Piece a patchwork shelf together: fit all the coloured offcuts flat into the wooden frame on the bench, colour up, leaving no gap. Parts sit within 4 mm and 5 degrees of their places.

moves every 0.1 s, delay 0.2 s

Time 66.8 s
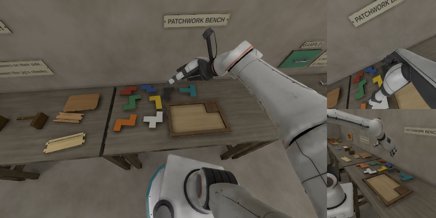C554 R515592367422561515539529587136t521485675i530648677m506649678r482650673l460647646e538532225

hold
R500502500
R500509500e500509500
R501518499e500518500
R501524499e500522500
R501524500e500521501
R500522500e500521500
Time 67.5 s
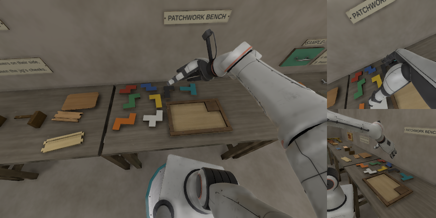C554 R515593367422561514539529587136t521484675i530648677m506649678r482650673l460647646e538532226

R500518500e500521499
R501512499e500520499
hold
hold
hold
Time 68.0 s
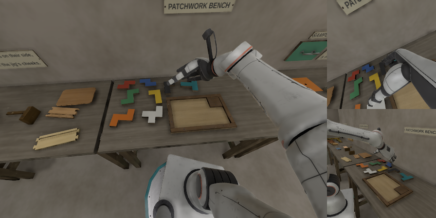C554 R515592367422561514539529587136t521484675i530648677m506649678r482650673l460647646e538532225

R500501500
hold
hold
Ri498500500m500486500r500495501
Ri495500500m500451489r500467498l501482507
Ri493500499m502423457r502419471l506440504
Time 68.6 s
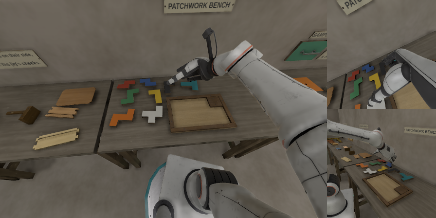C554 R514592367422561514539529587136t521485675i530648677m506649678r482650673l460647646e538532225

Ri494500499m503433436r503417436l510413472
Rm504466448r503450428l508433436
Rr501487452l503471440
Rm500497490r501500483l501498470
Rm500500493r500501496l500501491
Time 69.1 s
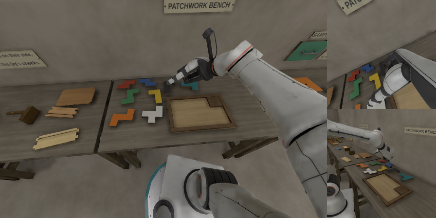C554 R514592367422561514539529587100t521484675i522648676m509563614r485557604l470554604e538532225

Rm500500495r500500498l501501496
Rl501500497
Rr500500499l501500498
hold
R500500499
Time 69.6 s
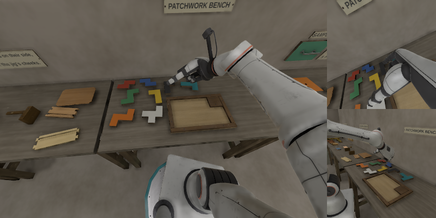C554 R514592367422561514539529587100t521484675i522648676m509562606r486557594l470555585e538532225

R498502498498500500500
R495505498496499500500
R492507497494499500500
R489509496493499500500
R487511494491500500500
R486514493489500499500
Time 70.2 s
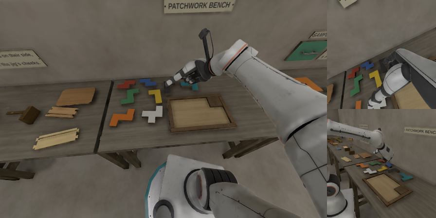C554 R511595365422562508538536585100t521484675i522648676m509562606r486557594l470555585e539531228

R486516492487500498500
R486518492486501497500
R486519491486502495500
R486519491486503493500
R488520491486504492500
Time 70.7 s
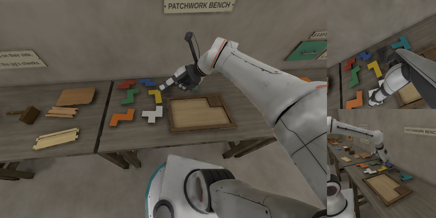C554 R503605360425566495542554573100t521484675i522648676m509562606r486557594l470555585e542530234

R490520492486505490500
R492520493487507488500
R493519496489508487500
R495516498492509486500
R497514500495510485500
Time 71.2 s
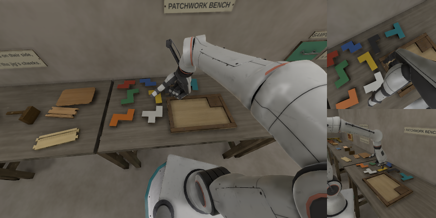C554 R498617356437577486562559552100t521484675i522648676m509562606r486557594l470555585e543528245

R498511503497511484500
R498508506500511484500
R497505508503511484500
R496501509505511485500
R495498511508511486500
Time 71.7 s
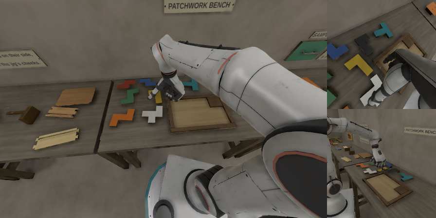C554 R498623359461592495586539534100t521484675i522648676m509562606r486557594l470555585e539528255

R495496512510510488500
R493493512511509489500
R492492512511507491500
R491491511511506493500
R492491509511506494500
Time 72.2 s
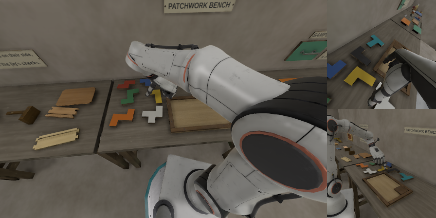C554 R495620367484597517597513521100t521484675i522648676m509562606r486557594l470555585e533530263

R492490508510505495500
R493492506509503497500
R494493504507502498500
R496495503505502499500
R498497502503501499500
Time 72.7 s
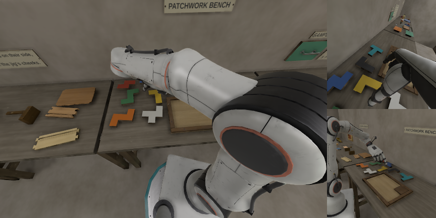C554 R491616373494593535599501514100t521484675i522648676m509562606r486557594l470555585e529531265

hold
hold
R501499499
hold
hold
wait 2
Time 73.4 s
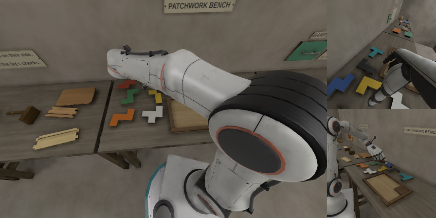C554 R491615373495593538599499513100t521484675i522648676m509562606r486557594l470555585e528531266

R502499499
hold
R501499499
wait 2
R501508500t500502500i500493502
R501517500t500507501i500486502
R501524499t500512501i500482501
R501527499501501501500t500515501i500487500
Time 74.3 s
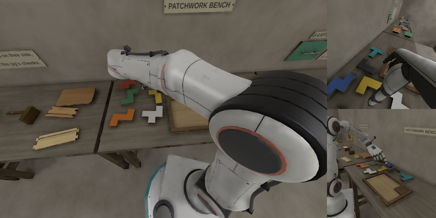C554 R491617373495593538599500513096t522486676i522644677m509562606r486557594l470555585e527531266

R501524499t500513500i500488500
R501517499t500512500i500487500
R501508499t500512500i500486500
R501503499t500513500i500487500
Rt500511500i500495500
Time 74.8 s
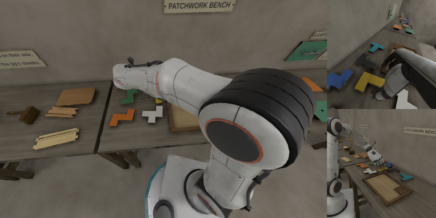C554 R491629373495592538599500512063t522506676i522619678m509562606r486557594l470555585e525532269

Rt500510500i500495500
Rt500501500i500496500m500500499
Rt500509500i500486499m500500496r500500497l500501497
Rt500502500i499500500m499500500r500500501l500501500
R500502503t500503500i500501500m500500501r500500501
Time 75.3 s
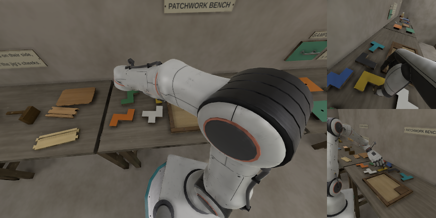C554 R491630373495592538599500512044t522520677i522608678m509562605r486557594l470555585e525532269

R497510513500499500500t499500500i500506501
R495518520t500501500
R497518513t500501500
R500514503
R501510499
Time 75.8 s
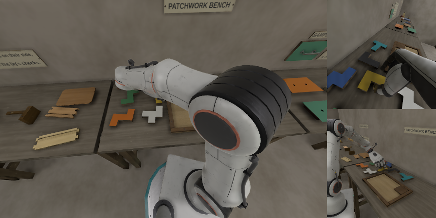C554 R489636379495593538599500513040t521524677i522608678m509562605r486557594l470556585e521534275

R501510499
R501509499
R501507499
hold
hold
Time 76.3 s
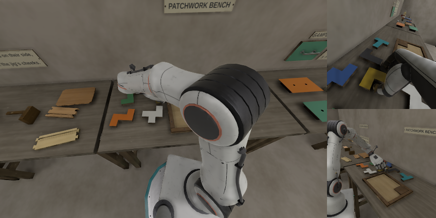C554 R489641379495592538599500513039t522524677i522608678m509562605r486557594l470556585e519535276

R501498500t499500500
R501494500i499500499
R501494500
R501496499
Ri500501500
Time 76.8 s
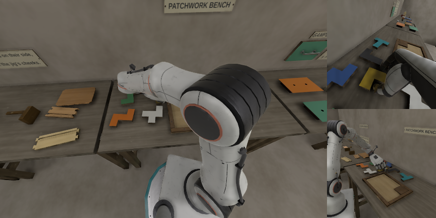C554 R489640379495592538599500513039t521524677i521608678m509562605r486557594l470556585e520535276

hold
Rt500504500i500498501
Rt500506500i500496500
Ri500495500
Rt500505500i500495500
Rt500505500i500496500
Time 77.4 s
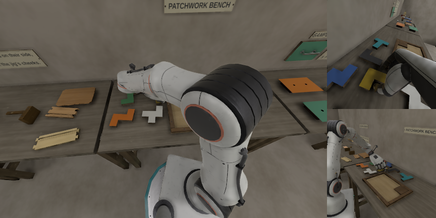C554 R489640379495592538599500513034t521528677i521606678m509562605r486557594l470556585e520535276

Ri500495500
Rt500504500i500495500
Rt500504500i500495500
Rt501504500i500495500
Rt501504500i500495500
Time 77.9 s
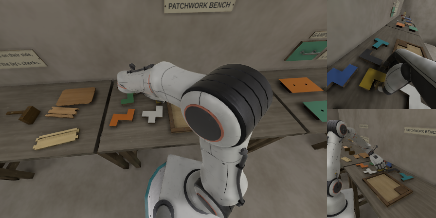C554 R489640379495592538599500513025t521535677i522599678m509562605r486557594l470556585e520535276

Rt500504500i500495500
Rt500500499i500499500
Rt500506498i500493498m500500499r500500498l501500499
Rt501513497i501487497m500500495r500500496l501500496
Rt501518496i502483495r500500496
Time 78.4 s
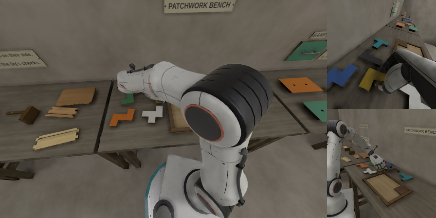C554 R489640379495592538599500513020t521538676i522595678m509562605r486557594l470556585e520535276

R501495499m500500495r500500496l501501496
R501491499i502483496m500500496r500500496l501501496
R500485500t502517496i502484496m500500496r500501496
R500481500t502518496m500500496r500501496l500501497
R501479499m500500496r500501496l500501497
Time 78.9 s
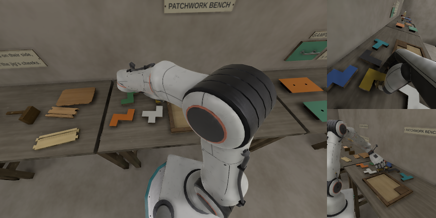C554 R489636379495592538599500513018t521539676i521594678m509562597r486557587l470557578e521534275

R501481499m500500496r500501496l500501497
R501489499m500500496r500501496l500501497
hold
Rm500501497r499502498l500501498
hold
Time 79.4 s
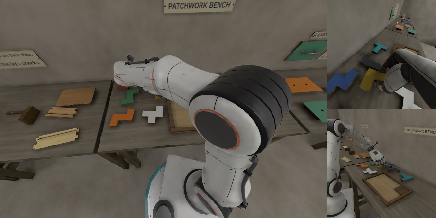C554 R489629379495592538599500513018t521539677i521594678m509562591r486559581l469559573e523533272

R501499500500499500500
R505498499500492500500m500501499r500502499
R509497497500486500500
R513495496500483501500
R514494496500481501500
R516494495500482500500
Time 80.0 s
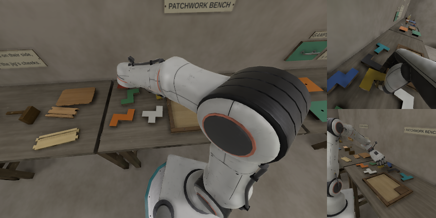C554 R491629379490592537596500527019t521539677i521594678m509564589r486561580l469560572e529531266

R518495494500483500500
R521495493501482500500
R523494492501482501500
R524495492500482501500
R525496493500483500500
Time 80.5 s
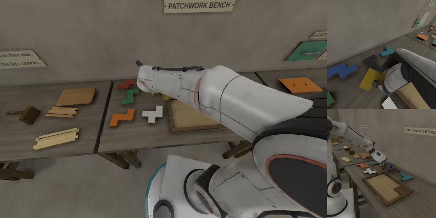C554 R500627376477592531581500559019t521539677i521594678m509564589r486561579l469560572e542528250

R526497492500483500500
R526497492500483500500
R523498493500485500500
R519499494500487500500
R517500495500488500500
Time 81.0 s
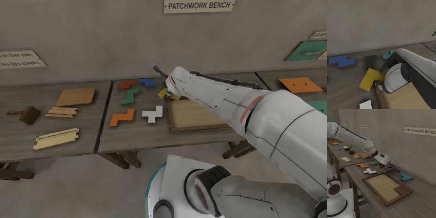C554 R512625371468592521557501582019t521539677i521594678m509564589r486561579l469560572e546530235

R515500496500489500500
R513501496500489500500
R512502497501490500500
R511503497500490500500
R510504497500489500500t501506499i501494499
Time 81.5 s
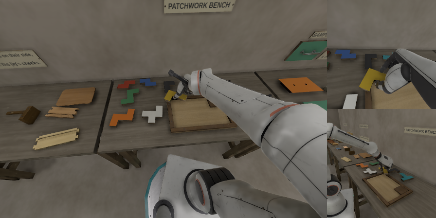C554 R520626368464592513537501593008t522546675i522586676m509564589r486561579l469560572e543530232

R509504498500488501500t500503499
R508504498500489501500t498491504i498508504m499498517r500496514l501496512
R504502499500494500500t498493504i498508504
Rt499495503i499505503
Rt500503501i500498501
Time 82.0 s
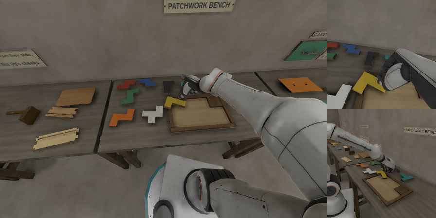C554 R525628367462592506519502598000t522553675i523582677m509561598r486558587l470556579e541530235

Rt500496500i500502500r500500501
R501497500t500490500i499508500
R501495500t500484500i499514500
Rt500482500i499517500
Rt500483500i499518500
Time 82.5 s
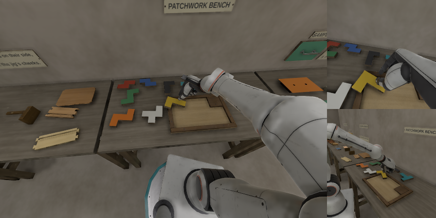C554 R525628367462592506518502598009t521545676i522588678m509562606r486557594l470555584e541530235

Rt500488500
hold
R500499499i500501500
hold
B498502500
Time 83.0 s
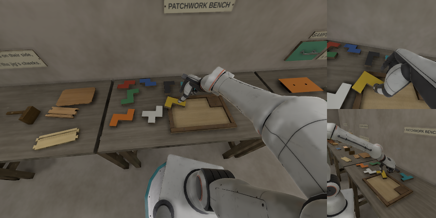C554 R525627367462592506518502598039t521525677i521609678m509562605r486557594l470555584e541530235

B494508500
B487517500
B480526500
B474534499
B470541499
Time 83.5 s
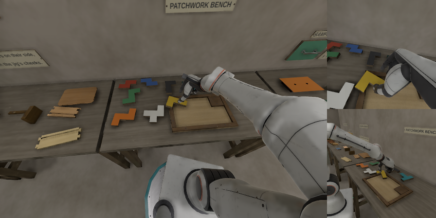C554 R525627367462592505518502598040t521524677i521609678m509562605r486557594l470555584e538530233

B466546500
B463549500
B462551499
B461551499
B461551500
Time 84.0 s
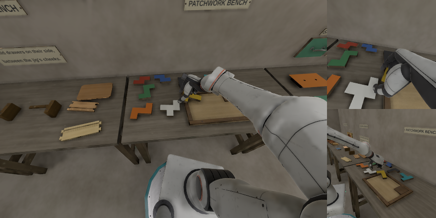C554 R525627367462592505518502598040t521524677i521608678m509562605r486557594l470555584e537530233

B463549500
B467544499
B471538499
B476532500
B482524500
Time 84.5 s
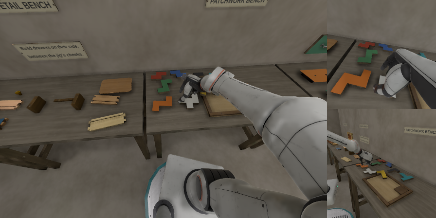C554 R525627367462593506519502598040t521524677i521608678m509562605r486557594l470555584e539530234

B489516500
B495507500
hold
hold
hold
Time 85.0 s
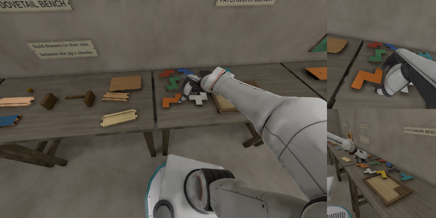C554 R525627367462593506519501598040t521524677i521608678m509562605r486557594l470555584e541530234

hold
R508498504499501495500t500503500i500497500
R518497509498501490500t500506500i500495500
R527496514498501488500t500506500i500495500
R534497517498502488500t500505500i500495500
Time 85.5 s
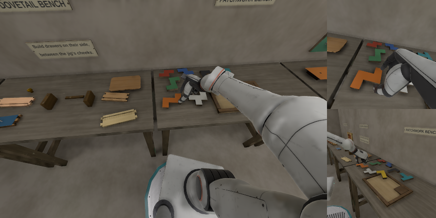C554 R528627368467594505519502598038t521525677i522607678m509562605r486557594l470555584e541529236

R540496520498502488500t500504499i500495499r500500499
R544496521498501487500t500501500i500498500r499500500
R545497522498501487500t500503499i500496499r500500499
R545497522498502487500t501508499i501491499m500500496r500500497l501501497
R546497522498502487500t500501500i500498500m500501500r500500501l501500500
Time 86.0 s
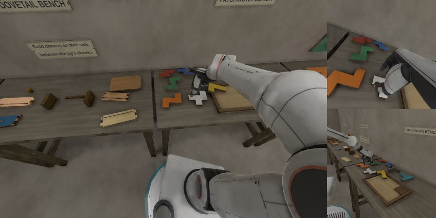C554 R549625378488599501522502598028t521532676i522602678m509562605r486557593l470555584e542528248

R546498522498501487500t500505499i500495499m500500498r500500499l500500499
R545499522498501487500t500495501i499505501m500500503r500500502l500499502
R544499522498502487500t500496501l500500501
R541500520498502487500
R535501517498501487500
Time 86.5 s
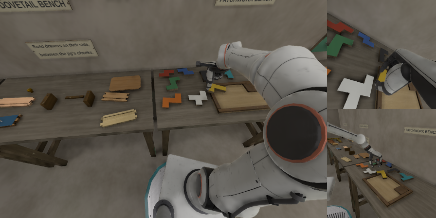C554 R575624390511599495525502597024t522535676i522598678m509561604r486557593l470555584e545529264

R526503513498501487500
R517504508498501487500
R508502504499501491500
hold
hold
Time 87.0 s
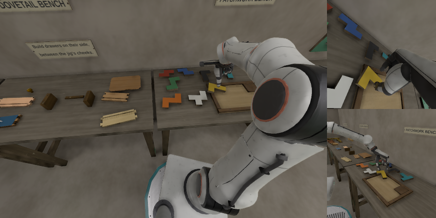C554 R591626396531594490528501596028t522532677i522601678m509562605r486557594l470556585e546532274

hold
hold
hold
R501510498
R502519498500500501500
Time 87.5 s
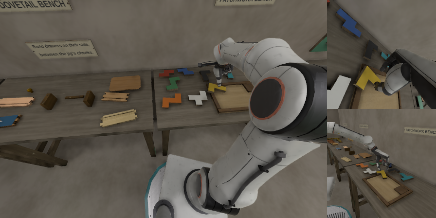C554 R591626397533594490528501596028t522532677i522601678m509562605r486557594l470556585e546532274

R501521498
R500516499
R499512499
R499508499
R499504498
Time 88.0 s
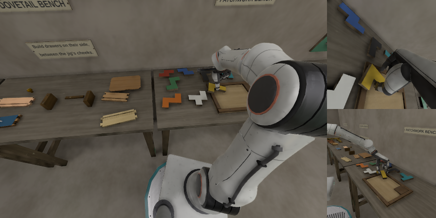C554 R591635397532594490528501596028t522532677i522601678m509562605r486557594l470556585e547532277

R500501499
hold
hold
Rt500504500i500497500
Rt500506500i500494500
hold
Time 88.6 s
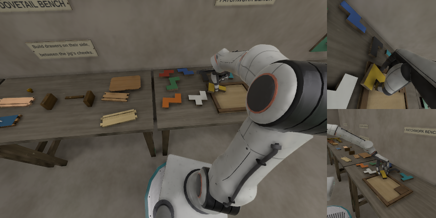C554 R591637397532594490528501596027t522533677i522601678m509562605r486557594l470556585e547533277

Rt500505500i500494500
Rt499500500i500494500
Rt500503499i500495499m500500499
Rt501510498i501489497m500500496r500500496l500500497
Rt502518495i502485495m500499495l501501496
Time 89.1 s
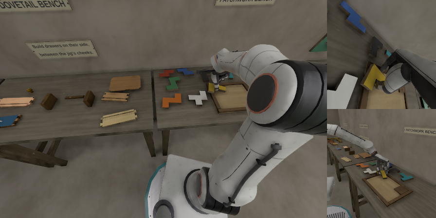C554 R591637397532594490528501596020t521536677i522594679m509561605r486557594l470556585e547533277

R500498499t501515496i501487496m500500495r500500496
R500495499t501509498i501493498m500500495r500500496l501501496
R500490499t500506499i500494499m500500496r500500496
R500485499m500500496r500501496l501501497
R500480499m500500496r500501496l500501497
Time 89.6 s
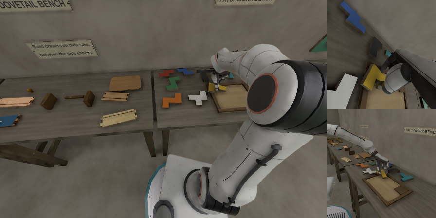C554 R591635396532594490528501596019t522538676i522595678m509561597r486557587l470557579e547532276

R500479499t501509498i501491498m500500496r500501496l500501497
R500481499t501510498i502490498m500500496r500501496l500501497
R500489499t501512497i502488497m500501496l500501497
R500496499499500500500t501514497i502486496r499502498
Rt501515496i502485496m500502498r499502498
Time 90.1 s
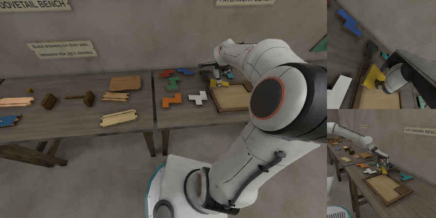C554 R591626397532594490528501596019t522538676i522594678m509562591r486558581l469559574e546531273

Rt501516496i502484496
R501499499500499500500r500502499
R507499499500493499500
R513500500500487498500
R516507500501485497500
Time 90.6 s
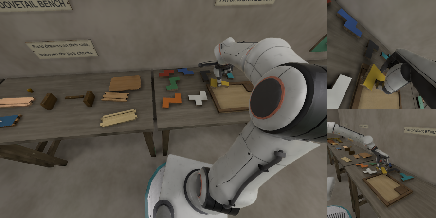C554 R592626397533594490524502597019t522539676i522594678m509564589r486561580l469559573e547532273

R514514500501485497500
R509516499501484497500
R505513498501485498500
R502508498501491499500
hold
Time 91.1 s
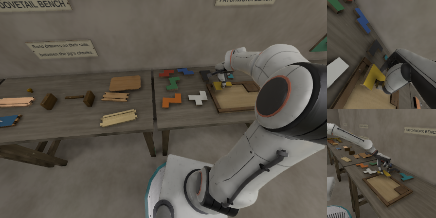C554 R599632397540592501495501600019t521539676i522594678m509564589r486561580l469559573e549532273

R500499499t501513497i502487497
Rt501508498i501492498r499500499l500501499
R500499499t500506499i500494499
R500502498
R500505498501500501500
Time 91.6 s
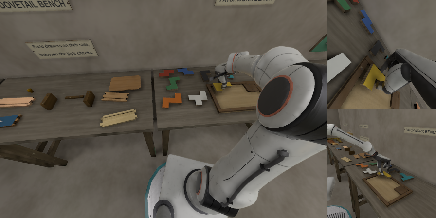C554 R599633397540592503492500600020t522538676i522594678m509564589r485561579l469560572e549532273

R500507498i501493498
R500507499
R497504502
R494501504
Rt500509498i501492498
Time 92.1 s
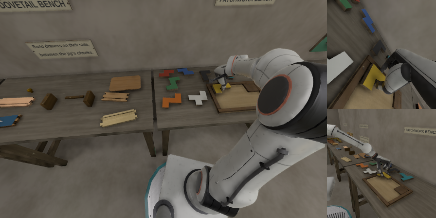C554 R598637398539592503493499600020t521538676i521594678m509564589r485561579l468560572e550532274

Rt501511498i502490498
Rt501513497i502489497
Rt501514497i502487497
Rt501516496i502485496
Ri502484496
Rt501512497i502488497
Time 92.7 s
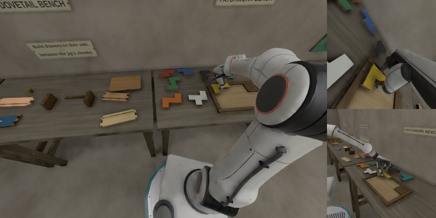C554 R597637399539592504492499600019t521539676i522594678m509564589r485561579l468560572e550532275

R499500499t500504499i500496499
Rt500499500i500501500
Rt500499500
R500499499t500498500i500502500
R500498499t500498500i500503500
R500496500t500494500i500506500m500499503r500499502l500499502
R500488500500500502500t500489500i500512500m500499508l501496504
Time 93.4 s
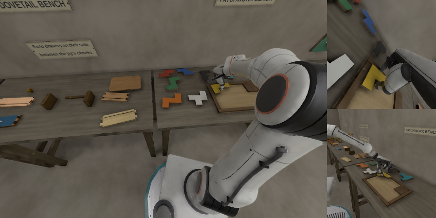C554 R597637399539592504492499600023t521536676i521596678m509564589r485561579l468560572e550532275

R499479503499500505500i500510500m500497510r500497509l502496508
R491476514499500511500m500499510r500498506l501499505
R482480526499500516500m500500508r501496506l501500503
R475485535498499517500r501498505l501500502
R471488540498499518500l501500502
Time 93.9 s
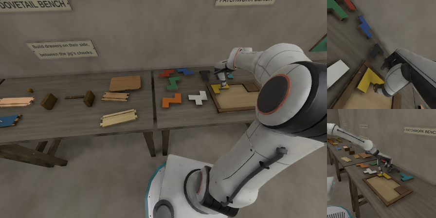C554 R594629403528596503493500600039t521525676i521608678m509561601r486558587l469556579e551533278

R470493541499499518500m500500501r500500503l500500502
R469496541499499518500r499501502l500500502
R468500541499499518500m500500501r499501502l501499503
R468502540500500519500l500500502
R472506535500500519500l500500502
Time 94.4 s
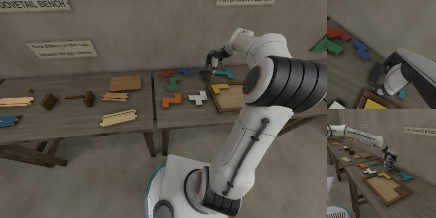C554 R576625425496600498491501600039t521524676i521608678m509562605r486556592l469556582e557544298

R476509529499500518500l500500501
R482512520499500518500
R488512511500500518500
R495507504500500511500
R499502501
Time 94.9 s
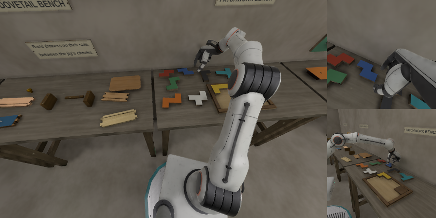C554 R562629440464593495489501599039t521524676i521608678m509562605r486557593l469556584e562559314

R500499499501501501500
hold
hold
R491509498t500504500i500498500
R483518497t500506500i500496500
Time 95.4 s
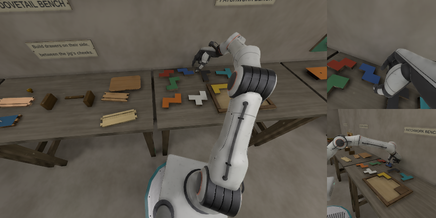C554 R560630441458591496489500599039t521524676i521608678m509562605r486557593l469556584e563560314

R486520498i500496500
R495516499t500505500i500496500
R500512499t500504500i500496500
R501507499t500504500i500496500
R501503499t500504500i500496500
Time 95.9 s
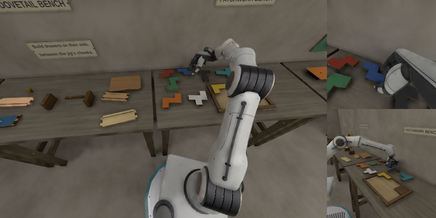C554 R555639441458591496489500599030t521531676i522604678m509562605r486557593l469556584e561560315

Ri499496500
Rt500503500i499496500
Rt500504500i500496500
Ri500495500
Rt500504500i500495500
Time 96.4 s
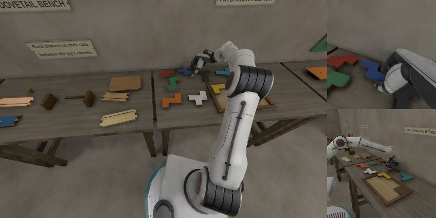C554 R556641441458591496490500599023t521536677i521598678m509562605r486557593l469556584e561560315

Rt500502500i500498500
Rt501510498i502491498m500500497r500501498l501500498
Rt502518495i503483495m500499495r500500496l501501496
Rt502521494i503480494r500500496
Rt501521494i502479494m500500495r500500496l501501496
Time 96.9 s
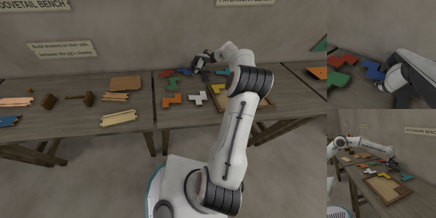C554 R556641441458591496490500599018t522539676i522595678m509562603r486557592l470556582e561560315

R500497499m500500495r500500496l501501497
R500493499r500501496l501501497
R500488499t502521494m500500496r500501496l500501497
R500483499m500500496r500501496l500501497
R500479499
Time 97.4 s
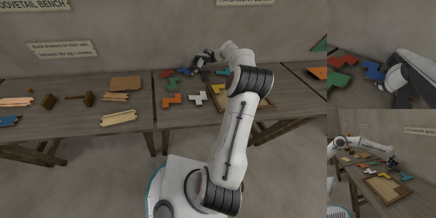C554 R555638441458591496490500599017t521540676i521595678m509561596r486558585l470558577e561559314

R500479499m500501496r500501496l500501497
R500484499
R500492499
Rm500502498r499502499l500500499
hold
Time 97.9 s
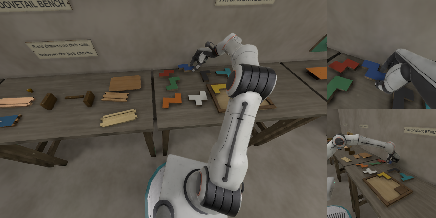C554 R555630441458591496490500599017t521540676i521595678m510562590r486559580l469559573e561558313

hold
R504497492500507501500
R507496485500515501500
R510494478500518500500
R512495474500517500500
R515495469500517500500
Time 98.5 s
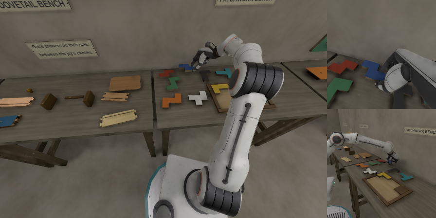C554 R557629437457590502504500600018t521540676i521595678m509564589r485560580l469559572e558549304

R516494466500517500500
R517494464499517500500
R517495463499517500500
R517496462499517500500
R517496462499517500500
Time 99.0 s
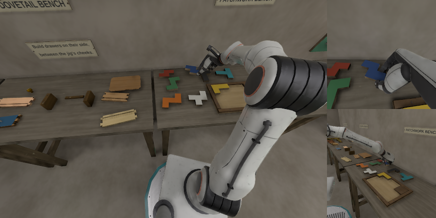C554 R566627421459589517537499593018t521540676i521595678m509564589r485560580l469559572e553535283

R518496463499516500500
R517497463499516500500
R517498463499517500500
R517498463499517499500
R517499465499516499500
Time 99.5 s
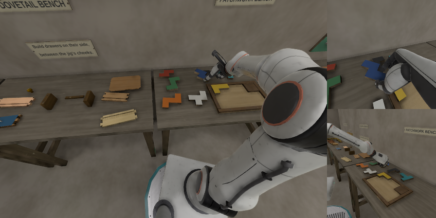C554 R575625401465589530565500576018t521540676i521595678m509564589r485560580l469559572e546529262

R516499466499516500500
R516500466499516500500
R517501466499516499500
R517503466499517499500
R516504467499517500500
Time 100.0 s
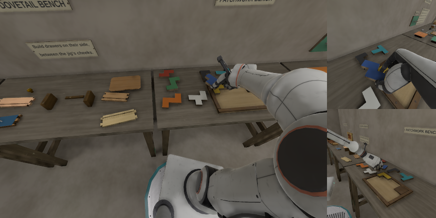C554 R584625383475588540585500552018t521540676i521595678m509564589r485560580l469559572e540528246

R513506471499517500500
R511508475499518499500
R508509483499518499500
R505508491500517499500
R502506496500513499500
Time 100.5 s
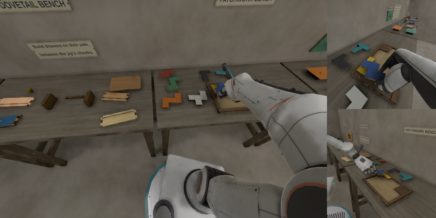C554 R591628367489588547597500522018t521540676i521595678m509564589r485560580l469559572e538529238

hold
R501500500499501500500
hold
hold
R500503500
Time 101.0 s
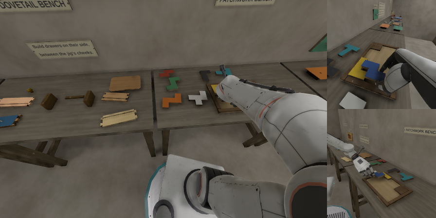C554 R593631366496588548600500508018t521540676i521595678m509564589r485560580l469559572e539529240

R500506500500500499500
R500508500
R500508500
R500505501
R500502503
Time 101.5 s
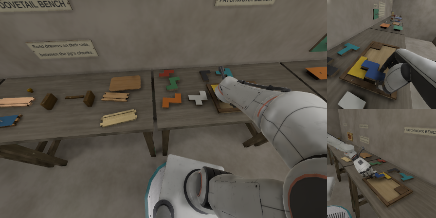C554 R593634366497588547600499508018t521540676i521595678m509564589r485560580l469559572e540529242

R500503503
R500506501
R497505500
R495501500
hold
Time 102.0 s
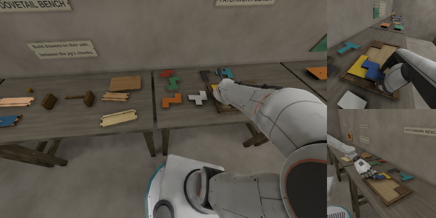C554 R592636367497588547600499508018t521540676i521595678m509564589r485560580l469559572e540528244

R499500500
R500500500
hold
hold
hold
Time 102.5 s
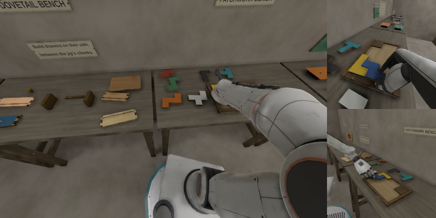C554 R591637367497588547600499508018t521540676i521595678m509564589r485560580l469559572e540528244

hold
hold
R499500500
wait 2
R500501500t501515496i502484496r500501499
Rt500505499i501494499
Rt500499500i500501500r500499500
Rt500498500i500501500r500499500
R500499499t500498500i500501500
R500497499t500497500i501501500
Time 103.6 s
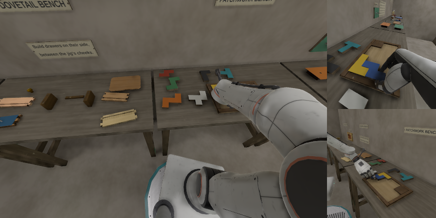C554 R591637367497588547600499508020t521539676i521598678m509564589r486560580l469559572e540528245

R500491500500497500500t500493500i501505500m500499503r500500502l500499502
R500485500500494500500t500488501i500510500m500499508r500499505
R500484500499489500500t500484501i500515500m500499508l501497507
R497487500499484500500t500482500i500516500m499500509r500498509l501499504
R495489501499483500500t500482500i500517500m499500508l501498507
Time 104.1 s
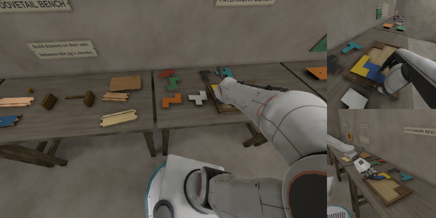C554 R591632367492588546598499517037t521527677i521608678m509563596r486559584l468558575e539529240

R492490501499484500500t500483500i500515500m500499507r500499506l501499506
R490490501500485500500m500499504r500500503
R489493501500486500500r500500503
R489494501500486500500m500500501l501500501
R487495501499486500500
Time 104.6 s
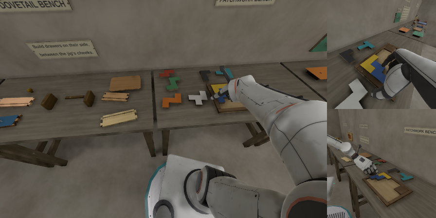C554 R585627368480589541589499545069t521505677i521628678m509562605r486557593l470556584e536530235

R486496501499486500500
R485497502500486500500
R484498502500486500500
R483499502499485500500
R482500502499483500500
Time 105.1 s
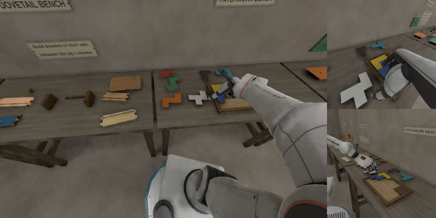C554 R577625369472590533574499567070t521504677i521629678m509562605r486557594l470555584e535530235

R482501502500482501500
R483502502500481501500
R484503502500481500500
R486504502500481500500
R488505502500481500500
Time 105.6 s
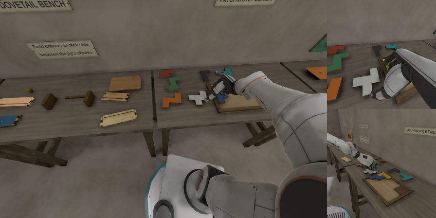C554 R568626369464591521548499588070t521504677i521629678m509562605r486557594l470555584e537529240

R491506502499482500500
R493506501499482500500
R494506501500481500500
R496505501500482500500
R498503500500487500500
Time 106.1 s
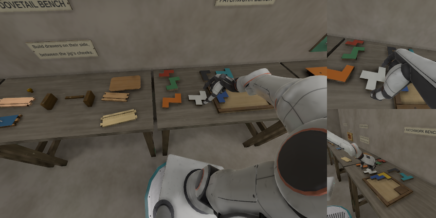C554 R563629370461592506514499599070t521504677i521629678m509562605r486557594l470555584e542528251

hold
hold
hold
R490509500
R482518500t500504500i500496500
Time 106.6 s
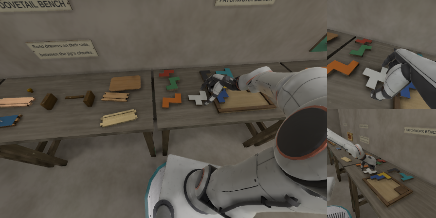C554 R562630370461592502503499600070t521504677i521629678m509562605r486557594l470555584e545528255

R486520499
R495516499500500500500
R500512499t500503500i500496500
R501508499t500503500
R501504499t500503500i500496500
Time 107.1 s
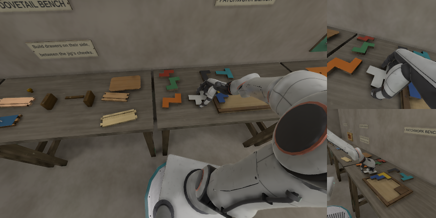C554 R557639370460592501503500600064t521508677i521624678m509562605r486557594l470555584e546529258

Rt500503500i500496500
Rt500503500i500496500
Rt500503500i500496500
Rt500504500i500496500
Ri500496500
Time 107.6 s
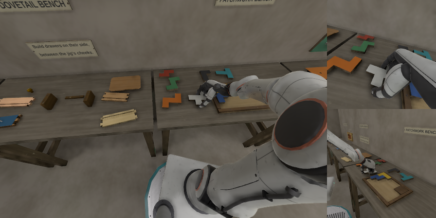C554 R557640370460592501503500600056t521512677i521618678m509562605r486557594l470555584e546529258

Rt500504500i500495500
Rt500504500i500495500
Rt500501500i500498500
Rt500508499i500492499m500500497r500500497l500500498
R500500500t501515499i501486499m500499495r500500496l500500496
Rt501517498i502484498r500500496l501501496
Rt501519498i502481497m500500495r500500496l501501496
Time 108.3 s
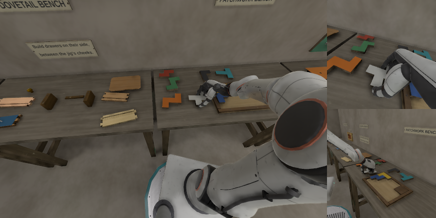C554 R557640370460592501503500600050t521516677i521613678m509562604r486557592l470556583e546529258

R500498499m500500495r500500496l501501496
R500494499i501482498r500501496
R500488499m500500496r500501496l500501497
R500483499m500500496r500501496l500501497
R501480500
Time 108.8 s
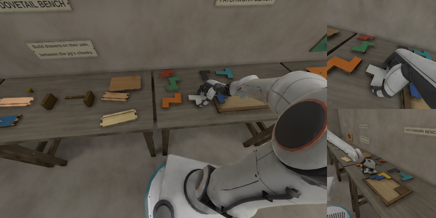C554 R557639370460592501503500600049t521517677i521612678m509561596r486557586l470557577e545529257

R501479500m500501496r499501497l500501497
R500484500
R500492499m500502498r499502498l500501498
hold
hold
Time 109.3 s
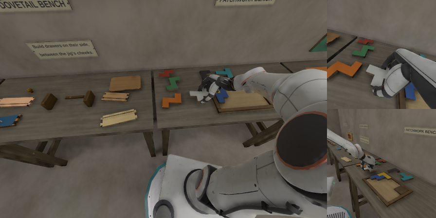C554 R557630370461592501503500600049t521517676i521612678m509562590r486558581l469559573e543528253

Rm500501499r500502499
R501499500500504500500
R503499500500511500500
R505498500500517500500
R507498500500519500500
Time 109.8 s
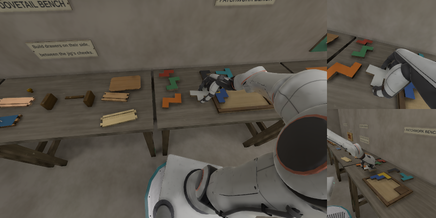C554 R558630370460592504511500599050t521517676i521612678m509564589r486561580l469559572e542528251

R508497500500519500500
R509497501500518500500
R509498502500518499500
R510498502500518499500
R511497502500517499500
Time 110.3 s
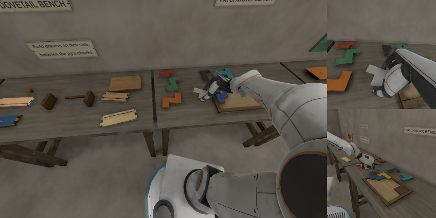C554 R563629372464591518545501589050t521517676i521612678m509564589r486561580l469559572e538529243

R512497503500515499500
R511498503499514499500
R511499503499514499500
R512498504500514499500
R513498504500514499500
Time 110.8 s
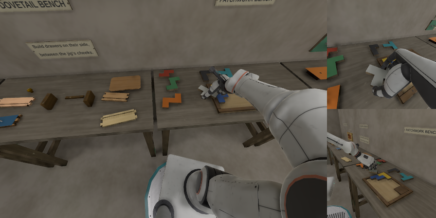C554 R569628374470591527569501572050t521517676i521612678m509564589r486561580l469559572e538529240

R513497504500514499500
R514497504499515499500
R516498504499517499500
R517498505500519499500
R517497506500519499500
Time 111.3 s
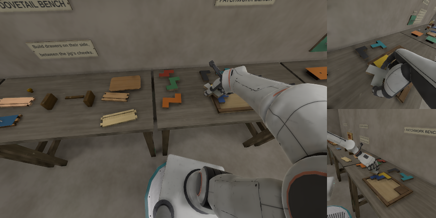C554 R577627377479591535587501550050t521517676i521612678m509564589r486561580l469559572e540529242

R517497506500519499500
R517498506499519499500
R517498506499519499500
R517498506499519499500
R516499506500519499500
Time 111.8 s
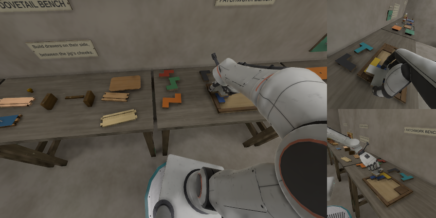C554 R587625380493591540599501516050t521517676i521612678m509564589r486561580l469559572e542528251

R516499506500519499500
R517499506499519500500
R517500507499519500500
R516500507500519499500
R516500507500519499500
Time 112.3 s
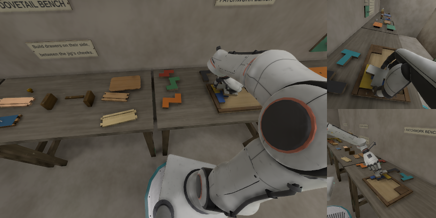C554 R596625384507592540598501480050t521517676i521612678m509564589r486561580l469559572e544530266

R516500506499519500500
R516500506499518500500
R516500507500518499500
R516501507500519499500
R516501507500519500500
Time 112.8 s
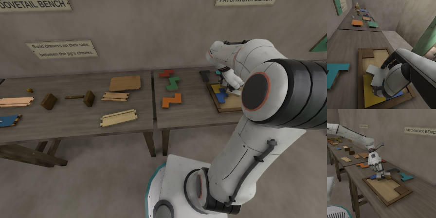C554 R606625388521592534585500447050t521517676i521612678m509564589r486561580l469559572e547535283

R515502507500518500500t500518499i502481498
R514502506500518500500
R513502506500518500500
R512502505500518499500
R510504505500518499500
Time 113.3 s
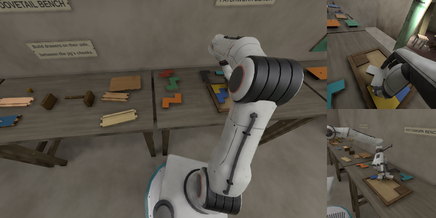C554 R615626391532592524560501420050t521516677i521612678m509564589r486561580l469559572e551544300

R508505505500519500500
R507505504500519500500
R506505503500518500500
R504504503500518499500
R503504502500518499500
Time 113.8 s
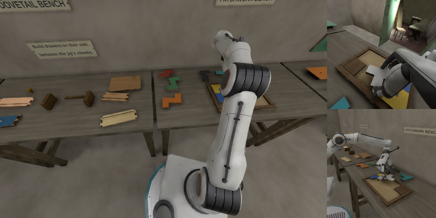C554 R619629393538592511528500404050t520516677i522612678m509564589r486561580l469559572e557560316

R501504501500514500500
hold
hold
hold
hold
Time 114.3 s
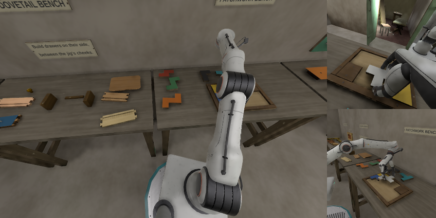C554 R620631393540591503508500400050t520516677i522612678m509564589r486561580l469559572e560571323

R500499499
Rt502519498
hold
R500498498
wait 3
R500503499501501500500
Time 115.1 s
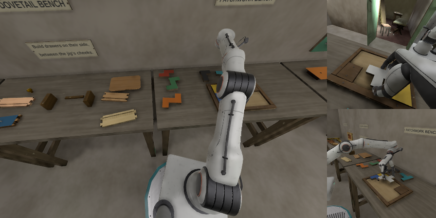C554 R620630393540591504509500400050t521517677i522612678m509564589r486561580l469559572e560571323

R500507500
R500508499
R499507499
R498504499
R496502498
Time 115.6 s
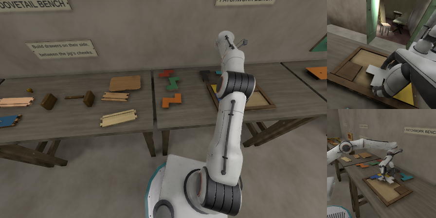C554 R620634393540591504508501400050t521517677i522612678m509564589r486561580l469559572e560571323

R497503498
R499505499
R499505502
R498501504
R498499503
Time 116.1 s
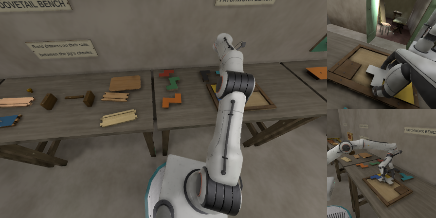C554 R619637393540591504508501400050t521517677i522612678m509564589r486561580l469559572e560571324

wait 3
R500500499t501509499i501491499
Rt499500500i500499500
Rt500499500i500501500
R500499499t500498500i500501500
R500498499t500498500i500501500
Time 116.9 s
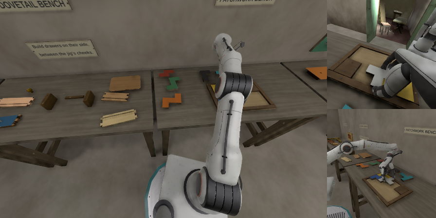C554 R618637394540591504508501400052t521516677i521614678m509564589r486561580l469559572e560573325

R500496499t500497500i500502500
R499489499500498500500t500493500i500509500m500498506r500497504l501498504
R495483499500495500500t500489500i500513500m500497510r500496505l500498505
R482482502500491500500t500492500m500497511r500497509l501498508
R468485506500487499500m500500509r500500506l501499506
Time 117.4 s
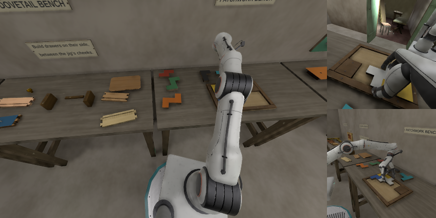C554 R618634395540591505510501401060t521510677i521621678m509563592r486559582l469558574e558570323

R457489508500484499500m500501506r500500504l500500504
R452492509500484500500m500501504r500500503l500500502
R451493510500484500500r500500503l500500503
R451494510500484500500r500500503
R451495510500484500500r500500503
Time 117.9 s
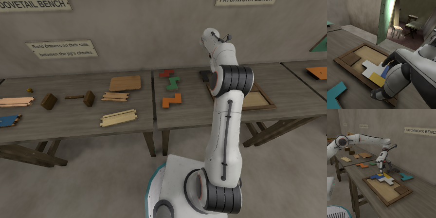C554 R597628400538591515536500407070t521504677i521628678m509562605r486557591l469556582e546558316

R452496510500485500500l501499501
R452497510500484500500
R452497511501484501500
R452497511501484501500
R453497511500484500500
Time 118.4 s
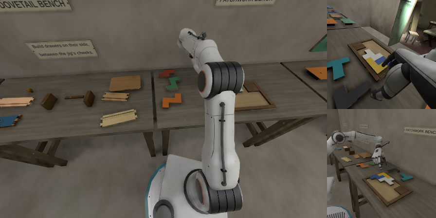C554 R570626407533591526563499422070t521504677i521628678m509562605r486557594l470555585e534553311

R453498511500484500500
R453499511501484501500
R453499511501484501500
R453499512501484501500
R453500512501484501500
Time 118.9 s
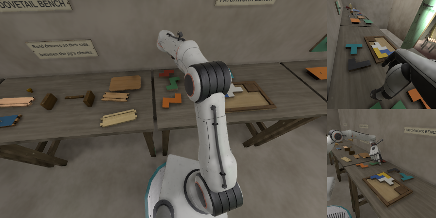C554 R543625415524591535583499445070t521504677i521628678m509562605r486557594l470555585e524553309

R453501512501483501500
R453501513501483500500
R455502514501484500500
R460504513501484501500
R467505512501483501500
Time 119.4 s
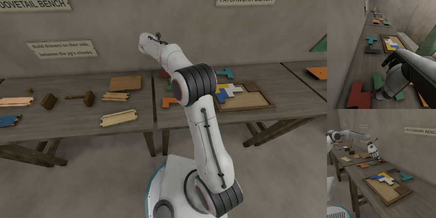C554 R516626423513591540596499473070t521504677i521628678m509562605r486557594l470555585e515556308

R477506509501483501500
R486506507501485501500
R494503504501491501500
hold
hold
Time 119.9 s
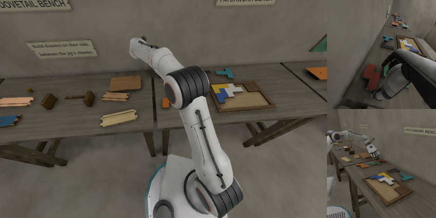C554 R501630429501591542600499501070t521504677i521628678m509562605r486557594l470555585e513555306

hold
hold
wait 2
R502499499
hold
hold
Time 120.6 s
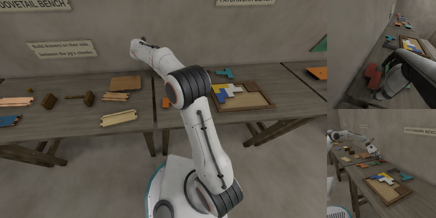C554 R501630430500590543600499502070t521504677i521628678m509562605r486557594l470555585e513554306

hold
R501508508t500505500i500496500
R501517516
R501520512t500505500i500496500
R501515503t500504500i500496500
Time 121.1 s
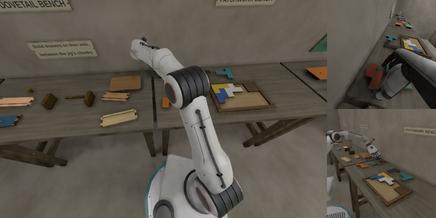C554 R501634433500591542600499502065t522507677i521625678m509562605r486557594l470555585e512558309

R501510498t500504500i500496500
R500507498t500504500i500496500
R500504499t500504500i500496500
Rt500504500i500496500
Rt500504500i500496500
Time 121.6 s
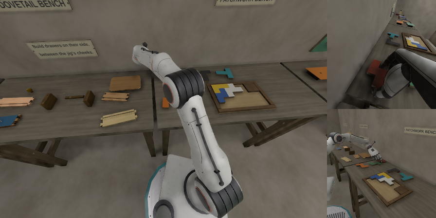C554 R501640434500590543600499502056t522513677i522619678m509562605r486557594l470555585e512560311

Rt500504500i500496500
Rt500504500i500496500
Rt500501500i500499500
Rt500508499i500492499m500500498r500500498l500500498
Rt500515499i501485499m500500495r500500496l501500496
Rt501519498i502481498r500500496l501501496
R501497499m500500495r500500496l501501496
R501493499t501520498i501480498m500500496r500500496l501501496
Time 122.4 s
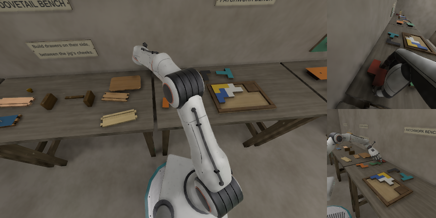C554 R501640434500590543600499502049t521518677i521614678m509562602r486557591l470555582e512560311

R501488499m500500496r500500496
R501483498m500500496r500501496l500501497
R501480498m500500496r500501496l500501497
R500479499m500500496r499501496l500501497
R500483499m500500496r499501496l500501497
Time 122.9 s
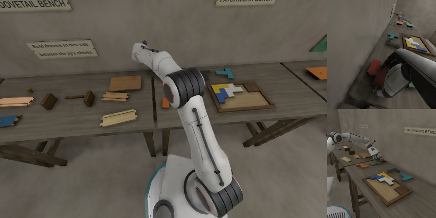C554 R501635434500590543600499502049t521518677i521614678m509562595r486558585l470557576e513558309

hold
R501497499m500501497r500502498l500501498
hold
hold
R510498492500499500500m500501500r499502499
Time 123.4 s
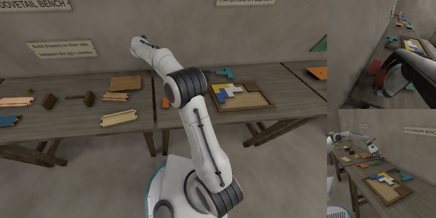C554 R501630434500590543600499502049t521518677i521614678m509563589r486559580l469559572e513558309

R519497485501499500500
R529494477
R535494471500499500500
R540494468500499500500
R543494466
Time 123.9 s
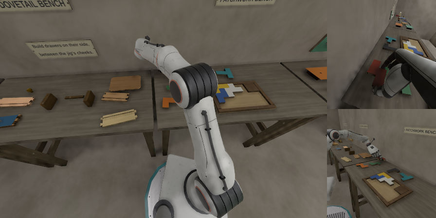C554 R510629427499590544600500503049t521518677i521614678m509564589r485561580l469559572e520547299

R543495466
R544495465500500499500
R544496465
R544496465500500499500
R544496465
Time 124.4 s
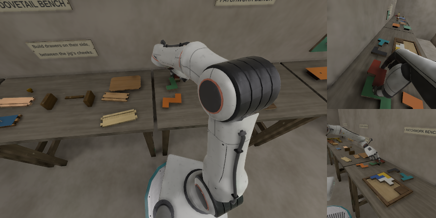C554 R533626409498589545600500505049t521518677i521614678m509564589r485561580l469559572e532534280

R545496465500500500500
R544497466
R544498466500500499500
R543498466
R543498466500500499500
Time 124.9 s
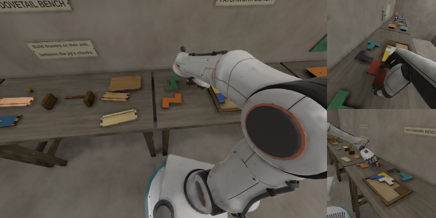C554 R557625390497589545600500507049t521518677i521614678m509564589r485561580l469559572e541529258

R544499466
R544501465500500499500
R543502466
R543502467
R539504470500500499500
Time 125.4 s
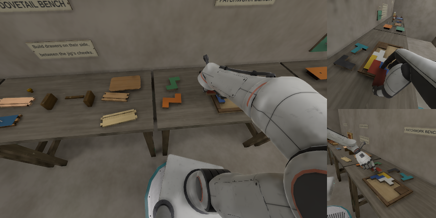C554 R580626371497589546600500508049t521518677i521614678m509564589r485561580l469559572e540529239

R534506474
R525508480
R516509488
R508507494500500499500
hold
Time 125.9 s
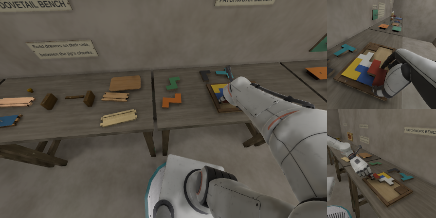C554 R598629357496589546600500509049t521518677i521614678m509564589r485561580l469559572e535530233

R500499500500501499500
hold
hold
hold
hold
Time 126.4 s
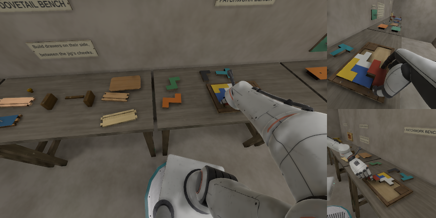C554 R599630356497589546600498509049t521518677i521614678m509564589r485561580l469559572e535530233

R500500500
hold
R500500500
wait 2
R500503501
R501506501499500500500
R501509500
R501508500
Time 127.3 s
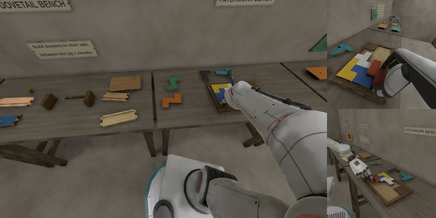C554 R599632357497589546600498509049t521518677i521614678m509564589r485561580l469559572e536530234

R500505502
R500502505
R499504504
R499506501
R497504499
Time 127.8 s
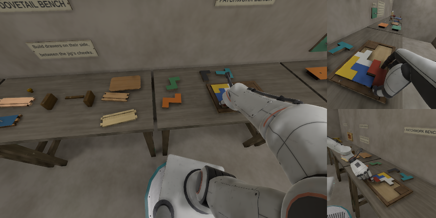C554 R599635358497589546600499509049t521518677i521614678m509564589r485561580l469559572e537529238

R495501499
hold
R499500500
hold
hold
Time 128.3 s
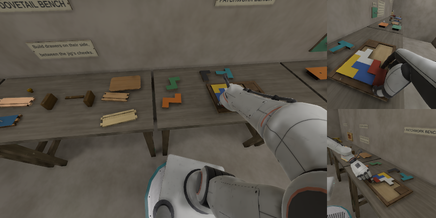C554 R597637358497589546600498509049t521519677i521614678m509564589r485561580l469559572e537529238

Rt500515499i502485499
R500501500t500505500i501495500
Rt500499500i500501500
R500500500t500498500i500501500
R500499500t500498500i500501500
R500497500t500497500i500501500
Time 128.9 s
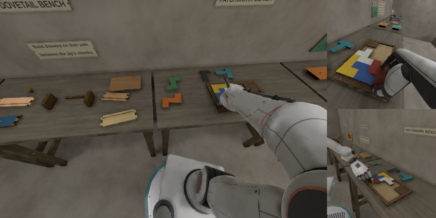C554 R597637358497589546600499509051t521517677i521617678m509564589r485561580l469559572e537529238

R500492500t500494500i500505500m500499502r500499502l500499502
R500486499t500492500i500508500m500499508r500500505
R500485499t500494500i501506500m500497511r500498505l500499506
R500487500500499500500m500498510r500497509l502496506
R500492500m500500508l501498508
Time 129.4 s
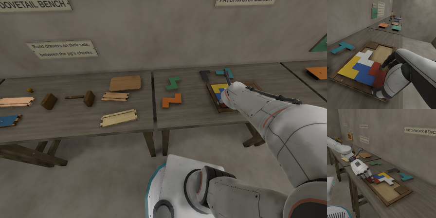C554 R597632358497589546600498509062t521509677i521624678m509562597r485560584l468558575e537530235

Rr500501505
Rt500501500m500501503r500500503l500501504
Rr500500503l501500502
R499499501t500503500i500499500m500500501r500499503l501500502
R492498505t500508500i500493500
R484497510500499500500t500512500i500490500
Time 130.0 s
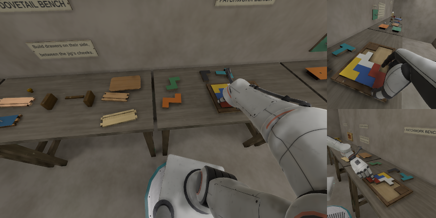C554 R597630358497589546600498510063t521509677i521624678m509562605r486558593l469556584e536530234

R474497514t500511500i500490500
R467496518499498501500t500499500i500500499
R461495522t500504500i500495500m500500499r500500498l500500499
R458495525499498500500t500499500i500497500m499500500r500499500l501500500
R456497526t500504500i500495500
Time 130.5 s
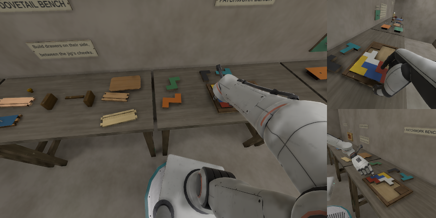C554 R584628366496589545599499511048t521519677i522615678m509562605r486558594l470556585e540529237

R456497525500498501500t500502500i500497500m500500501
R457497524500497502500t500510499i500491499m501500497r500501497l500500498
R457497525t500500499i500499500m501500500r500501500l500499500
R457498525499498501500t500507499i500493499m500500499r500500499l500500499
R456499525t500497500i500503500m500500502r500500501l500500501
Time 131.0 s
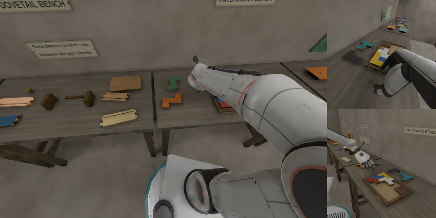C554 R560626380495590544599498514036t521527676i522606678m509562604r486557593l470556584e542528251

R457499524500498501500t500499501
R457500524500497501500r500500501
R457501525
R459502524500498501500
R463503522500498501500
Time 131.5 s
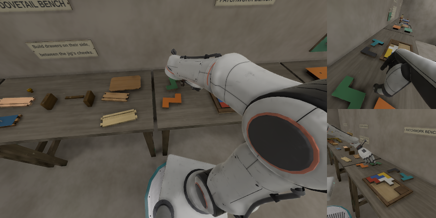C554 R536626394495590543599498516039t521525677i522608678m509562605r486557594l469555584e536530268

R469505520500497501500
R478507515
R487507510500498501500
R495504505
hold
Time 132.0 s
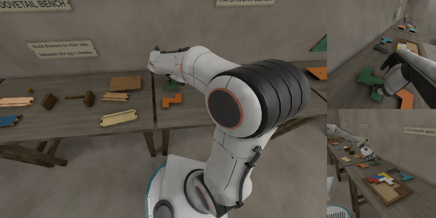C554 R519629405493591541598499519039t521525677i522608678m509562605r486557594l469555585e529534280

hold
hold
hold
hold
hold
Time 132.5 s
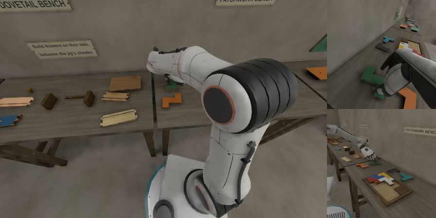C554 R518630406492591542598499520039t521525677i522608678m509562605r486557594l469555585e529534280

R501498498
hold
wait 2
R499509509t500505500i500498501
R498518517t500507500i500496501
R499520512i500496500
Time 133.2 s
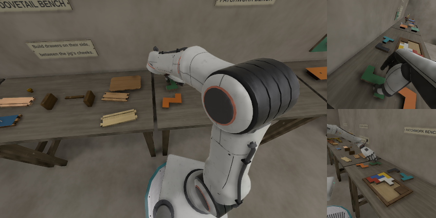C554 R518631407492591542598499520038t521526677i522608678m509562605r486557594l469555585e528535282

R500514503t500506500i500494500
R501510499t500505500i500494500
R501507498t500505500i500495500
Rt500504500i500494500
R500500499t500505500i499494500
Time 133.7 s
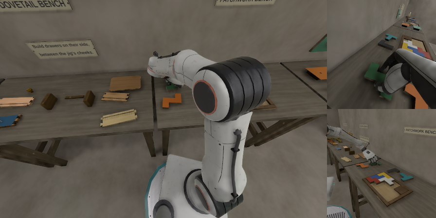C554 R518640410492591542598499520024t521535677i522600678m509562605r486557594l469555585e526538287

Rt500505500i499494500
Rt500501500i500498500
Rt500505498i501492498m500500499r500500499l501500499
Rt501512497i502487497m500500495r500500496l501501496
R501499499t501517495i502483495
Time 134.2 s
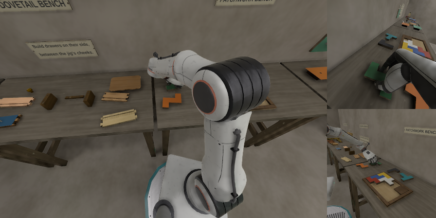C554 R517640410492591542598499520020t521538677i521595679m509562605r486557594l470555584e526538287

R501495499m500500495r500500496l501501496
R501490499t501517496i502483496m500500495r500500496l501501497
R501484499t502517496i502484496r500500496l501501497
R501480499m500500496r500501496l500501497
R501479499m500500496r500501496l500501497
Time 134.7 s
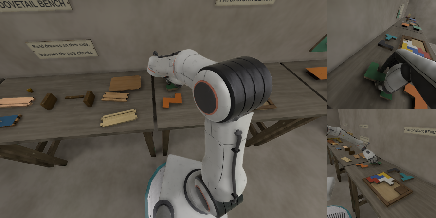C554 R517636410492591542598499520018t521539676i521594678m509562597r486557587l470557578e527537286

R500482499
R500488499m500500496r500501496l500501497
hold
Rm500501497r499501497l500501497
R501499499
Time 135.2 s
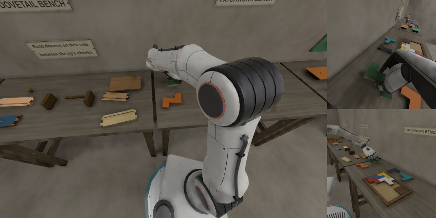C554 R517629410492591542598499520018t521539676i521594678m510562591r486559581l469559574e528536283

R503499498m500502498r499502499
R511498495
R522496491500501501500
R534495486500502501500
R541494483
R546494481500501499500
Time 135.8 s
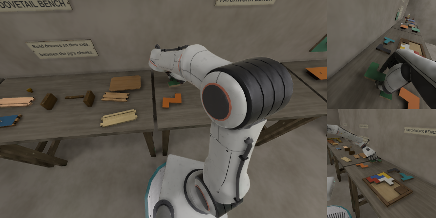C554 R524629408492591542598500519019t521539676i521594678m510564589r486560580l469559572e532534279

R550494480500502499500
R552495479
R552496479500502500500
R552496479
R552496479500502499500
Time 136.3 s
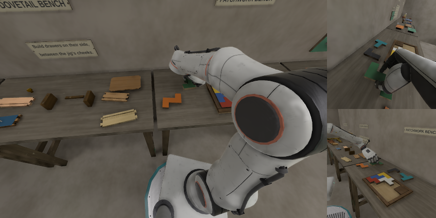C554 R550626397493590542599500517019t521539676i521594678m510564589r486560580l469559572e540530265

R551496479
R551497480500502499500
R552498480500503499500
R552499480
R551499480500502499500
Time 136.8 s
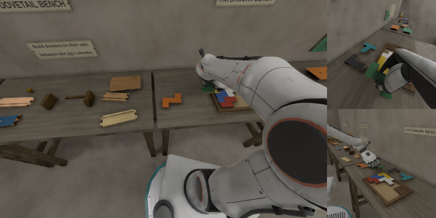C554 R578625386493590542599500515019t521539676i521594678m510564589r486560580l469559572e542528254

R551500480500502499500
R551501480
R550502480500502499500
R547504481500503499500
R540506484500503498500
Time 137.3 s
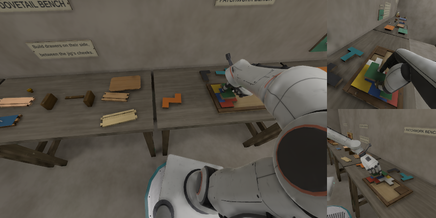C554 R607626375494590542599500513019t521539676i521594678m510564589r486560580l469559572e542528251

R529508489
R518509493500502499500
R509506496
hold
hold
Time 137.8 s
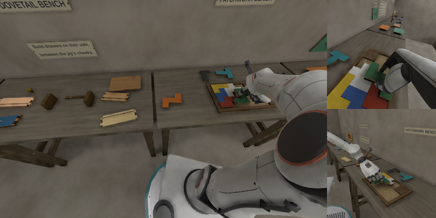C554 R623630368496590543600500510019t521539676i521594678m510564589r486560580l469559572e544528254

hold
R500499500
hold
R500499500
hold
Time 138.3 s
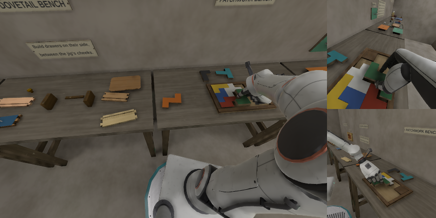C554 R623630368497590543600499509019t521539676i521594678m510564589r486560580l469559572e544528254

hold
R500500500
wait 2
R499502500
R499506500
R500509499
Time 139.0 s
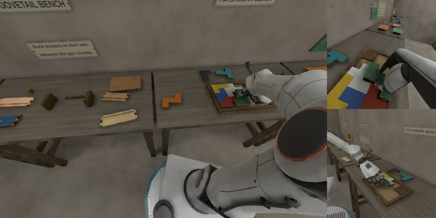C554 R623630368497590543600499509019t521539676i521594678m510564589r486560580l469559572e544528255

R499508499
R497504502
R495501504
R497501503500500503500
R500502501500500506500
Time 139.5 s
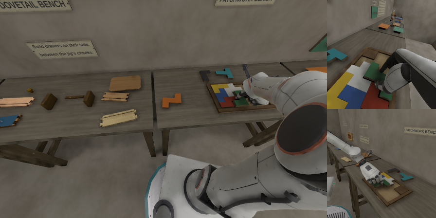C554 R623634369497590543600499509019t521539676i521594678m510564589r486560580l469559572e545529257

R503502499500500508500
R503502499500500508500
hold
hold
R500499500
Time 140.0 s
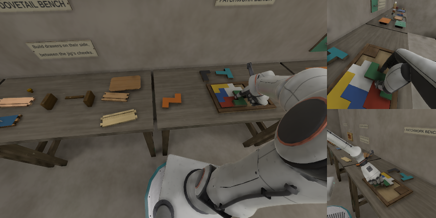C554 R622635369487589543599511509019t521539676i521594678m510564589r486560580l469559572e547529259

hold
Rt501513497i502488497r500501499
R500500500t500504499i500496499
Rt500499500i500501500r500499500
Rt500499500i500501500r500499500
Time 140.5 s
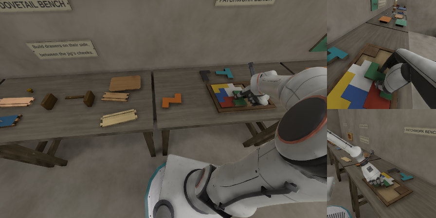C554 R623635370487590542599511509019t521539676i521594678m510564589r486561580l469559572e547529259

Rt500498500i500501500
R499499499t500497500i500502500
R499497499t500493500i500505500m500499503r500500502l500499502
R500491500t500489500i500510500m500499508r500499505
R500486500t500490500i500510500m499499508l500499506
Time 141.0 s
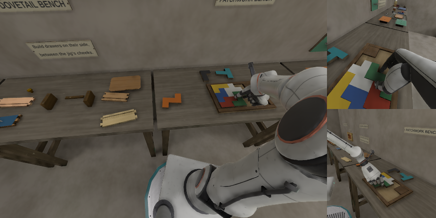C554 R622635369487590542599511509024t521536676i521597678m510564589r486560580l469559572e547529258

R500484499m499500509r500498509l502496506
R500486499m499499508l501498508
R500492500m500499507r500499506
Rr500500503l500501504
Rm500500502r500500503l501500502
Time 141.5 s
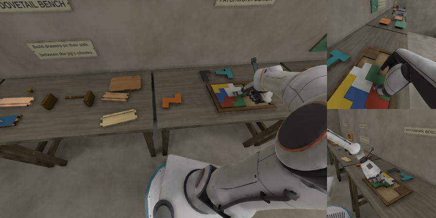C554 R623629370487590543599510509039t521525676i521608678m509562602r486557590l469556581e545529256

hold
R499499500m500500501
R494498507497500499500
R487496517494500498500
R481496526493500498500
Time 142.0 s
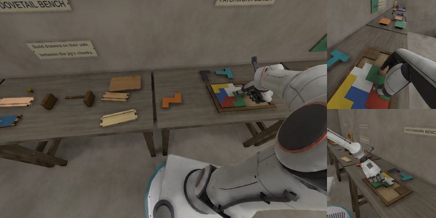C554 R621628371487590541599510509039t521525676i521608678m509562605r486557594l470556584e546529257

R476496533493500498500
R471495538493499498500
R468495541493499497500
R468496541493500498500
R468497542493499498500
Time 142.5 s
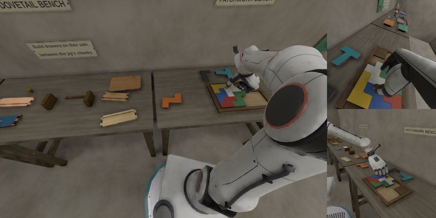C554 R608626389492596528600506507039t521525676i521608678m509562605r486557594l470556584e549531271

R469499542493499498500
R468499542494499498500
R468500542494499498500
R469501541494499498500
R473504537494499498500
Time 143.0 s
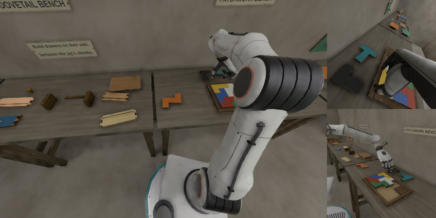C554 R591626412496599514600503507039t521525676i521608678m509562605r486557594l470556584e547540295

R477505532494499498500
R483507524494500498500
R489508517494500498500
R496505508
hold
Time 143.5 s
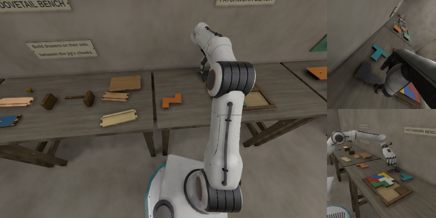C554 R580629427501600501600499507039t521525676i521608678m509562605r486557594l470556584e543557316

hold
hold
hold
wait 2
R501499498
hold
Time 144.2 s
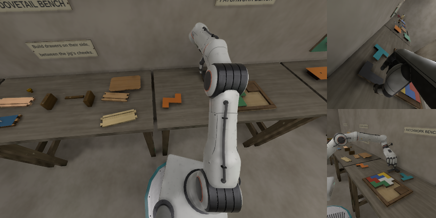C554 R580630428501600501600499507039t521525676i521608678m509562605r486557594l470556584e543558316

hold
hold
R500508503499500500500t500506500i500493499
R499517506
R499521505i500494500
R500516501501499500500t500504500i500496500
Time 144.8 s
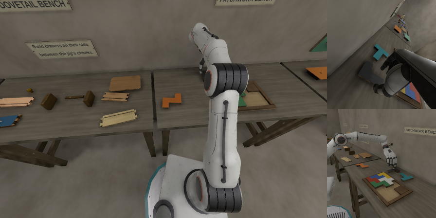C554 R580632428501600500600499507035t521527676i521605678m509562605r486557594l470556584e543560318

R501511499t500504500i500496500
R501506499i500495500
R500503499t501504500
Rt501504500i500496500
Rt500504500i500495500
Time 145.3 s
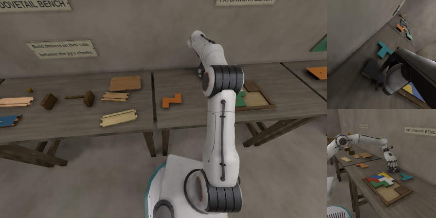C554 R580640429501600500600499508026t521533676i521599678m509562605r486557594l470556584e543561319

Rt500504500i500495500
Rt500504500i500495500
Rt500504499i500496499
Rt500510498i501489497m500500496r500501496l500500497
Rt501517496i502482495m500499495r500500496
Rt501518495r500500496l501501496
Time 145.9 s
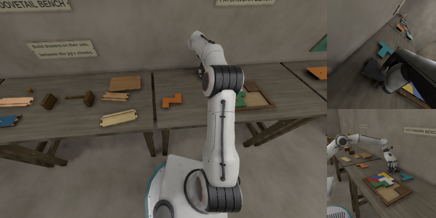C554 R580640429501600500600499508020t521537677i522595678m509562605r486557594l470556584e543561319

Rt502520495i503481495m500500495r500500496l501501496
R501495499m500500495r500500496
R501490499r500501496l500501497
R500484499m500500496r500501496l500501497
R500481499m500500496r500501496l500501497
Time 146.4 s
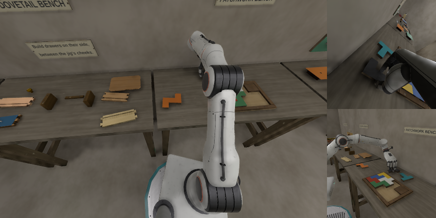C554 R580639429501600500600499508018t521538676i522593678m509561597r486557586l470557578e543561318

R500480499
R501482499m500501496r499501497l500501497
R501488498
hold
R500499499m500502498r500502498
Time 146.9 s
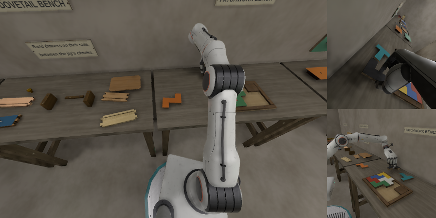C554 R580630429501600500600499508018t521538676i522593678m509562591r486559581l469559574e543560318

hold
hold
hold
R507498493500492500500
R515496486500484501500
R522493478501482501500
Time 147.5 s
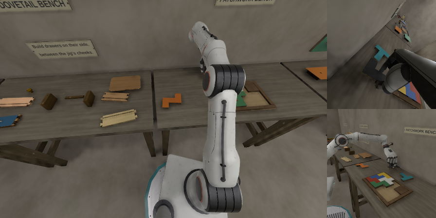C554 R581630428501600500599499513019t521538676i522593678m509564589r486560579l469559572e544558315

R526494473501482501500
R530494469501481500500
R533494466501481500500
R534494464501482501500
R535495464501482501500
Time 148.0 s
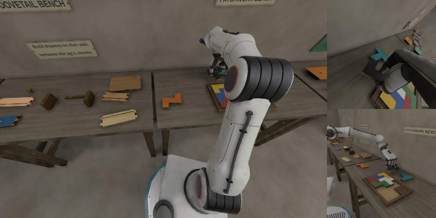C554 R595627414500600500588500547019t521538676i522593678m509564589r486560579l469559572e549541295

R535495465501482500500
R535495465501482500500
R532496467501483501500
R531497469500484501500
R529498470500484500500
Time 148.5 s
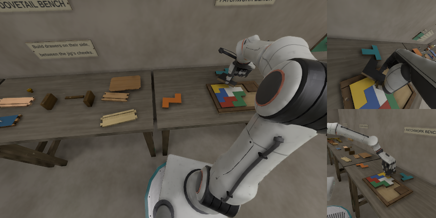C554 R613625396499600501567500574019t521538676i522593678m509564589r486560579l469559572e554533277

R527498472501485500500
R527498472500485500500
R528499472500485501500
R528500471500485501500
R530501469500483501500
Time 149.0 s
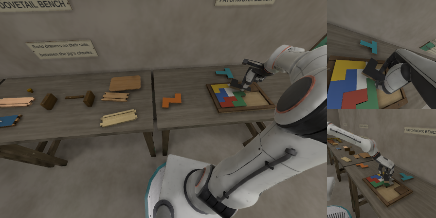C554 R628625380498600500543501590019t521538676i522593678m509564589r486560579l469559572e558532270

R531502468500482500500
R530505470500481500500
R525507475500481501500t503520495i502482495r499501500
R518508482499482501500
R511510488499482500500
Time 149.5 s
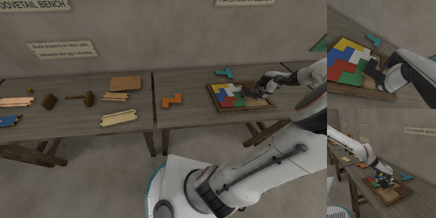C554 R644628364498600500510500600019t521538676i522593678m509564589r486561579l469559572e568535270

R505507494500488500500
R502502497
R499499499499499500500
R499499500499500500500
R499499500
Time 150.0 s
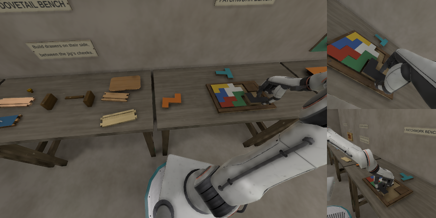C554 R647631360498600499492501600019t522538677i521593678m509564589r485561580l469559572e574538273

hold
hold
hold
R497499500
hold
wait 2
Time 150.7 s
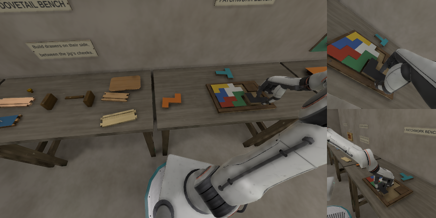C554 R647631361498600499492501600019t522538677i521593678m509564589r485561580l469559572e574538273

R500502499500498500500
R500506499499496500500
R500508499
R500508500
R499505502
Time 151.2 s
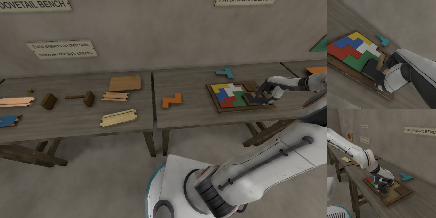C554 R647633361498600498489502599019t522538677i521593678m509564589r485561580l469559572e575539274

R499502504
R499503503
R499505501
R496504499
R494501499501500500500
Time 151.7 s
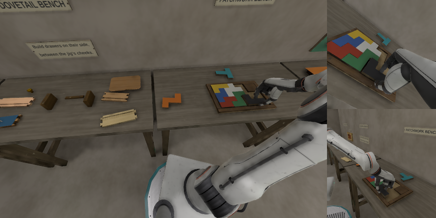C554 R647636362498600497489502599019t522538677i521593678m509564589r485561580l469559572e577539275

R495499499
hold
hold
hold
R500499499t500510498i501491498
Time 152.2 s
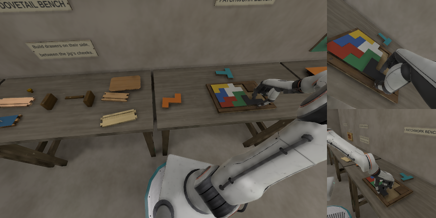C554 R645637362498600498489502599019t522538677i521593678m509564589r485561580l469559572e576539275

R500500499t499500500i500499500
Rt500499500i500501500
R499498499t500499500i500501500
Rt500498500i500502500
R499496500t500498500i500502500
R498489500500498499500t500492500i500509500m500498506r500497504l501498503
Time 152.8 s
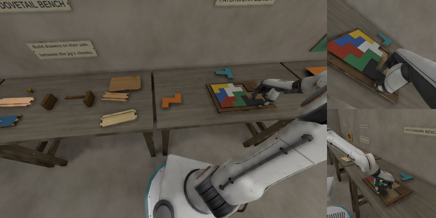C554 R645637362497600498489502599023t522536677i521596678m509564589r485561580l469559572e576539275

R494482500500495498500t500489500i500512500m500497510r501496505l501496505
R480481501501491497500m500498512r500498509l501498507
R464485503501487496500m500500509r500499506l500499504
R454489504501486496500m500501506l501500503
R450491504501485496500m500500504r500500503l501500502
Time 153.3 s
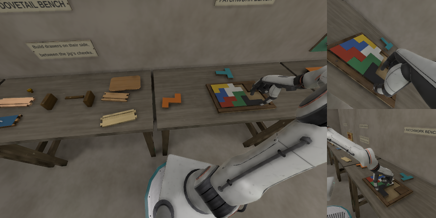C554 R637630363502600499476501597039t521525677i521608678m509561601r486558588l469556579e570536272

R448493504501485496500r500500503l501500502
R447494504502485496500r500500503l500500503
R448495504502485497500r500500503
R448496504502485497500l500500503
R447497505503485498500
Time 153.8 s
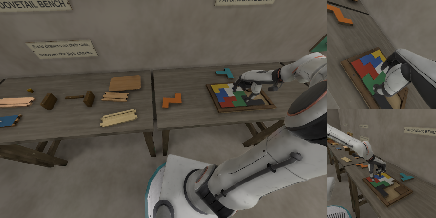C554 R610626366511599504450502587039t522524677i521608678m509561605r486557592l469556583e556531266

R447497505503485498500l501500501
R448498504503485498500
R448498504504485498500
R449499504504485498500
R448499504504485498500
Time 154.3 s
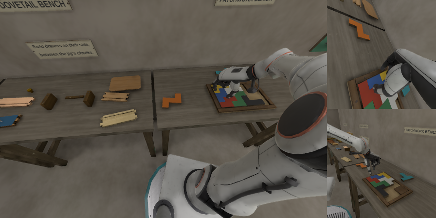C554 R582625370516598514428502569039t522524677i521608678m509561605r486557594l470556585e547529259

R448500504504485499500
R449500504504485499500
R449501504504485499500
R449502504505485500500
R450504503505485500500
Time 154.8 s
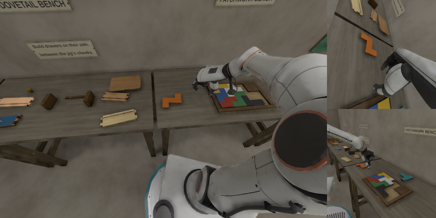C554 R554625374516596525411503546039t522524677i521608678m509561605r486557594l470556585e543528254

R452504503505485500500
R455505503505485500500
R462506503505485501500
R473508502505485501500
R484509501505486501500
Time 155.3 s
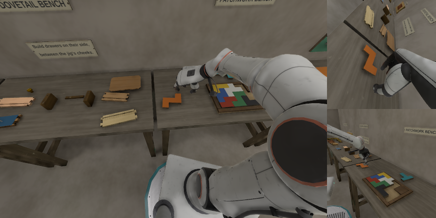C554 R528627377509592537402502519040t522524677i521608678m509561605r486557594l470556585e543528256

R492506500503491502500
hold
hold
hold
R501500500500500500500
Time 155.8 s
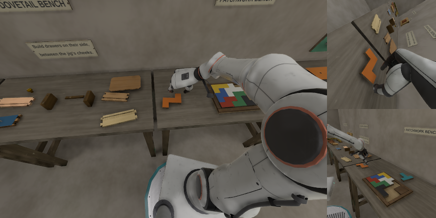C554 R523630377503591542400501506040t522524677i521608678m509561605r486557594l470556585e543529259

hold
R502500500
hold
R502500499
hold
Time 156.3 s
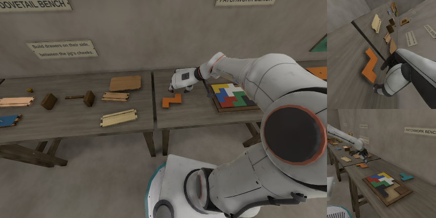C554 R524630378503591542400501506040t522524677i521608678m509561605r486557594l470556585e543529260

hold
R500509500t500503500i500498500
R500518499t500506500i500494500
R500520499t500506500
R500516499t500505500i500494500
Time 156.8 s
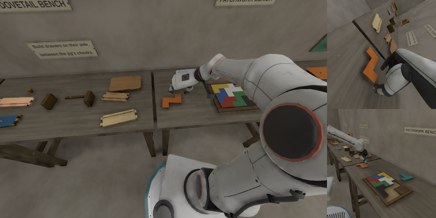C554 R524635378503591542400501506036t522527677i521606678m509561605r486557594l470556585e543529261

R500512499t500505500i500494500
R501507499t500504500i500494500
R501503499t500505500i500494500
Rt500505500i500494500
Rt500505500i500494500
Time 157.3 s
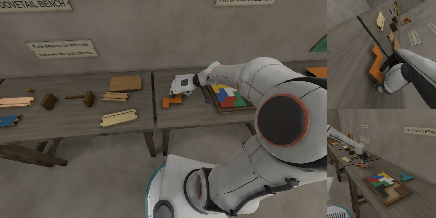C554 R524641378503591542400501506024t521534677i521597678m509561605r486557594l470556585e544529264

Rt500505500i500497500
Rt500505499i500494499
Rt501512497i502486496m500500496r500500496l500501497
Rt501520494i503478493m500499495l501500496
R500499499t501521494i503478493r500500496l501501496
Rt502523494i503478494m500500495r500500496l501501496
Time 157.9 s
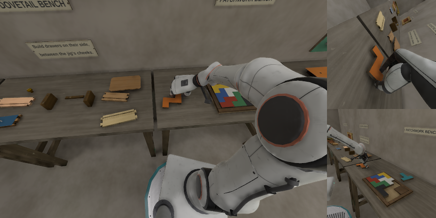C554 R524641378503591542400501506018t522537677i522593678m509561602r486557591l470556582e544529264

Rm500500495r500500496
Rr500501496l500501497
Rm500500496r500501496l500501497
Rm500500496r500501496l500501497
hold
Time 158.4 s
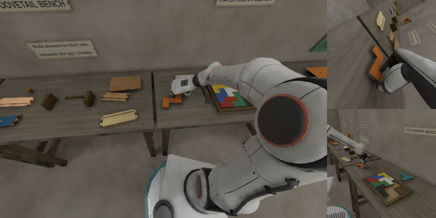C554 R524640377503591542400501506018t521538677i521592678m510561595r486558585l470558577e544529264

R500497500m500501497r499501497l500501497
R500493499
R500488499m499502498r499502498l500501498
R501482499
R501480500m500502498r500502499
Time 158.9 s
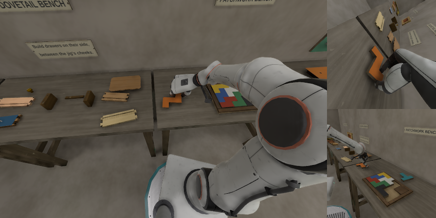C554 R523638377503591542400501506018t521538677i521593678m510562591r486559581l469559573e543529263

R500480499
R500485499
hold
hold
hold
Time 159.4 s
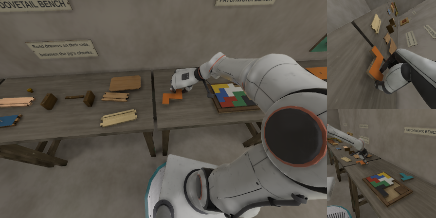C554 R523630377503591542400501506019t521538677i521593678m510564589r486561580l469560572e543529259

hold
R510498500500506500500
R521496501499512500500
R531495501499514501500
R539495502500514500500
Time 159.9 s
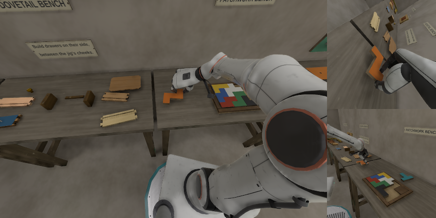C554 R528629378507591541401501515019t521538677i521593678m510564589r486561580l469560572e543529257

R545495503500515500500
R549495503500515500500
R550496503500514499500
R551496503499514499500
R551496503499515499500
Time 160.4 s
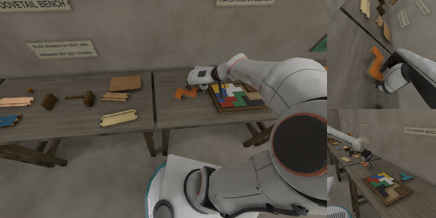C554 R553627379516591537409500541019t521538677i521593678m510564589r486561580l469560572e543528255

R551496503500515499500
R551497503500514499500
R551497504500514499500
R551497504500515499500
R550497504500515499500
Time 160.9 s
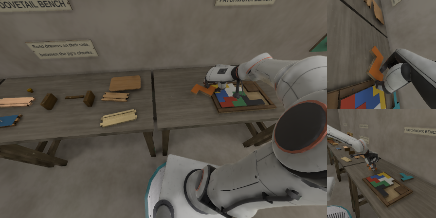C554 R581626380525592531423500564019t521538677i521593678m510564589r486561580l469560572e546529259

R551498504500514499500
R551498504500514499500
R550498504500514499500
R551499503500515499500
R551500504500515499500
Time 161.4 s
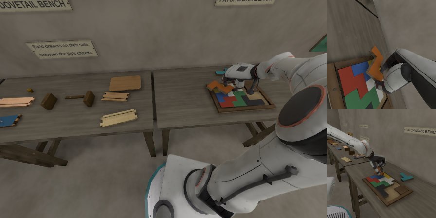C554 R609625382532592522443500582019t521538677i521593678m510564589r486561580l469560572e553530265

R550501504500514499500
R550502504500514499500
R549502504501515499500
R545504504501515499500
R539506503500514499500
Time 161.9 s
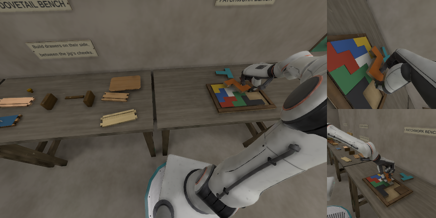C554 R637626383536593512468500595019t521538677i521593678m510564589r486561580l469560572e562534273

R527508503500514499500
R516508502501513499500
R507504502501508498500
hold
R498499500
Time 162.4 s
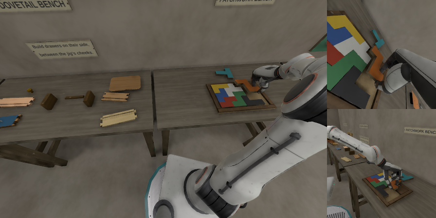C554 R651631383537593503491500600019t521538677i521593678m510564589r486561580l469560572e567537278

hold
hold
hold
R498499499
hold
hold
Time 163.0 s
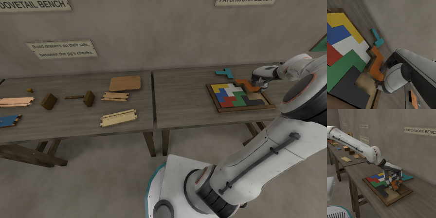C554 R651631384538592503491500600019t521538677i521593678m510564589r486561580l469560572e567537277

R499499499
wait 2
R500502499
R500506499
R500509499
R499508498501500500500
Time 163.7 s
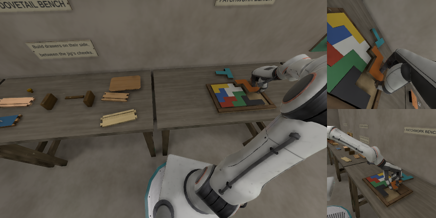C554 R651632384538592503491500600019t521538677i521593678m510564589r486561580l469560572e567537278

R496504495
R495501493
R496503495
R498506499
R499504500
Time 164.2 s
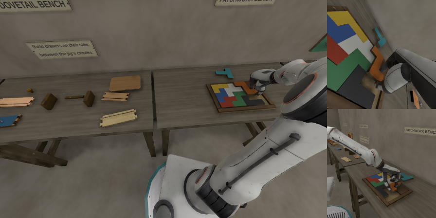C554 R649636382538592504491499600019t521538677i521593678m510564589r486561580l469560572e567536277

R499501500
hold
hold
R500500499t501517496i502483495
Rt501506499i501494499
Rt500499500i500501500
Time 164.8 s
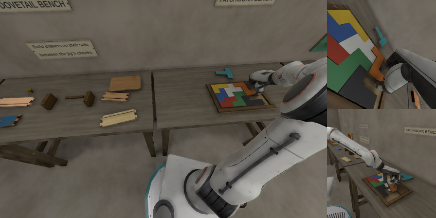C554 R649637382538592504491499600019t521538677i521593678m510564589r486561580l469560572e567537277

R499499499t500499500i500501500
Rt500499500i500502500
R499496500t500498500i500502500
R499489500500501500500t500495500i500507500m500499502r500499502l500499502
R498482502t500490500i500512500m500499508r500498506l500500504
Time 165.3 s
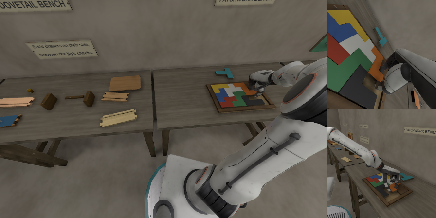C554 R649637382538592504491499600024t521535677i521595679m510564589r486561580l469560572e567536277

R494479513500502499500t500486500i500515500r500498505l500499505
R490481526500503498500t500484500i500516500m499500508r500498509l501497508
R485486536500503497500t500483500i500516500m499500508
R483489542500503497500t500483500i500516500m499499507r500499507l501499503
R482492544500502498500t500482499i500517499m500499505r500500503l501500502
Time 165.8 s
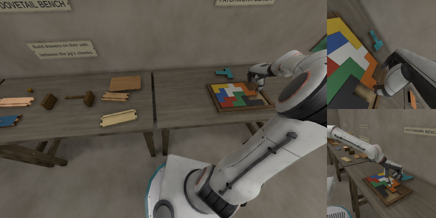C554 R645628393540591502495500600054t521515677i521617679m509563600r486558590l469556581e565537280

R482493545501502498500t500482499i500517499m500499503r500500502l501500502
R482496545501503497500t501483499i501512500
R481497544501503497500t501488499i501510499l500499502
R481500544501502497500t500492499i500509498
R482502544501502498500
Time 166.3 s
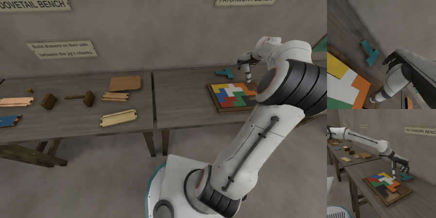C554 R636625417544590499501501600092t522488676i522641678m509562605r486557594l470556584e565544295

R484505540501502498500
R487507532501502497500
R491509522501503497500
R495510513501502498500
R497506506501501498500
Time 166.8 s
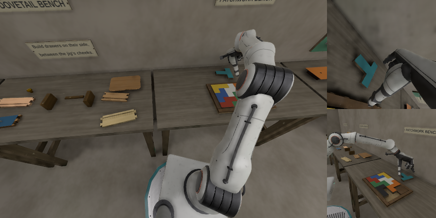C554 R629628437547588496506501600099t521484675i521648676m509562605r486557594l469555585e564556310

hold
hold
hold
hold
hold
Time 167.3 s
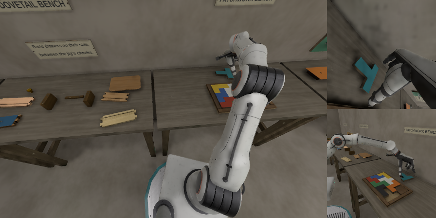C554 R628630439549587496507500600099t521484675i521648676m509562605r486557594l469555585e564557311

R501499499
hold
R501499499
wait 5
R500501499
R500510498
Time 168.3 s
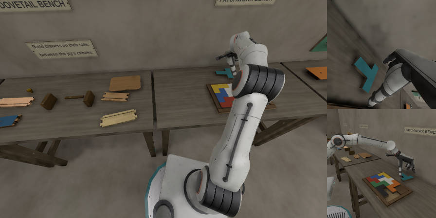C554 R629630439549587496507500600099t521484675i521648676m509562605r486557594l469555585e564557311

R500519498
R500520499
R500517499
R499512499
R500509499500499501500
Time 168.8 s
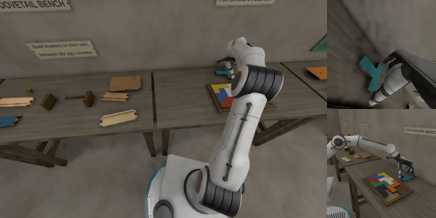C554 R629638439549587496507500600099t521484675i521648676m509562605r486557594l469555585e564558312

hold
R500500499
hold
hold
hold
Rt500505501i500488502
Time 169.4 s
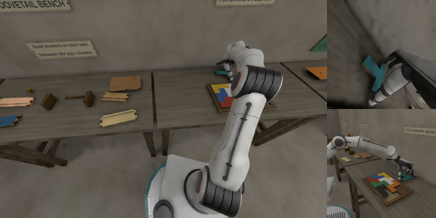C554 R629641439548588497506500600099t521484675i521648676m509562605r486557594l469555585e565559313

hold
Rt500506501i500490501
Rt500507500i500494500
Rt500506500i500494500
Rt500505500i500494500
Rt499504501i500495501l501500499
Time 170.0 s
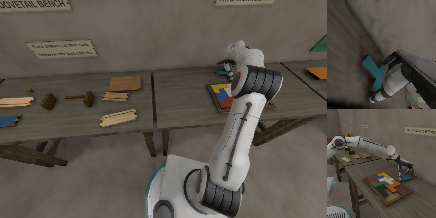C554 R629641439548588497506500600083t522494676i521633678m509562605r486557594l469555585e565559313

Rt500512502i501489501m500500496r500500497l501501497
Rt500520503i501481502r500500496l501501496
Rt500522502i501479501m500500495r500500496l501501496
R500497499t501523502i501478501m500500495r500500496l501501496
R500494499r500500496
R500488499m501500496r500501496l500501497
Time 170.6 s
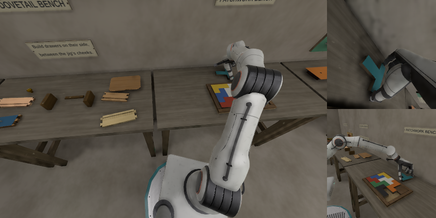C554 R629641439548588497506500600080t521495677i521631678m509562600r486557589l470556580e565559313

R500482499t500522502m501500496r500501496l500501497
R500479499
R500480499m500500496r499501496l500501497
R500484500m500500496r499501496l500501497
R499491499
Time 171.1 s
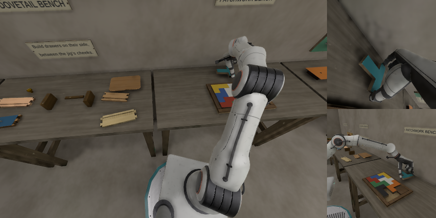C554 R629633439548588497506500600080t522496677i521631678m510562594r486558584l470558576e564557311

Rm500501497r500502498l500501498
hold
hold
R505497490499499500500
R510495480499498500500
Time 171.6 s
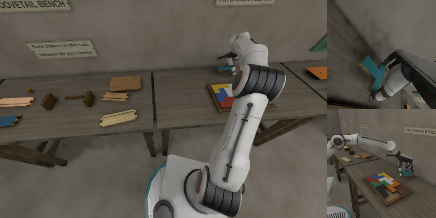C554 R629630439548588497506500600080t522496677i521631678m509563589r486560580l469560572e564557311

R516492470499498501500
R518492463498498501500
R522492457498498501500
R523492454498497501500
R525493452498497501500
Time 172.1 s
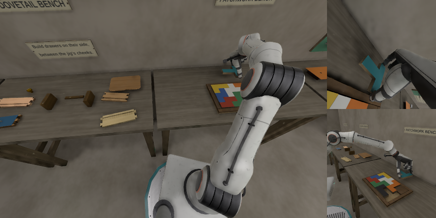C554 R636628424548588497503502600080t522496677i522631678m509563589r486560580l469560572e565548300

R524494452498498501500
R524495452497498501500
R524496452497498501500
R525499451497498501500
R524501453497498501500
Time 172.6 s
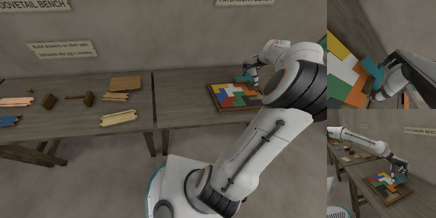C554 R649625399548588497497505600080t522496677i522631678m509563589r486560580l469560572e566539284

R521504458497498501500
R518506464497498501500
R513510474497498501500
R508511484498498500500
R503507492
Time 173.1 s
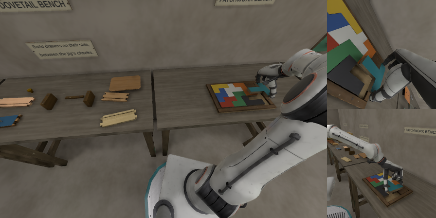C554 R660627376547588496492509599080t521496677i522631678m509563589r486560580l469560572e567536276

hold
hold
hold
hold
hold
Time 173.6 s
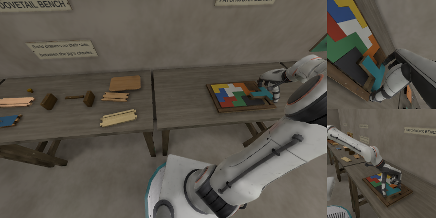C554 R662630373547588495491511599080t521496677i522631678m509563589r486560580l469560572e568536276

R499502499
R499506499
R499510499
R499510500
R499507502
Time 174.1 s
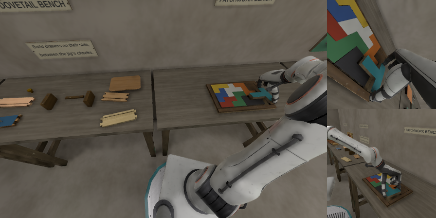C554 R661633373547588495491511599080t521496677i522631678m509563589r486560580l469560572e568537276

R499502504
R499500502503500500500
R499500499506500501500
R499500497507500501500t502522502m500501500r499501499
R500499497506500501500
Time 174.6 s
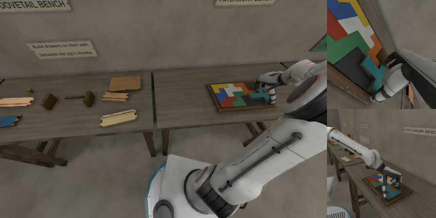C554 R661635374546589498491507599080t521495677i522631678m509563589r486560580l469560572e569537277

R499499496504500500500
R499500496
R499503497
R501505499
R501504499
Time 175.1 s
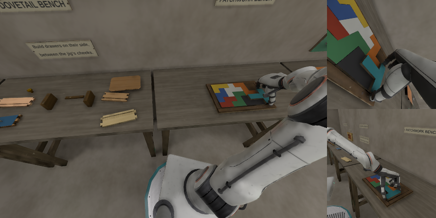C554 R661636373546589504491501600081t522495677i522631678m509564589r485561579l469560572e569536275

R500501499
hold
hold
R499500499t500511502i500489501
R499501499t501500500i501500500
R500500499t500499500i500501500
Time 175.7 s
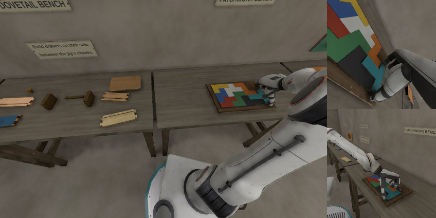C554 R661637374546589504491500600081t522495677i521632678m509564589r485561579l469560572e569536275

R500499499t500499500i501502500
Rt499498500i500501500
R499496499t500497500i500502500
R499489499t499493499i500510499m500499506r500498505l501498504
R499480499t499496500i500509500m500499508l500498504
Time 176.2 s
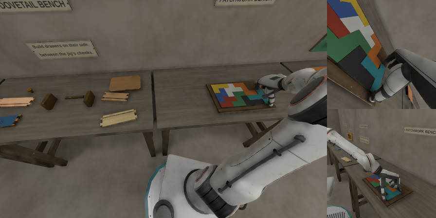C554 R661637373546589504491501600086t522492677i521635678m509564589r485561579l469560572e569536275

R496472495503498502500t499499500m499499508r500498510l501497508
R492466489506497504500m499500509r500499507l500499505
R487462482507496505500m500499508r500500505l501500504
R484461479507496505500r500500503l501500502
R485463480508496506500m500500503r500500503l501500502
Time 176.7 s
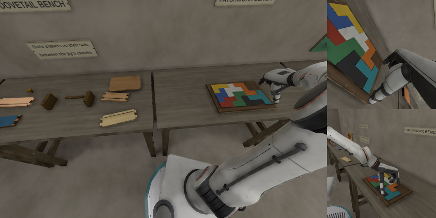C554 R658622370542590512487493599093t521489676i521644678m509562602r486558590l469557580e563533268

R487468483508496506500l500500502
R491476487507496506500r500499502l500500502
R495483491506496506500
R498491496504497505500r500499501l501499501
Rl501499501
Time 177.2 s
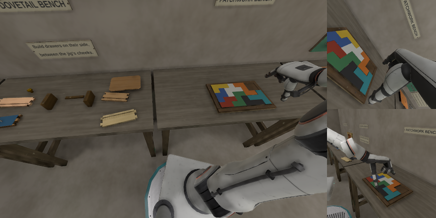C554 R651607363532590528481478596093t521489676i521644678m509562605r486557593l469556583e557530260

hold
hold
hold
hold
hold
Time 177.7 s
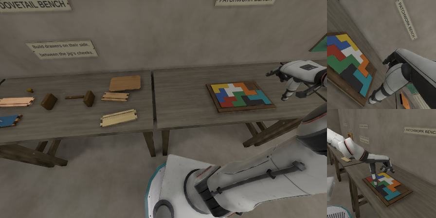C554 R651606363530591529480476595093t521489676i521644678m509562605r486557594l470555584e558530260

hold
hold
hold
hold
hold
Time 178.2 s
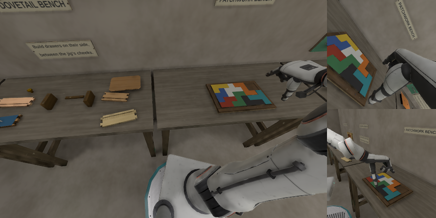C554 R651606363530591529480476595093t521489676i521644678m509562605r486557594l470555584e558530260

done
